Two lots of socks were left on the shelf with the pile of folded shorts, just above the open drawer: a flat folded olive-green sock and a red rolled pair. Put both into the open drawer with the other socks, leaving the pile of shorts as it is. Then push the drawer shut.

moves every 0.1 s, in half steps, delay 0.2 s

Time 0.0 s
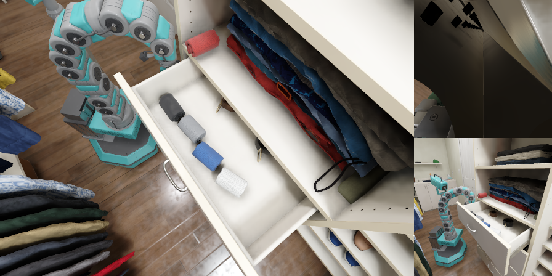C569 R469684379500600500483500401080e409614380

hold
R501496498
R501484498e500484500
R498468499e500466500
R498454499e500458500
R499450498e500458500
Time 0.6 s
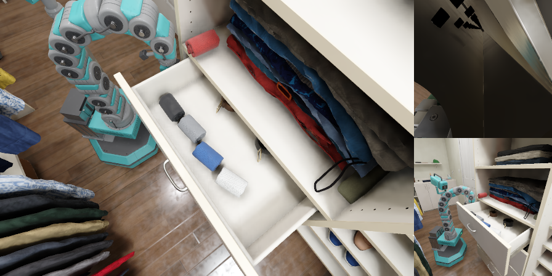C569 R469681379500600500483500401080e409613380

R501452498e500458500
R501456498e500458500
R498458499e500458500
R498458499e498460499
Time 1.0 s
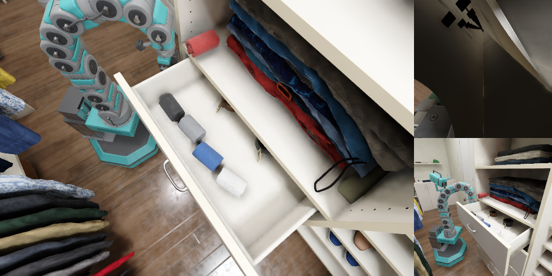C569 R469670379500600500483500401080e409603380

R499460498e500460500
R499462498e500460500
R499470498e500462500
R500484500e500476500
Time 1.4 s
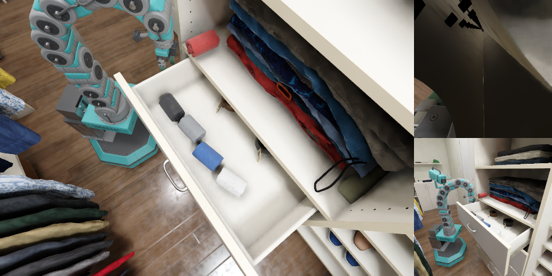C569 R469661379500600500483500401080e409594380

hold
hold
R499498498
hold
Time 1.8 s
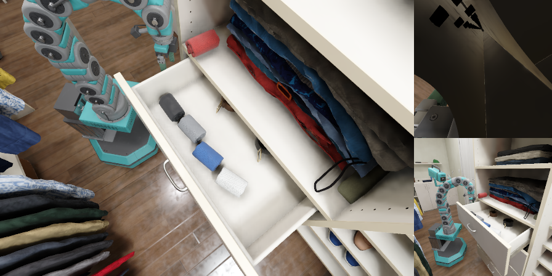C569 R469659379500600500483500401080e409589380

hold
R490488497499500496500
R478474496499498487500
R462454495498496479500
R447436495496496472500
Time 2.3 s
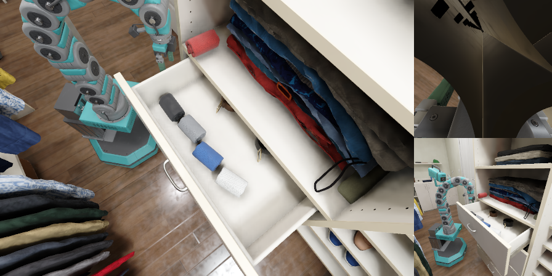C569 R468657379502600499484500401080e408588380

R440424493495496467500
R440420491495494465500
R458424473494496469500
R481428449491502474500
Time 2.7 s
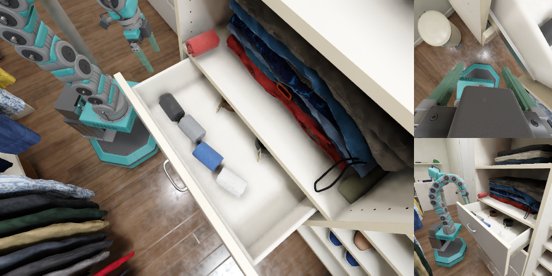C569 R456643377525597497487500401080e384587381

R503432432490506478500
R514434423489506480500
R520436416489508482500
R521434414489508482500
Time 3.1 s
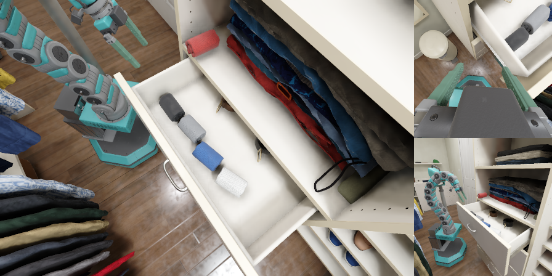C569 R453627366544589491486497401080e367587379

R515442413487508482500
R505456410487508482500
R492474404489508482500
R479490398489508482500
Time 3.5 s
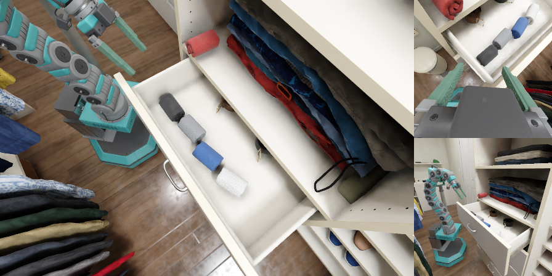C569 R456613347555582481480491403080e367585374

R472496396486510483500
R467500397486510483500
R469502397488508484500
R471500398488508484500
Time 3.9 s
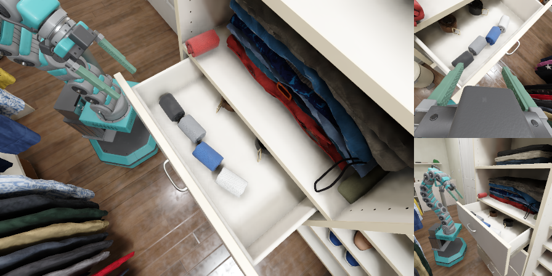C569 R451611325563572471472486405080e360589367

R479512407491512487500
R489530416496516491500
R505554431506520495500
R522572444513524499500
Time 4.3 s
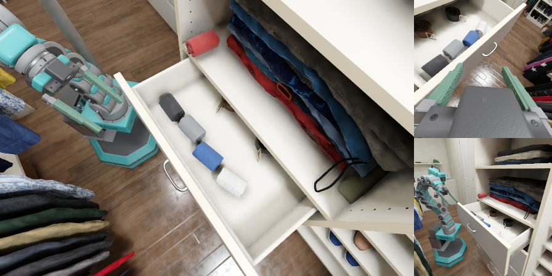C569 R446612304568562462464484408080e352596359

R530574461514524502500
R532564476512520501500
R533544493508512502500
R535522508
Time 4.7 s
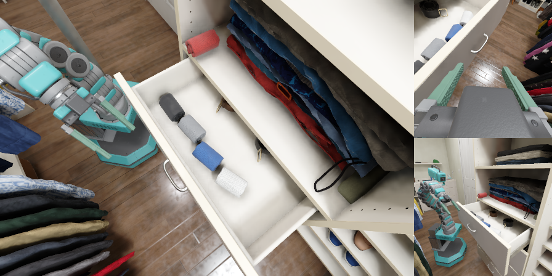C569 R450627294562565457449492414080e357599355

R542506520498496499500
R551502525492488500500
R562500530484480497500
R573498536480476498500
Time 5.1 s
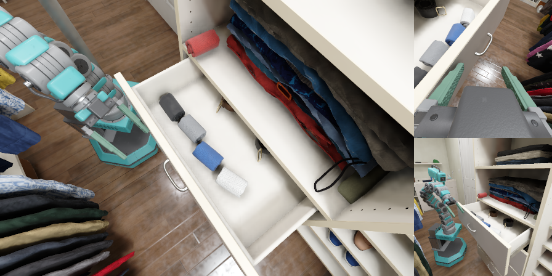C569 R458630295561566456448492415079e364597357

R575496536478472498500
R574494538478470498500
R572492539478472498500
R570492539478472498500e521510483
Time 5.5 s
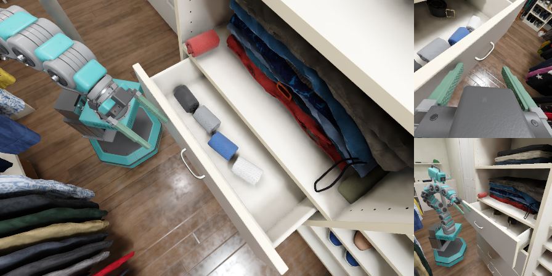C569 R473629303570558459464478409080e368598357

R566494538482476497500e523508484
R557496535488484499500e530498496
R549498533e533492507
R544500529498496499500
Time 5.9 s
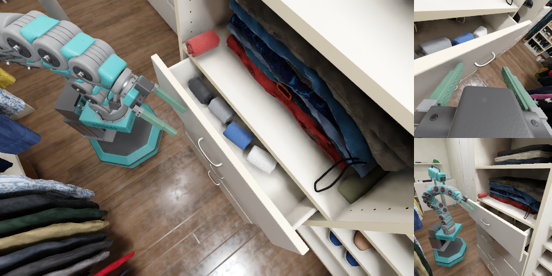C569 R487628311578551464480465408079e374599355

R535502525
R526502518
R519500514
R514500510
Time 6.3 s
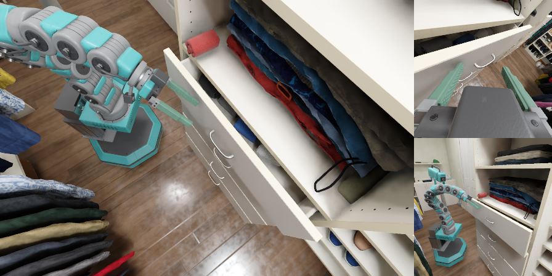C569 R495628317579550465483463409079e380597357

R502492499
R492482485
R490462470496498499500
R495442459488494497500
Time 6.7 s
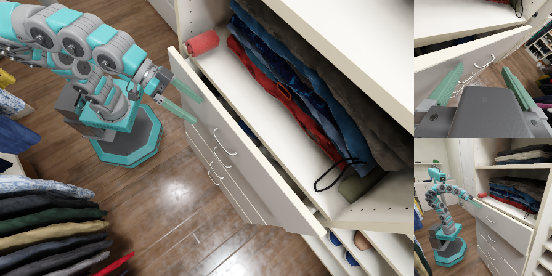C569 R497626318579550465483463409080e383596358

R508424457481490493500
R520420458477488491500
R522434467479490494500
R517454478483494493500
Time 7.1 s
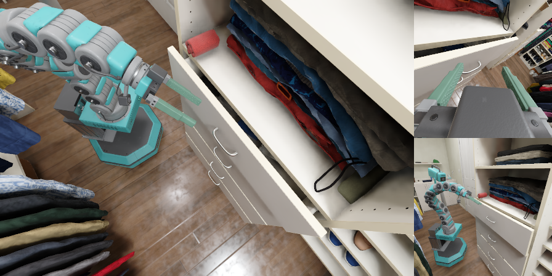C569 R498613310583544466487455411080e382597351

R512474489
R504490495496500499500
hold
hold
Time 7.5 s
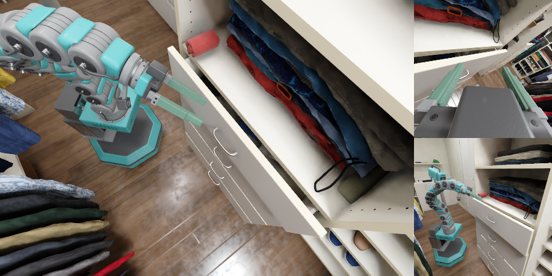C569 R501604306586538466490447416080e385596347

hold
R502500501
R506498500499500498500
R513494498497498497500
R520488495497498497500e519494506
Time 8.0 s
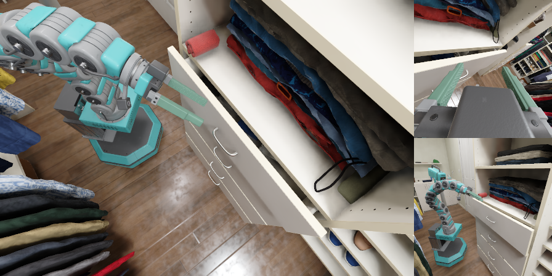C569 R501604306586538465489447416080e385596347

R529484494495498496500e528490512
R538482492491498495500e535492510
R545478490490498493500e541494510
R552478486490498491500e547494509
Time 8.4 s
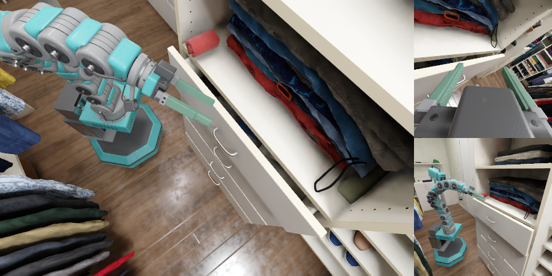C569 R506602304587535466490444418080e389595348

R556476479488500490500e552496507
R558470473485500487500e557500504
R561474468483500487500e562504501
R561476461483502487500e565506498
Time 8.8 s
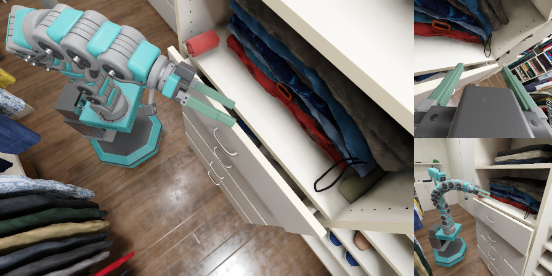C569 R519596301589527464487438422080e400594350

R562480458483504487500e567510492
R559482455483506487500e565514492
R554486451483508487500e563518489
R547490451485508487500e560522486
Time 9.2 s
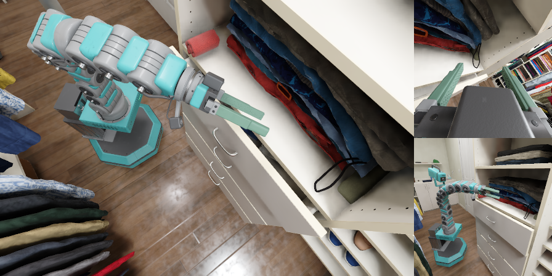C569 R533592292591515460481431431080e415595349

R541494451487508488500e554524484
R536502454488508490500e551524483
R527500458488508490500e542522483
R521504462490508491500e535520485
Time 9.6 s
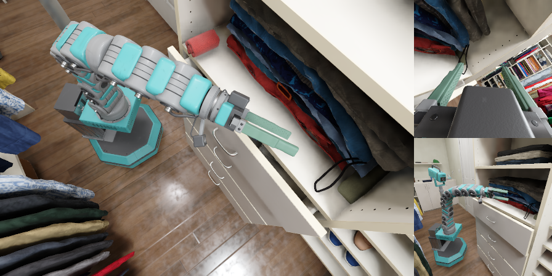C569 R544591282589504454472426439080e429599346

R517502471493506494500e528516489
R509500477495504496500
R504500487497502497500
R501500496499502498500
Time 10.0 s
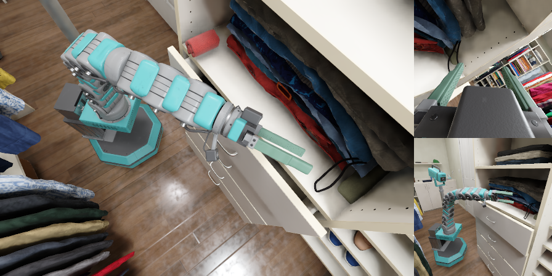C569 R549592274587498450466424445080e437604343

hold
hold
hold
hold
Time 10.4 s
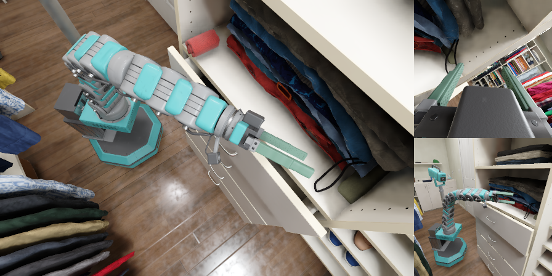C569 R549592273586496449465423446080e439605342

hold
R498496501
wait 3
R508502494
R520506483
R536514471499500498500
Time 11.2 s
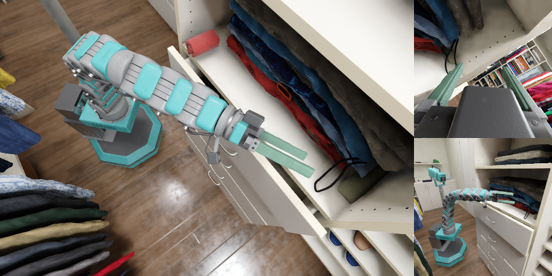C569 R550592273586496449465423446080e439605342

R543516465
R548516462499500496500
R550516458497500495500
R548514462
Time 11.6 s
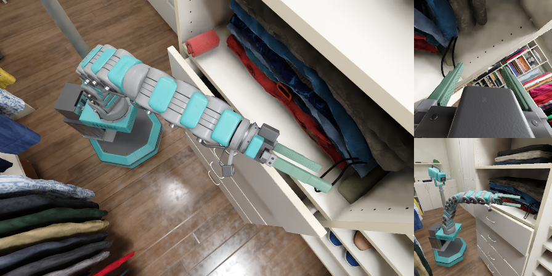C569 R559596266586496450465424446080e447610337

R548518470497500497500
R546516486
R544510500
R539512509
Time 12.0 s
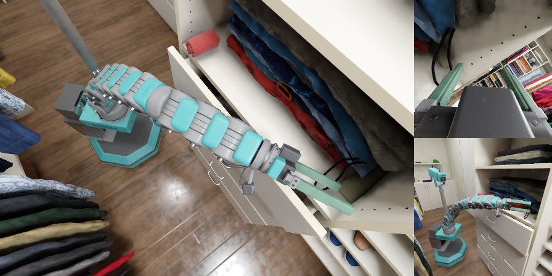C569 R570600258586494450464423447080e460622329

R532512511501500498500
R521520508503500503500
R510518503504500507500
R502514499504502507500e510512493
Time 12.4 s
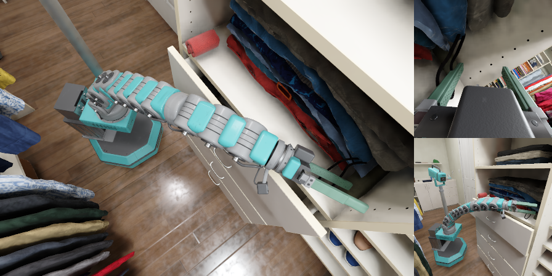C569 R578604260586495450464424446080e470629328

R502522499504500507500e510512493
R502518501504500507500e510514495
R501512502503500505500e514512496
R502514499e507510496
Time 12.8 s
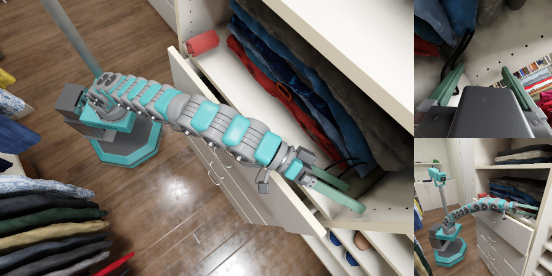C569 R579608260586501450468424444079e472632327

R502514499501500504500e506508495
R502512499501500504500e505508497
R501512498
R499512496
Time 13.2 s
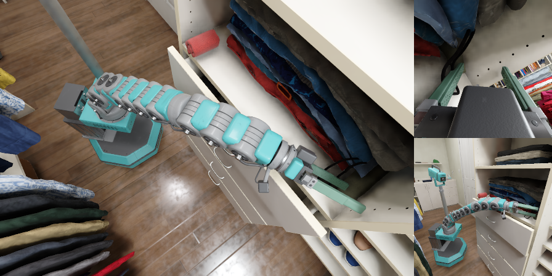C569 R579608260586502449468424443079e473633327

R493512494
R487512488
R478510481500500506500
R480510484
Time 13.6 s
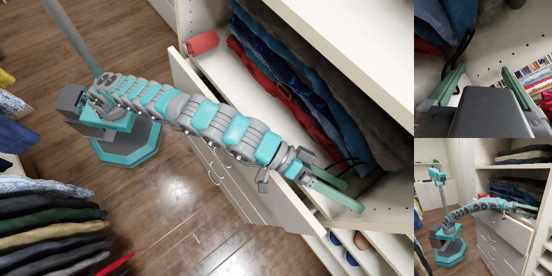C569 R579608259586502449468424443079e472632327

R481510486500500506500
R481510486
R480510484500500506500
R480508484502500507500
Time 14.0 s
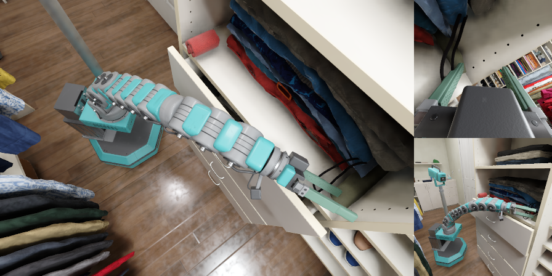C569 R574609256586503449469424443079e468629325

R480508484
R480508484
R480508484
R485508487501500504500
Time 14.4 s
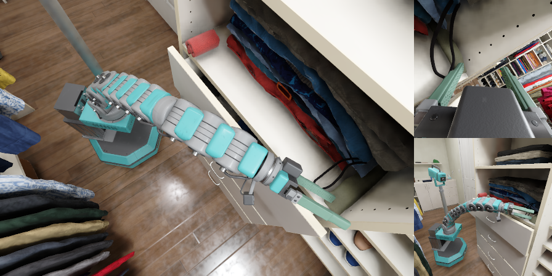C569 R570609252586505449470424442079e465627323

R490508493
R495502496499500502500
R494494498496500499500
R496480501493500496500
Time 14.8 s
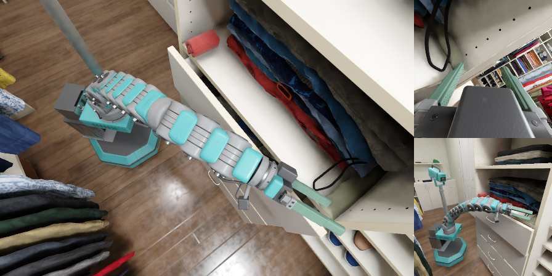C569 R567609251586505449470424442079e462626322

R498466508492500491500
R506466516493500490500
R515474521494500492500
R524480526495500494500
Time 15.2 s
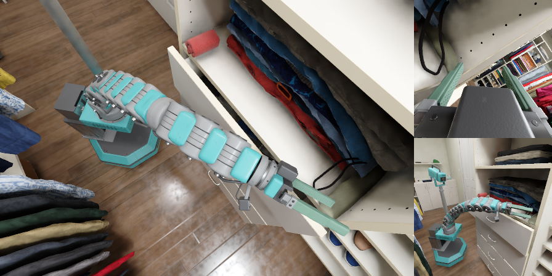C569 R567604251586499449466424445080e462626323

R527488529497500495500
R522494523497500495500
R514496517
hold
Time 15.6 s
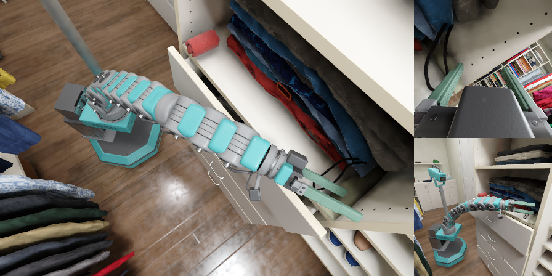C569 R573601256586494450463423447080e465627325

R501500504
R499500502
hold
hold
hold
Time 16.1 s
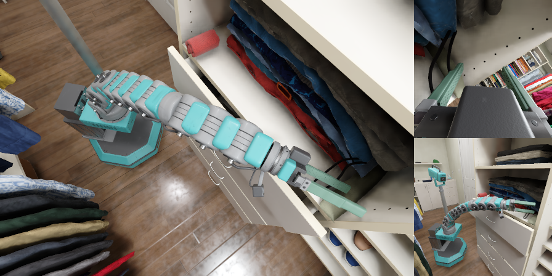C569 R574601258586493450463424447080e467627327

R503500503
R509500507
R516504511499500498500
R519504512
R516510509501500502500
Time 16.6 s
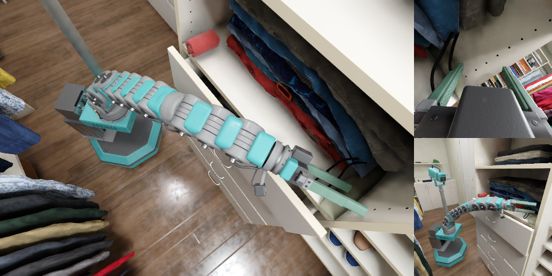C569 R576601259586493450463424447080e468628327

R507514504503500505500
R499512502503500505500
R500514500504500507500
R501518498504500507500
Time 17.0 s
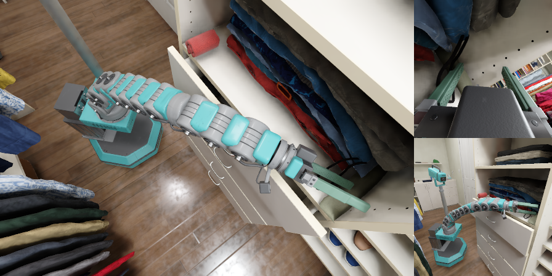C569 R579605260586495450464423446080e471631327

R501518498503500505500
hold
R501510498501500504500
hold
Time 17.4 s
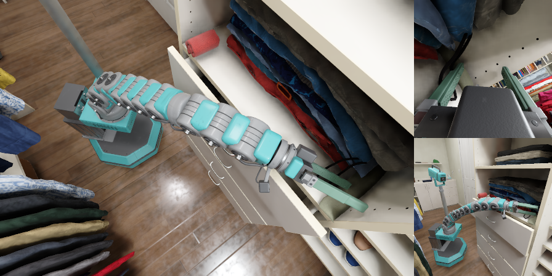C569 R579606260586498450466424445079e472632327

R499508498
R495508494
R490508491
R482508484500500506500
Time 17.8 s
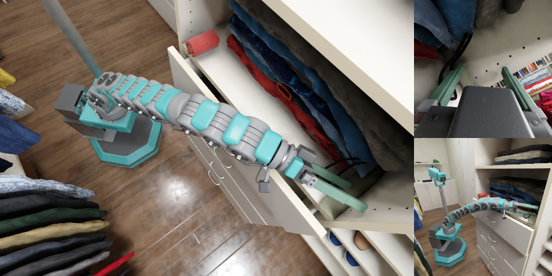C569 R579607260586499450467424444079e473632327

R474508480
R474508480500500506500
R473508480
R475508478503500505500
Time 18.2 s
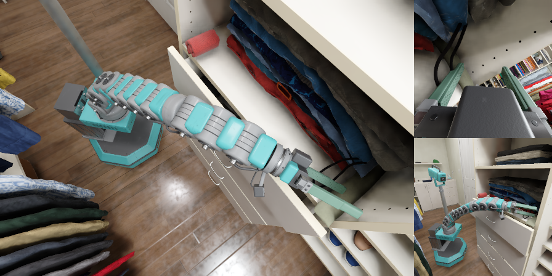C569 R575607257586500450468424444079e470630326

R475508478502500507500
R474508480
R476506483501500504500
R476508489502500507500
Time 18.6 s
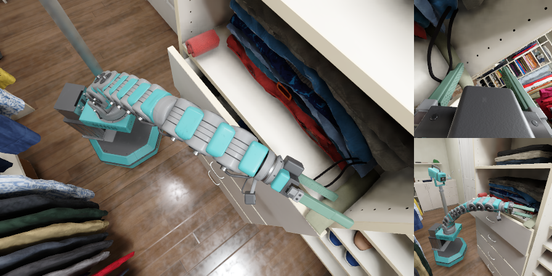C569 R570607253586503450469424443079e465628324

R479508500502498507500
R482508511502498507500
R482508520502498507500
R483506522502496507500
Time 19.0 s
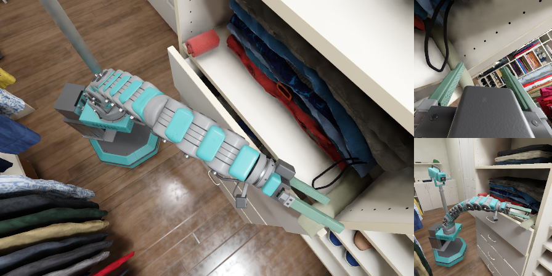C569 R565607252587505450471424442079e461624323

R483508522502496509500
R483508524502498509500
R482508526504498509500
R482508526504498509500
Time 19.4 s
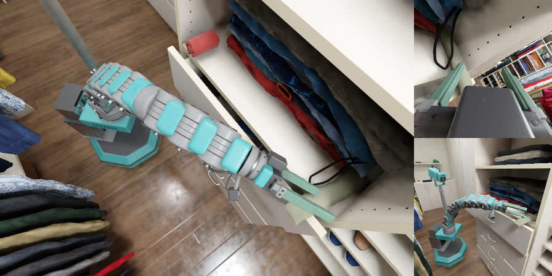C569 R561607257587508452474424440079e455619326

R482508526504498509500
R482508528504500509500
R482508528504500509500
R482508528505498512500
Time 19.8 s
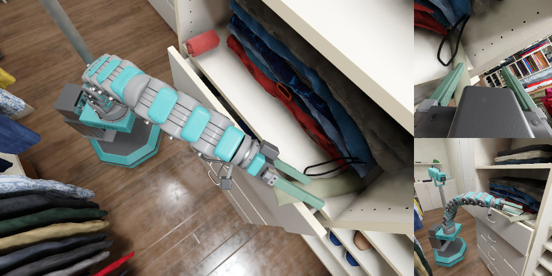C569 R558607263587513453478424438079e450613331

R479508531505498512500
R477508537504500509500
R473508542505500512500
R474508540505500512500
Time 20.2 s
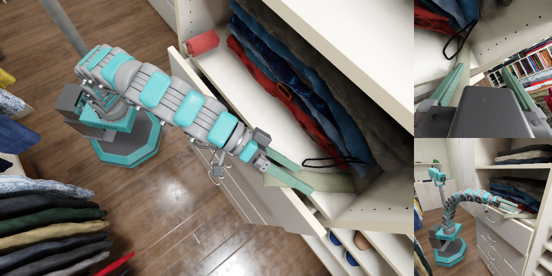C569 R553607270586519453482425436079e445608336

R474508540505500512500
R475508543505498510500
R476506541504498509500
R476508541504500509500
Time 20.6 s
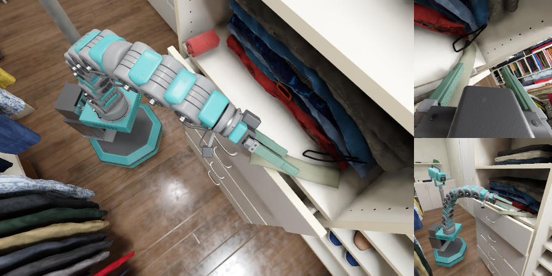C569 R547607279585526454487426434079e439602344

R477508543504500509500
R478508546
R478508548502500507500
R478508546504500509500
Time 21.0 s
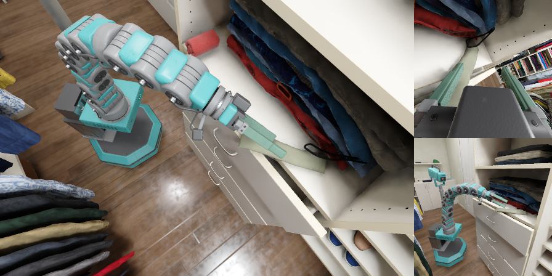C569 R542607288584531455490428432079e434598352

R480508542504498509500
R480508542504498509500
R479508544
R482508541502500507500
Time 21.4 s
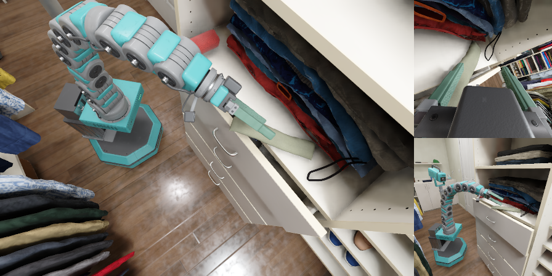C569 R537607298583535456493429430079e429595360

R483508537504500507500
R484508535504500507500
R484506535502500507500
R488506528
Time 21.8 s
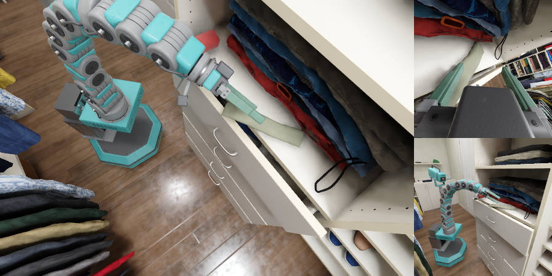C569 R533607307581539456495430429079e425593367

R493508519501498504500
R495508509
R498508501501500504500
hold
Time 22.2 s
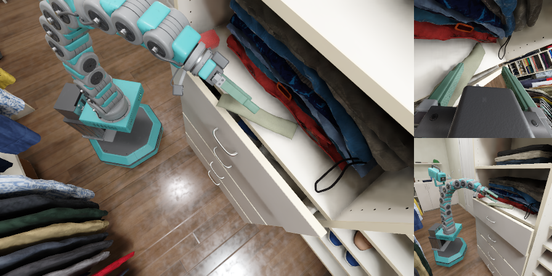C569 R530607313580541457497430428079e422592372

hold
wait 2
Re495500488
hold
Re494498484
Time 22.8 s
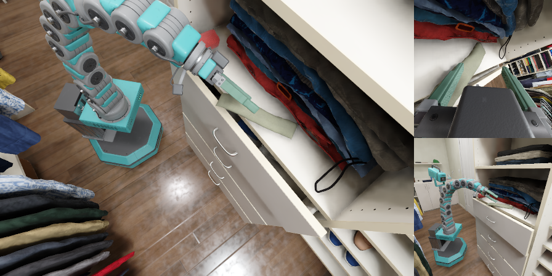C569 R530608313580541457497431428079e422591372

R498506499
R498498499503500503500
R494488500506502502500
R487472501508504500500
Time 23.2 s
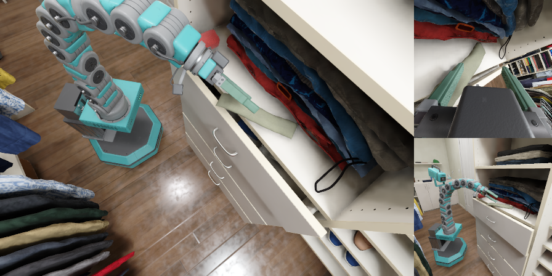C569 R530607313580541457497431428079e421591370

R480464503511506499500
R476476505515510498500
R471488508520514497500
R466498511523518498500
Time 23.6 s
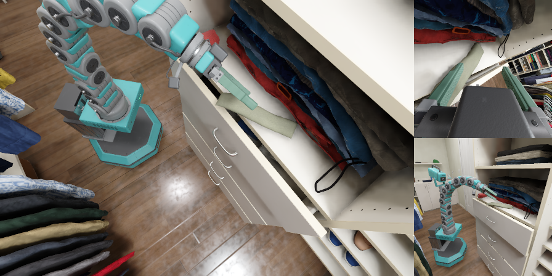C569 R528603314578545457495435424080e421590369

R463508514526522497500
R462516516526524497500
R460514517525524499500
R459512519525522499500
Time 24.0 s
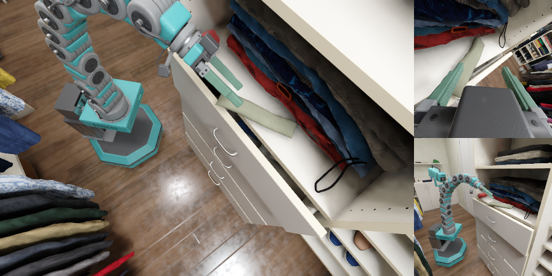C569 R521602316573551455483449416080e418588374

R458514521526522497500
R461514518526522497500
R461516518527522500500
R461518520527522500500
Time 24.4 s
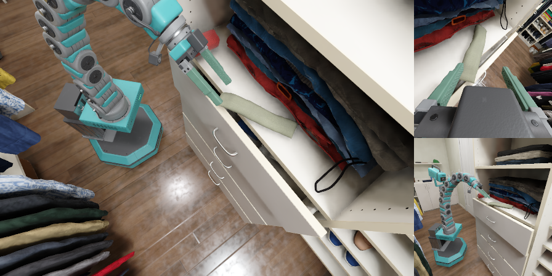C569 R512606320566558453467466412080e415587380

R462516522525524499500
R464518523525522499500
R469520520521518500500
R478526512513510499500
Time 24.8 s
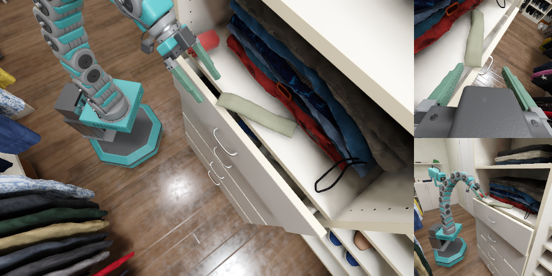C569 R504610325559566454451484414080e413586384

R487532509506504500500
R491538508
R496542507
R496538505
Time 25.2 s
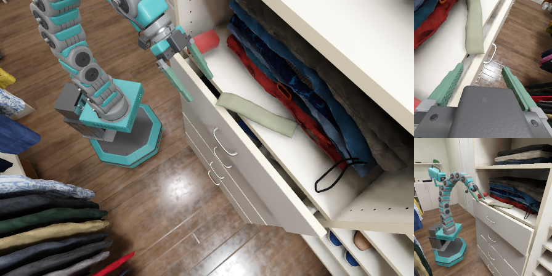C569 R499615329556570456443494418080e409586387

R494534505
R495526503
R495518503
R493512496
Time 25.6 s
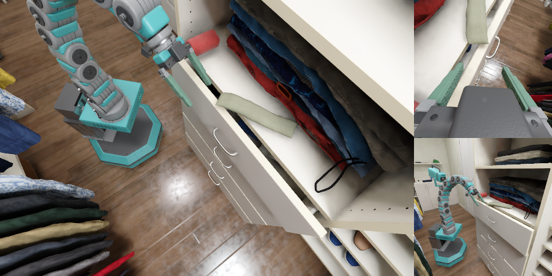C569 R498624330556570456443494418080e408589390

R485506487
R469504477
R452504465
R437504453
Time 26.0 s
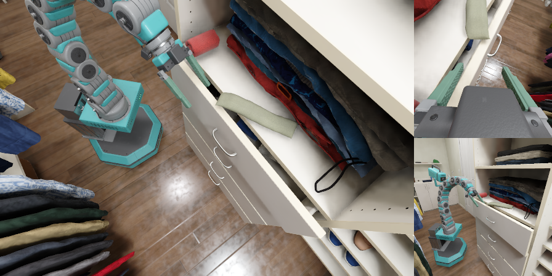C569 R497626330556570456443495418080e406589390

R428504446
R424502445
R424502445
R426502445
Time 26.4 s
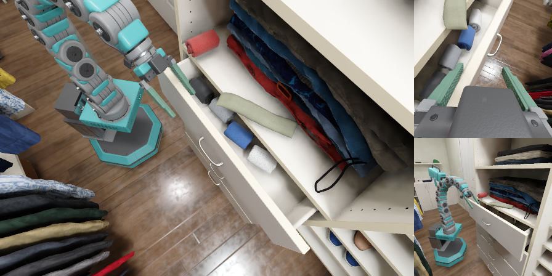C569 R485626322556570457443495418080e396588386

R426502445
R426502445
R428502446
R433502450
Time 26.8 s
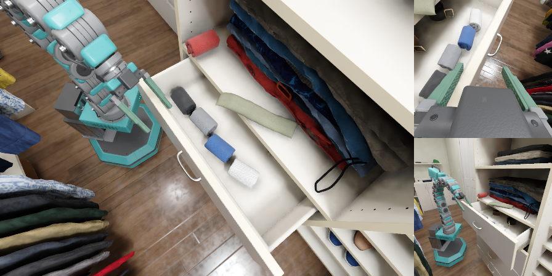C569 R469626310556570457443495418080e384588379

R442502456
R454502464
R467500472
R473500478
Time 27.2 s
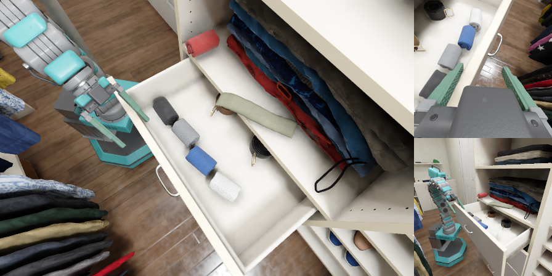C569 R455627301556571457443495418080e374589373

R476500481
R480500484
R487500488
R494500492
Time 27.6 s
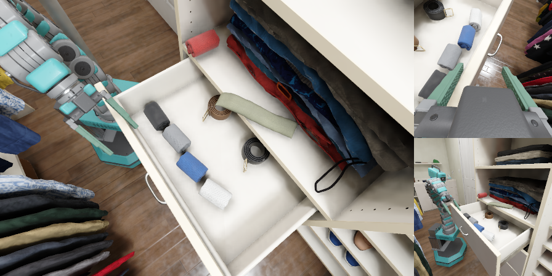C569 R449627296556570457443495418080e370590370

hold
hold
R502484499500500500494
R508464502
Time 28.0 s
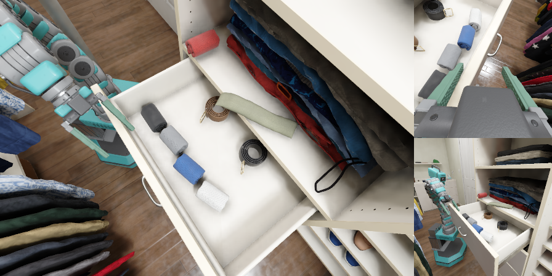C569 R448627295556570456443494418080e369590370

R520446510
R537438515
R562456522501498498500
R584476526501496496500
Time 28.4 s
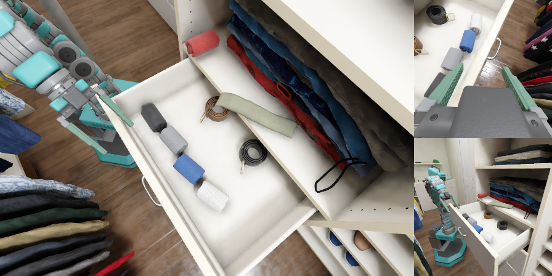C569 R449619296556570456443494418080e372588370

R593490531501494496500
R597494532
R599494533501496496500
R598492535500494494500
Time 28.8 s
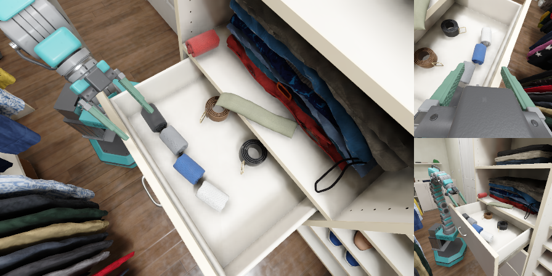C569 R466612302557570458445495417074e384585370

R596492534500494494500
R595492532502494494500
R595492532502494494500
R593490531500494494500
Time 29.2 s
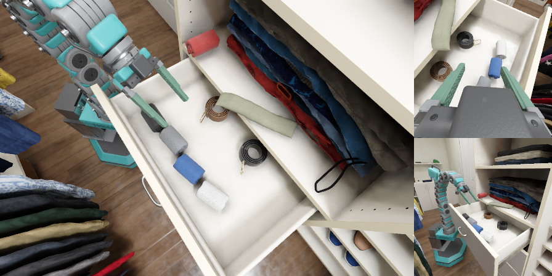C569 R487611310560569460447497415074e399585371

R593496531
R589494530501496496500
R568494524502496494500
R546494513499496496500
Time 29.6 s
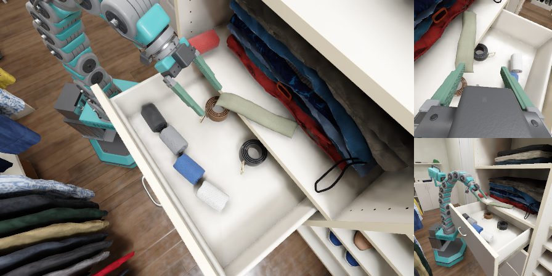C569 R508609317563568463450498413074e416586371

R519494506
hold
R498498499
R498498499501500498500
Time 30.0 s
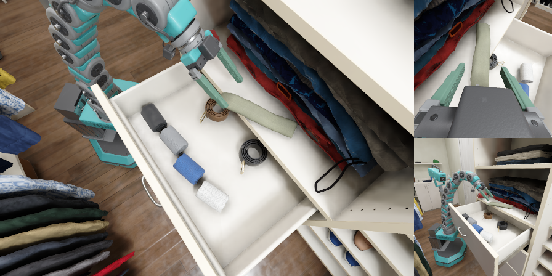C569 R519608321565567464452499412074e425588370

R501500498
R501504496
R506508495
R514516496
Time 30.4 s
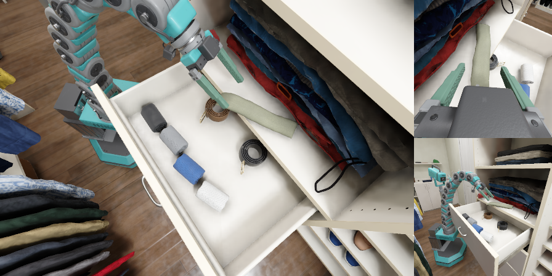C569 R519608321565567464452500412074e424588370

R521522493
R521524493
R519520493
R512516493
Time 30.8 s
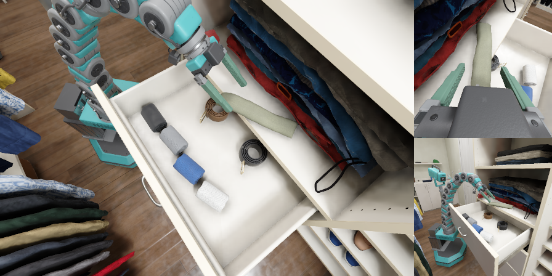C569 R523612320565567464452500412074e427589369

R506516495
R503516497
R503516497
R503512497
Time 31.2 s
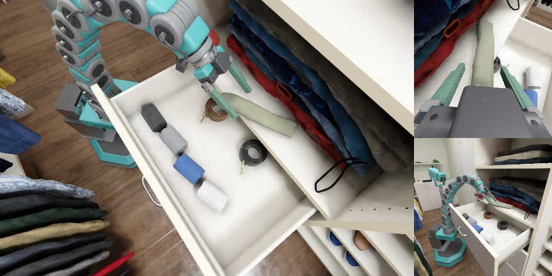C569 R526617319565567464452500412074e428591369

R501506498
hold
hold
R498498499500500500460
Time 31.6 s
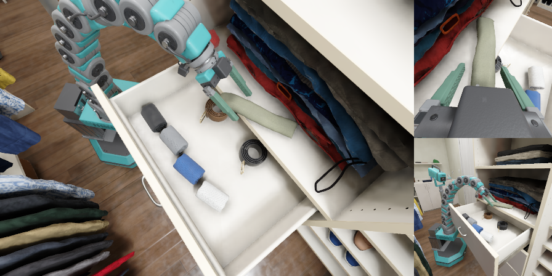C569 R527620318565567464452500412074e429591369

R499498498500500500460
R499498498500500500460
hold
R498498499500500500460
R498498499500500500466
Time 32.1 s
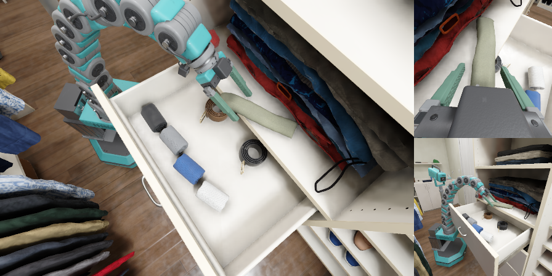C569 R527620318565567464452500412071e429591368

R498498499
hold
hold
R494492498
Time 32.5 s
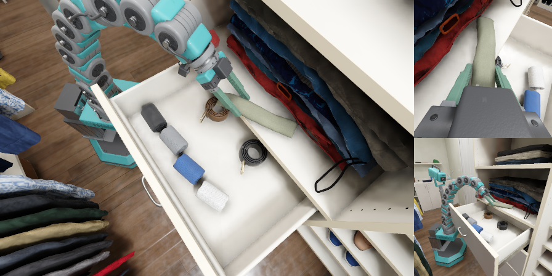C569 R527620318565567464452500412043e429591368

R491484495
R490474493
R488470492
R489472495
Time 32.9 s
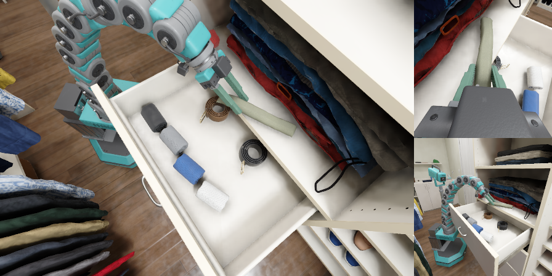C569 R527618318565567464452500412032e429591368

R491476495
R495488496
hold
hold
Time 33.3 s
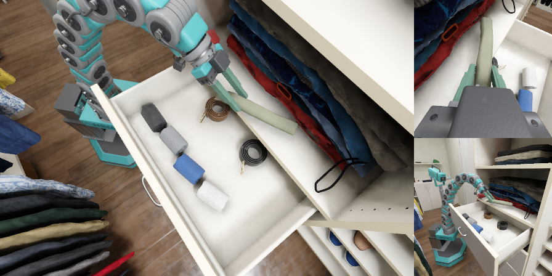C569 R525612317565567464452500412032e429590366

R488500490500506500500
R479502479500514500500
R466506467502522501500
R456510456502530501500
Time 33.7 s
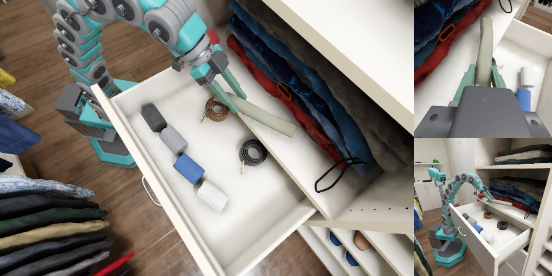C569 R523612315564567462450500414032e429590366

R450512448502534501500
R452518451501532502500
R460536459499528502500
R468556472501522502500
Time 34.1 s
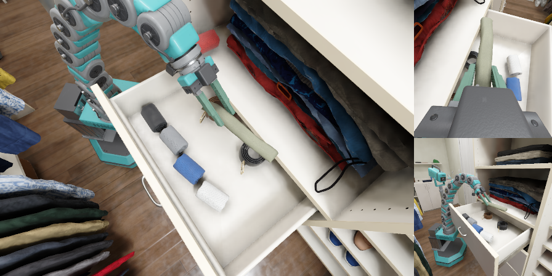C569 R514615305554568450432501427032e427590369

R476576483501518502500
R482588491502512501500
R489594495502506501500
R494594498
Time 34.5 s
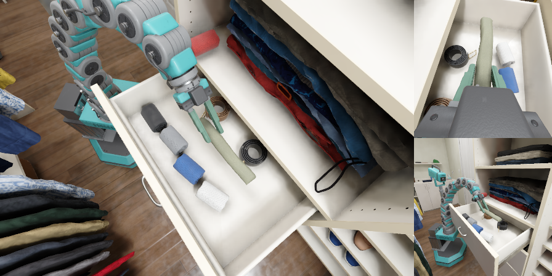C569 R508630299545569443421500439032e427592372

R498586501
R498572501
R498550501
R498534499
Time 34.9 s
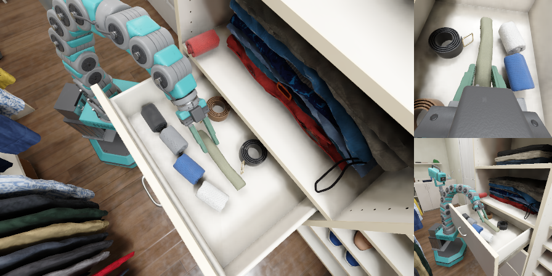C569 R508650299544569442420500440032e428597376

R498524499500502500500
R498522499
R498516499
R498510499500500500523
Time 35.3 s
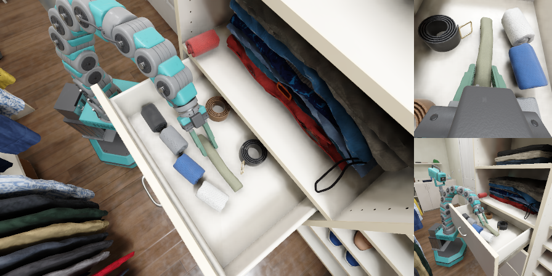C569 R507658299543569442419500441032e429600377

R498504501
R498504501
R498502499
hold
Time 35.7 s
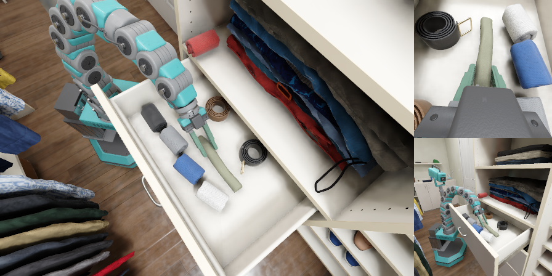C569 R507660299543568441419500441034e430601378

hold
hold
hold
hold
hold
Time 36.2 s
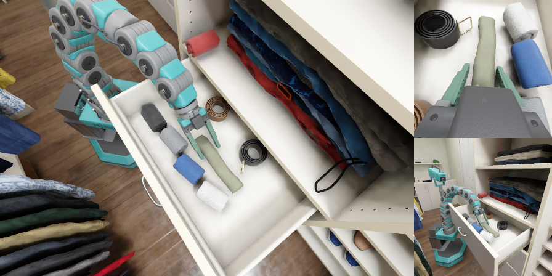C569 R507660299543569442419500441055e430601377

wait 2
R498486499
R496470499
R496454501
R494442505500498500500
R491430508500496500500
R490420512500492500526
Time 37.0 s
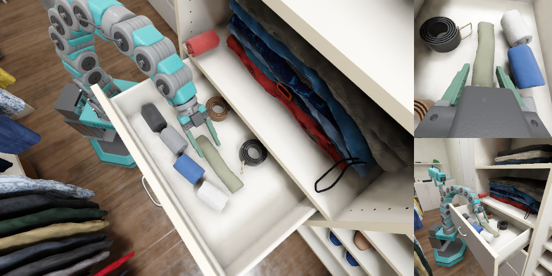C569 R507654299543569442420500441055e429599377

R484416518502486501500
R481410524502480501500
R475414528501476502500
R477420531499474502500
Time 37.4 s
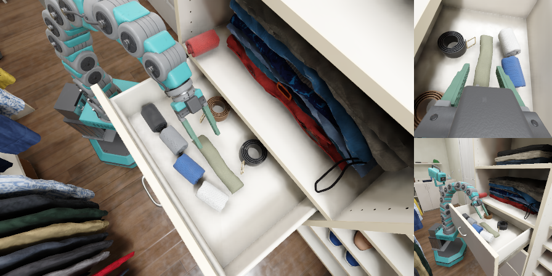C569 R505637302546570445424500435058e422593375

R476442533500470500500
R471460535502468501500
R471468537502466501500
R471472537500464500500
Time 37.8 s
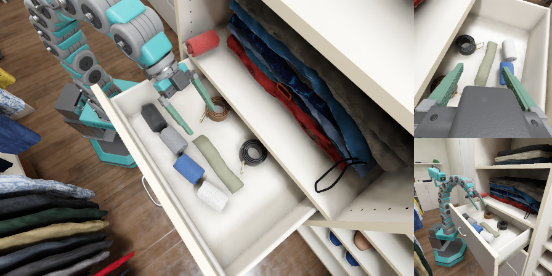C569 R500621309556571456438500421080e411587372

R468474539500464500500
R468472539500464500500
R471472537502464501500
R471476537502464501500
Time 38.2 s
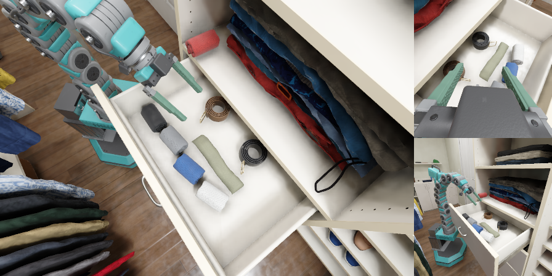C569 R493614318565570472461500408080e398586366

R474476538500464500500
R480478542500464500500
R492486548502464501500
R503494555502464501500
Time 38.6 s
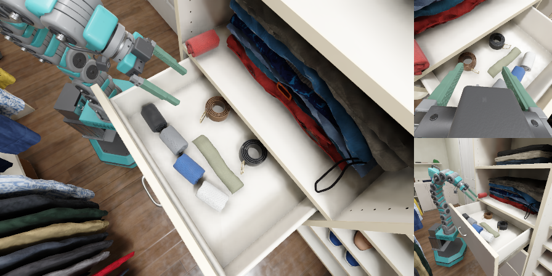C569 R486608327571570491488500401080e389586360

R507496556501464498500
R507496556501464496500
R507498556502464499500
R508498559502464499500
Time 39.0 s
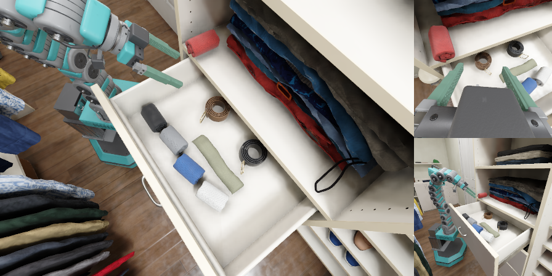C569 R485606338571569511516500401080e389587355

R508498559501464496500
R503496553501466496500
R503496540502472499500
R502496528502480499500
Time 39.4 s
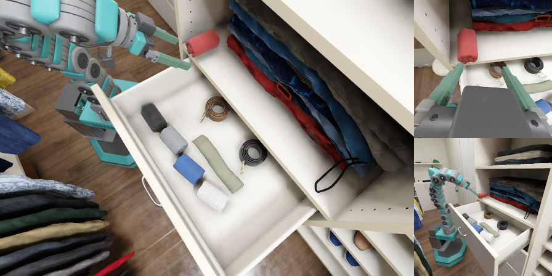C569 R487606351567568531542500409080e392588350

R499500516
R498500506
hold
hold
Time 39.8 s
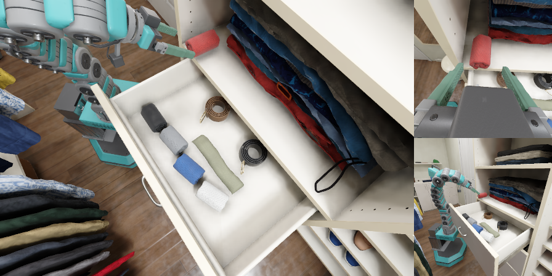C569 R487605358562567541555500417080e396589348

hold
hold
R500500500
hold
R499500502
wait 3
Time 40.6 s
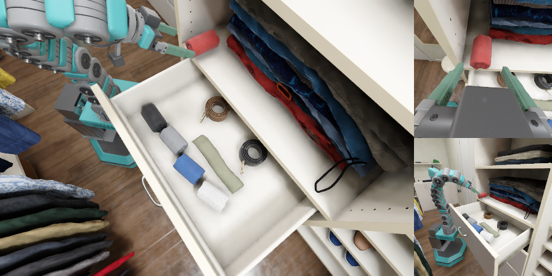C569 R487606358562567541555500417080e396589348

R505504504498500501500
R514510510
R522518517497500503500
R527522520496500505500
R528522518498500506500
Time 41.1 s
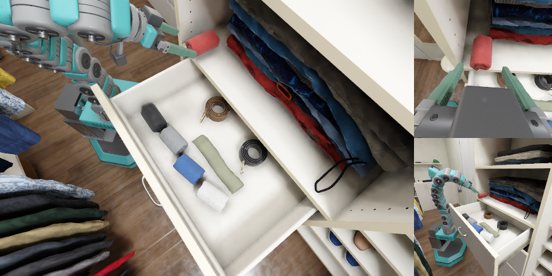C569 R489607359562568540555500417080e397589349

R525520515499500504500
R521518512
R518516511
R516516511
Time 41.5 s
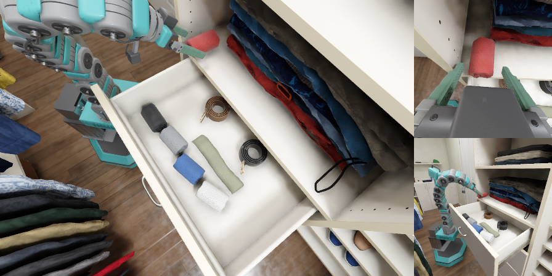C569 R495612363559571539555500417080e402589351

R516516511498500501500
R516516511
R514514510
R510510507
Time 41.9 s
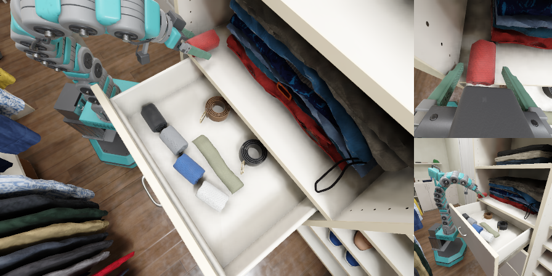C569 R499616366558572539555500417080e404589353

R505506504
R502502501
hold
R498498499500500500466
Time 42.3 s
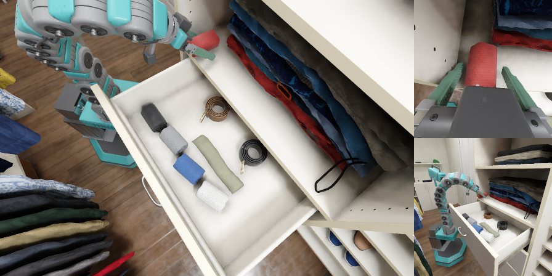C569 R501618368558572538555500417080e406590354

hold
hold
R500500500
hold
hold
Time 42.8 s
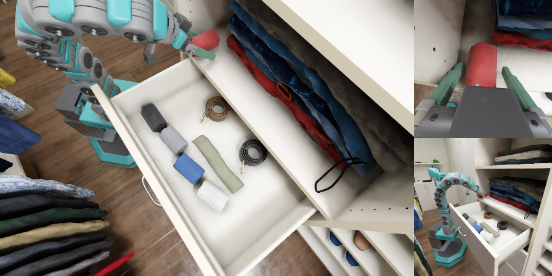C569 R502618368558572538555500417078e406590354

hold
hold
R498498499
R497494497
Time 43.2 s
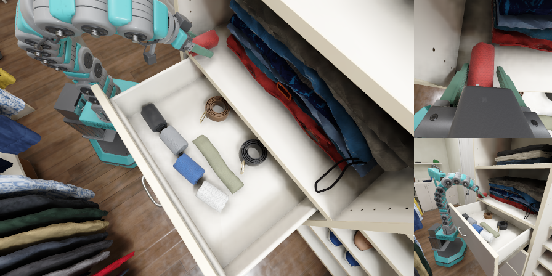C569 R502618368558572538555500417054e406590354

R493488494
R490480491
R489476487502500499500
R491478489
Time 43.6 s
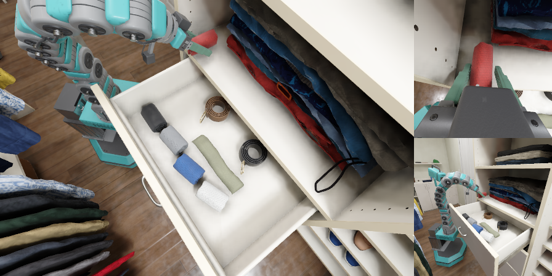C569 R501617367558572538555500417048e406590354

R494486492501500498500
R497492497
hold
hold
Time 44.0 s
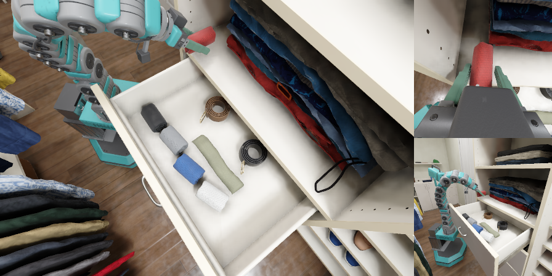C569 R499613365559571539555500417048e406589352

hold
R487500486
R473502469499498502500
R459502449499496504500
R451506432497496503500
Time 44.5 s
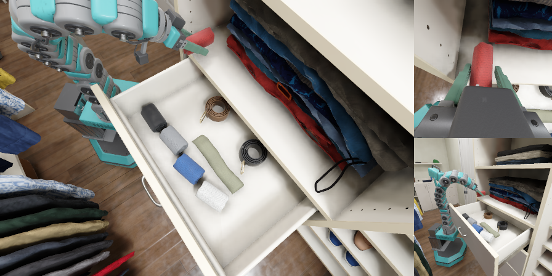C569 R497613363559571539555500417049e405589352

R452524434496496507500
R459548449493496510500
R475574466490498514500
R485592479490500514500
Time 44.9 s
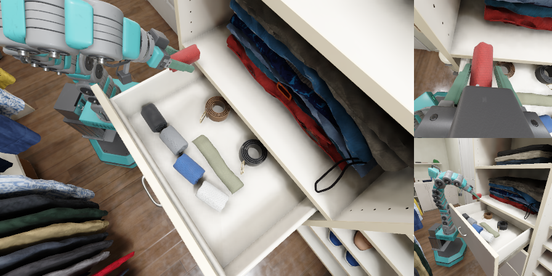C569 R488617350555574539558500418049e401591345

R493598488493502510500
R493598494496500507500
R494590498496500505500e486520498
R496576499497500503500
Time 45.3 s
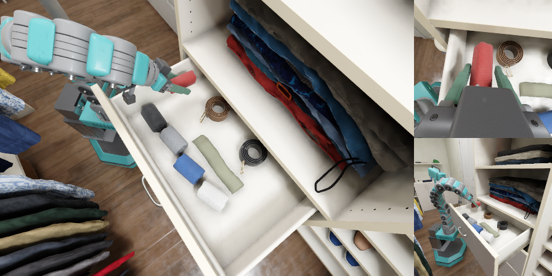C569 R485638346548580535558500419049e397595343

R498554499
R498534499
R498526499
R500522500
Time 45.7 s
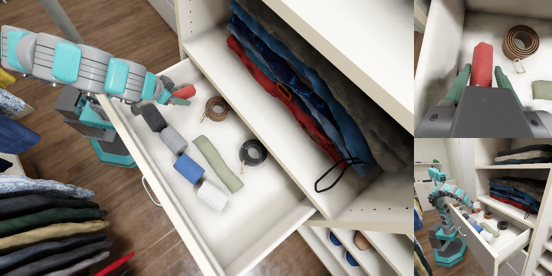C569 R485653345547582534558500419049e395599342

R500516500
R498510499500500500531
R498504499
hold
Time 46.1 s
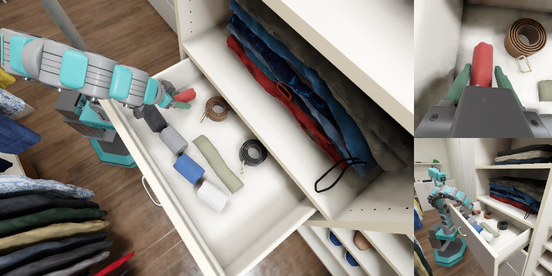C569 R485658345547582534558500419049e394601341

R499500502
hold
hold
hold
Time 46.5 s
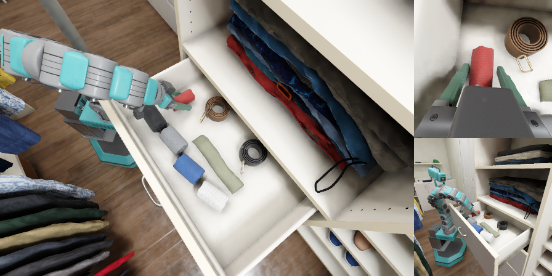C569 R485658345547582534558500419063e394601340

hold
hold
hold
R500486500
R500470500
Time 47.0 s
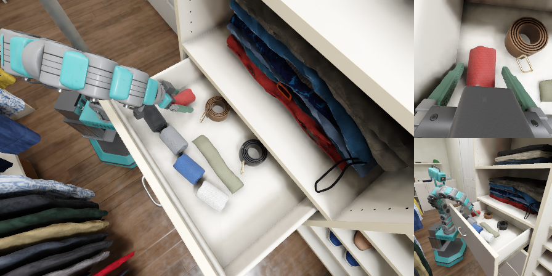C569 R485658345547582534558500419080e394601340

R500450500
R501434498500502500500
R501426498500504500500
R500422494500510500500
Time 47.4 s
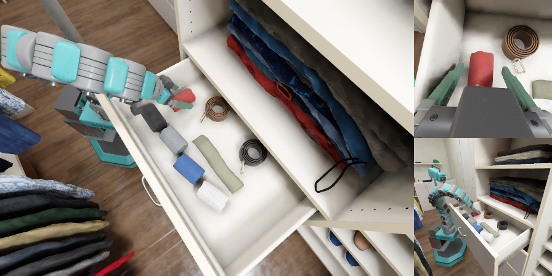C569 R485650345547582533558500419080e395599342

R501414488501518498500
R501406482501526496500
R498416479501530496500
R495434474501532498500
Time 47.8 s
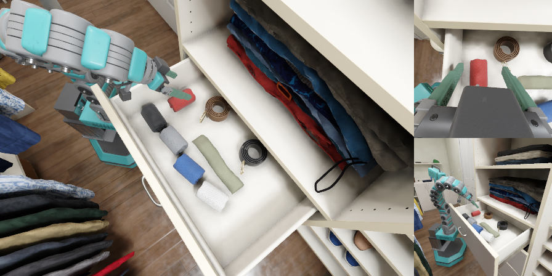C569 R485631343550582528549500413080e397593346

R490458468501536498500
R489480468501538498500
R485486466501536496500
R485486465501536496500
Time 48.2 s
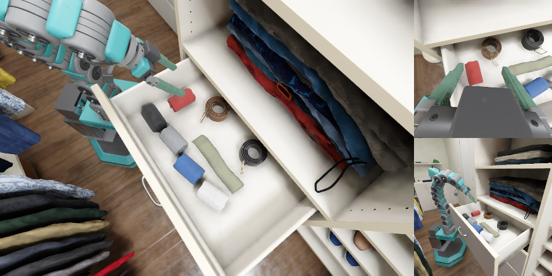C569 R483619337557581515525500403080e396588352

R483486466501536498500
R485486466499536498500
R485486465499536498500
R479488463501536498500
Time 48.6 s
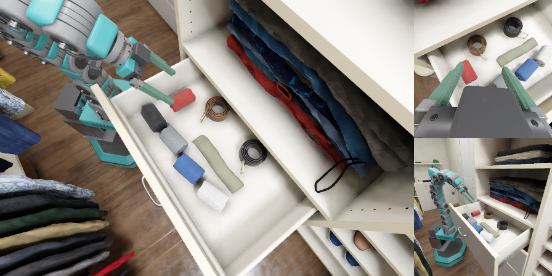C569 R480616330560580499498500400080e391586357

R462494450501532498500
R445496438499530498500
R433498431497526497500
R426498425497524497500
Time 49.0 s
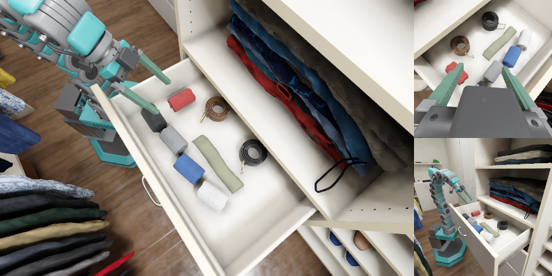C569 R473614320560578483473500404080e387585363

R425498422497524495500
R426500425497526495500
R425500426499526498500
R427504427499524498500
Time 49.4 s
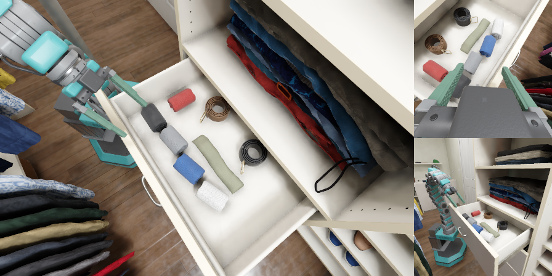C569 R457614303558576471455500411080e378586362

R431516428497522497500
R439528437495520496500
R458550450497516497500
R476566468496510499500
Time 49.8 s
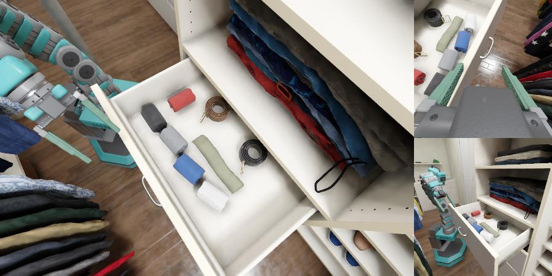C569 R442616287555573460440501420080e370588360

R494562486
R505546497
R506526500
R504506499
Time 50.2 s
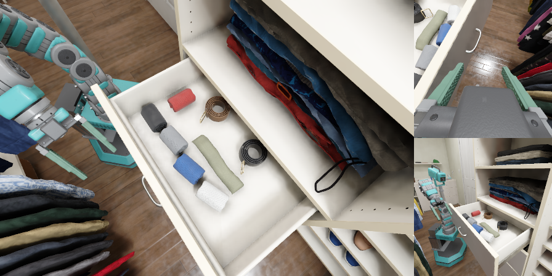C569 R437629281553572455435500424080e364593359

R502502501
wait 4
R502500499
hold
hold
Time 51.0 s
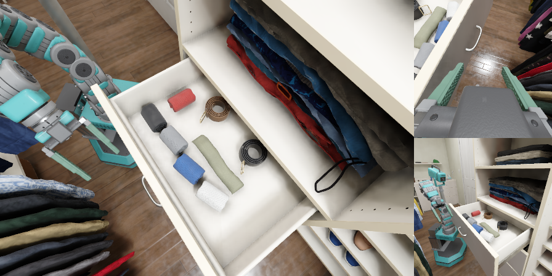C569 R438631281553572455435500424080e364594359

R502500501
hold
R504502501
R509502505
R519502514
R529504521
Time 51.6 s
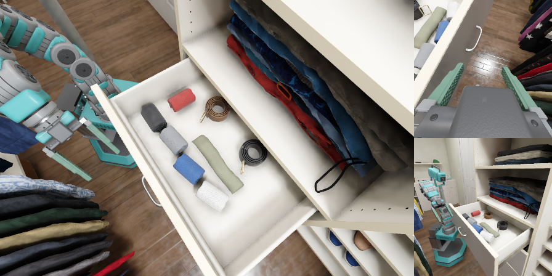C569 R438631281553572455435500424080e364594359

R540506526501496498500
R553504532501490498500
R570504539499486498500
R578504546499482498500
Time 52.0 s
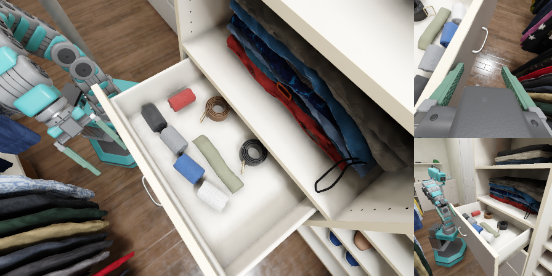C569 R443632285553572455436500423078e367593362

R580502546499480498500
R579500544499480498500
R577500543499480498500
R577500543499482496500
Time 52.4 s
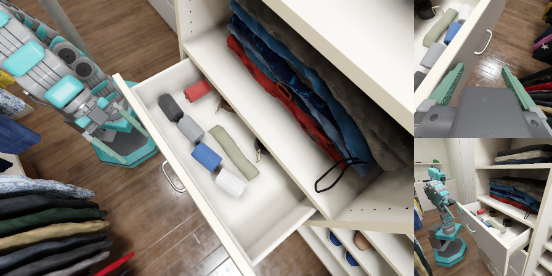C569 R459632294560570461445500417079e373593362

R577500545499482496500
R578500546499482498500
R571500541499484498500
R562500537499488498500
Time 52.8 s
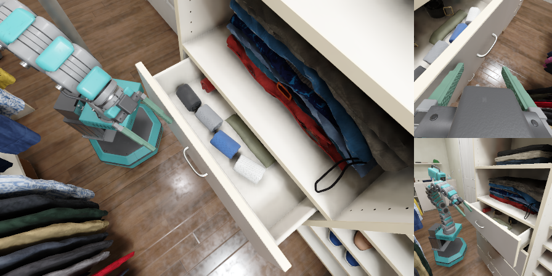C569 R475632304566568468457500410079e379592360

R549498531499492498500
R542498529
R536500525
R533500524
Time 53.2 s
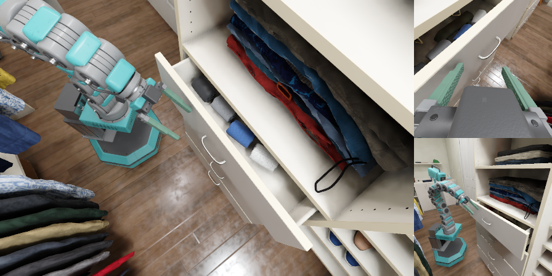C569 R489633312569567474465500406079e387592360

R528500518
R523500515
R517500513
R518498511
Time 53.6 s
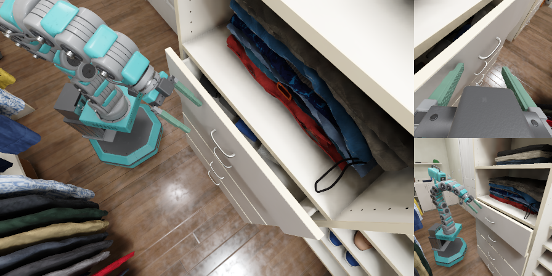C569 R496633317570567474465500406079e393591363

R516498511
R514498508500500500500
R509500507
R507500504
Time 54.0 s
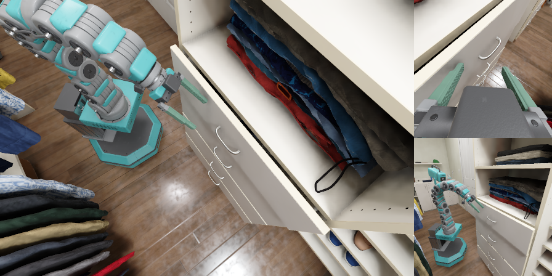C569 R499633319570567474465500406079e396591364

R505500504
R507498504
R507498504
R507498504
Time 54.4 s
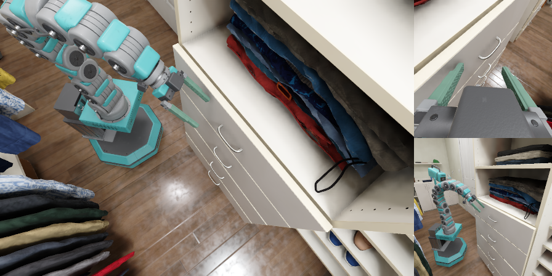C569 R501633320570567474465500406079e397591365

R509500505
R509500505
R509500505
hold
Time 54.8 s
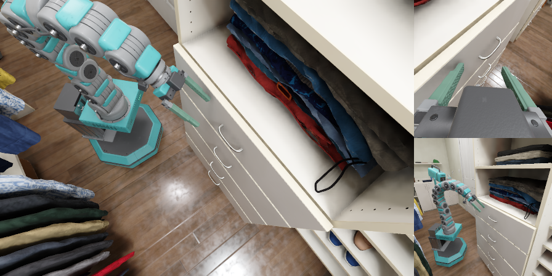C569 R501633321569567474465500406078e398591365

hold
R491494502
R470486496
R439474489500504500500
R418464483502506501500
R413454485503510503500
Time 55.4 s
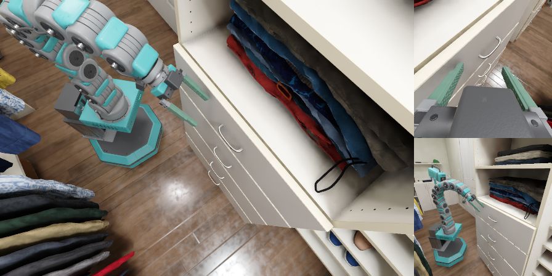C569 R499631321570567474465500406080e395590366

R416448488503512505500
R433458493503512505500
R454470493501508504500
R478486496
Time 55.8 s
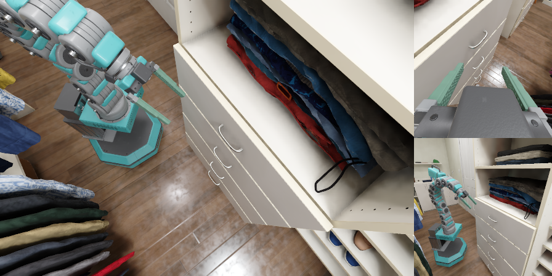C569 R480622318567568470459500409080e382588369

R495496496499502502500
hold
hold
hold
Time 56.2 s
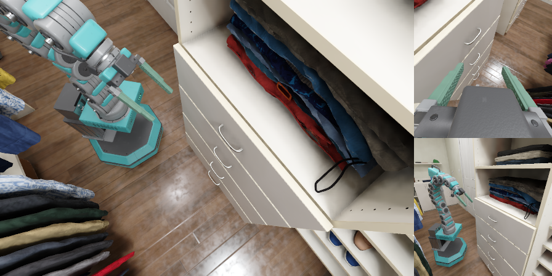C569 R474618317565569468456500410080e380587370

hold
hold
hold
hold
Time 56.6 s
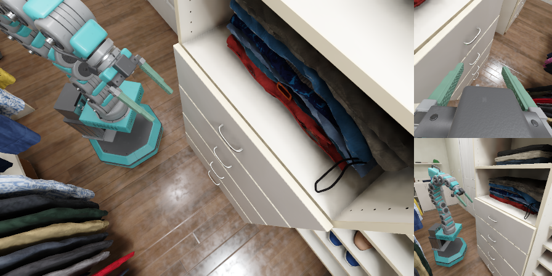C569 R474618317564569468455500410080e380587371

hold
hold
hold
hold
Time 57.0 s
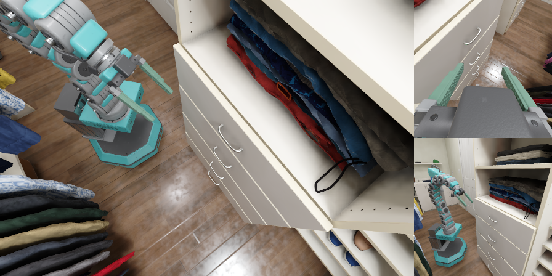C569 R474618317564569468455500410080e380587371

done
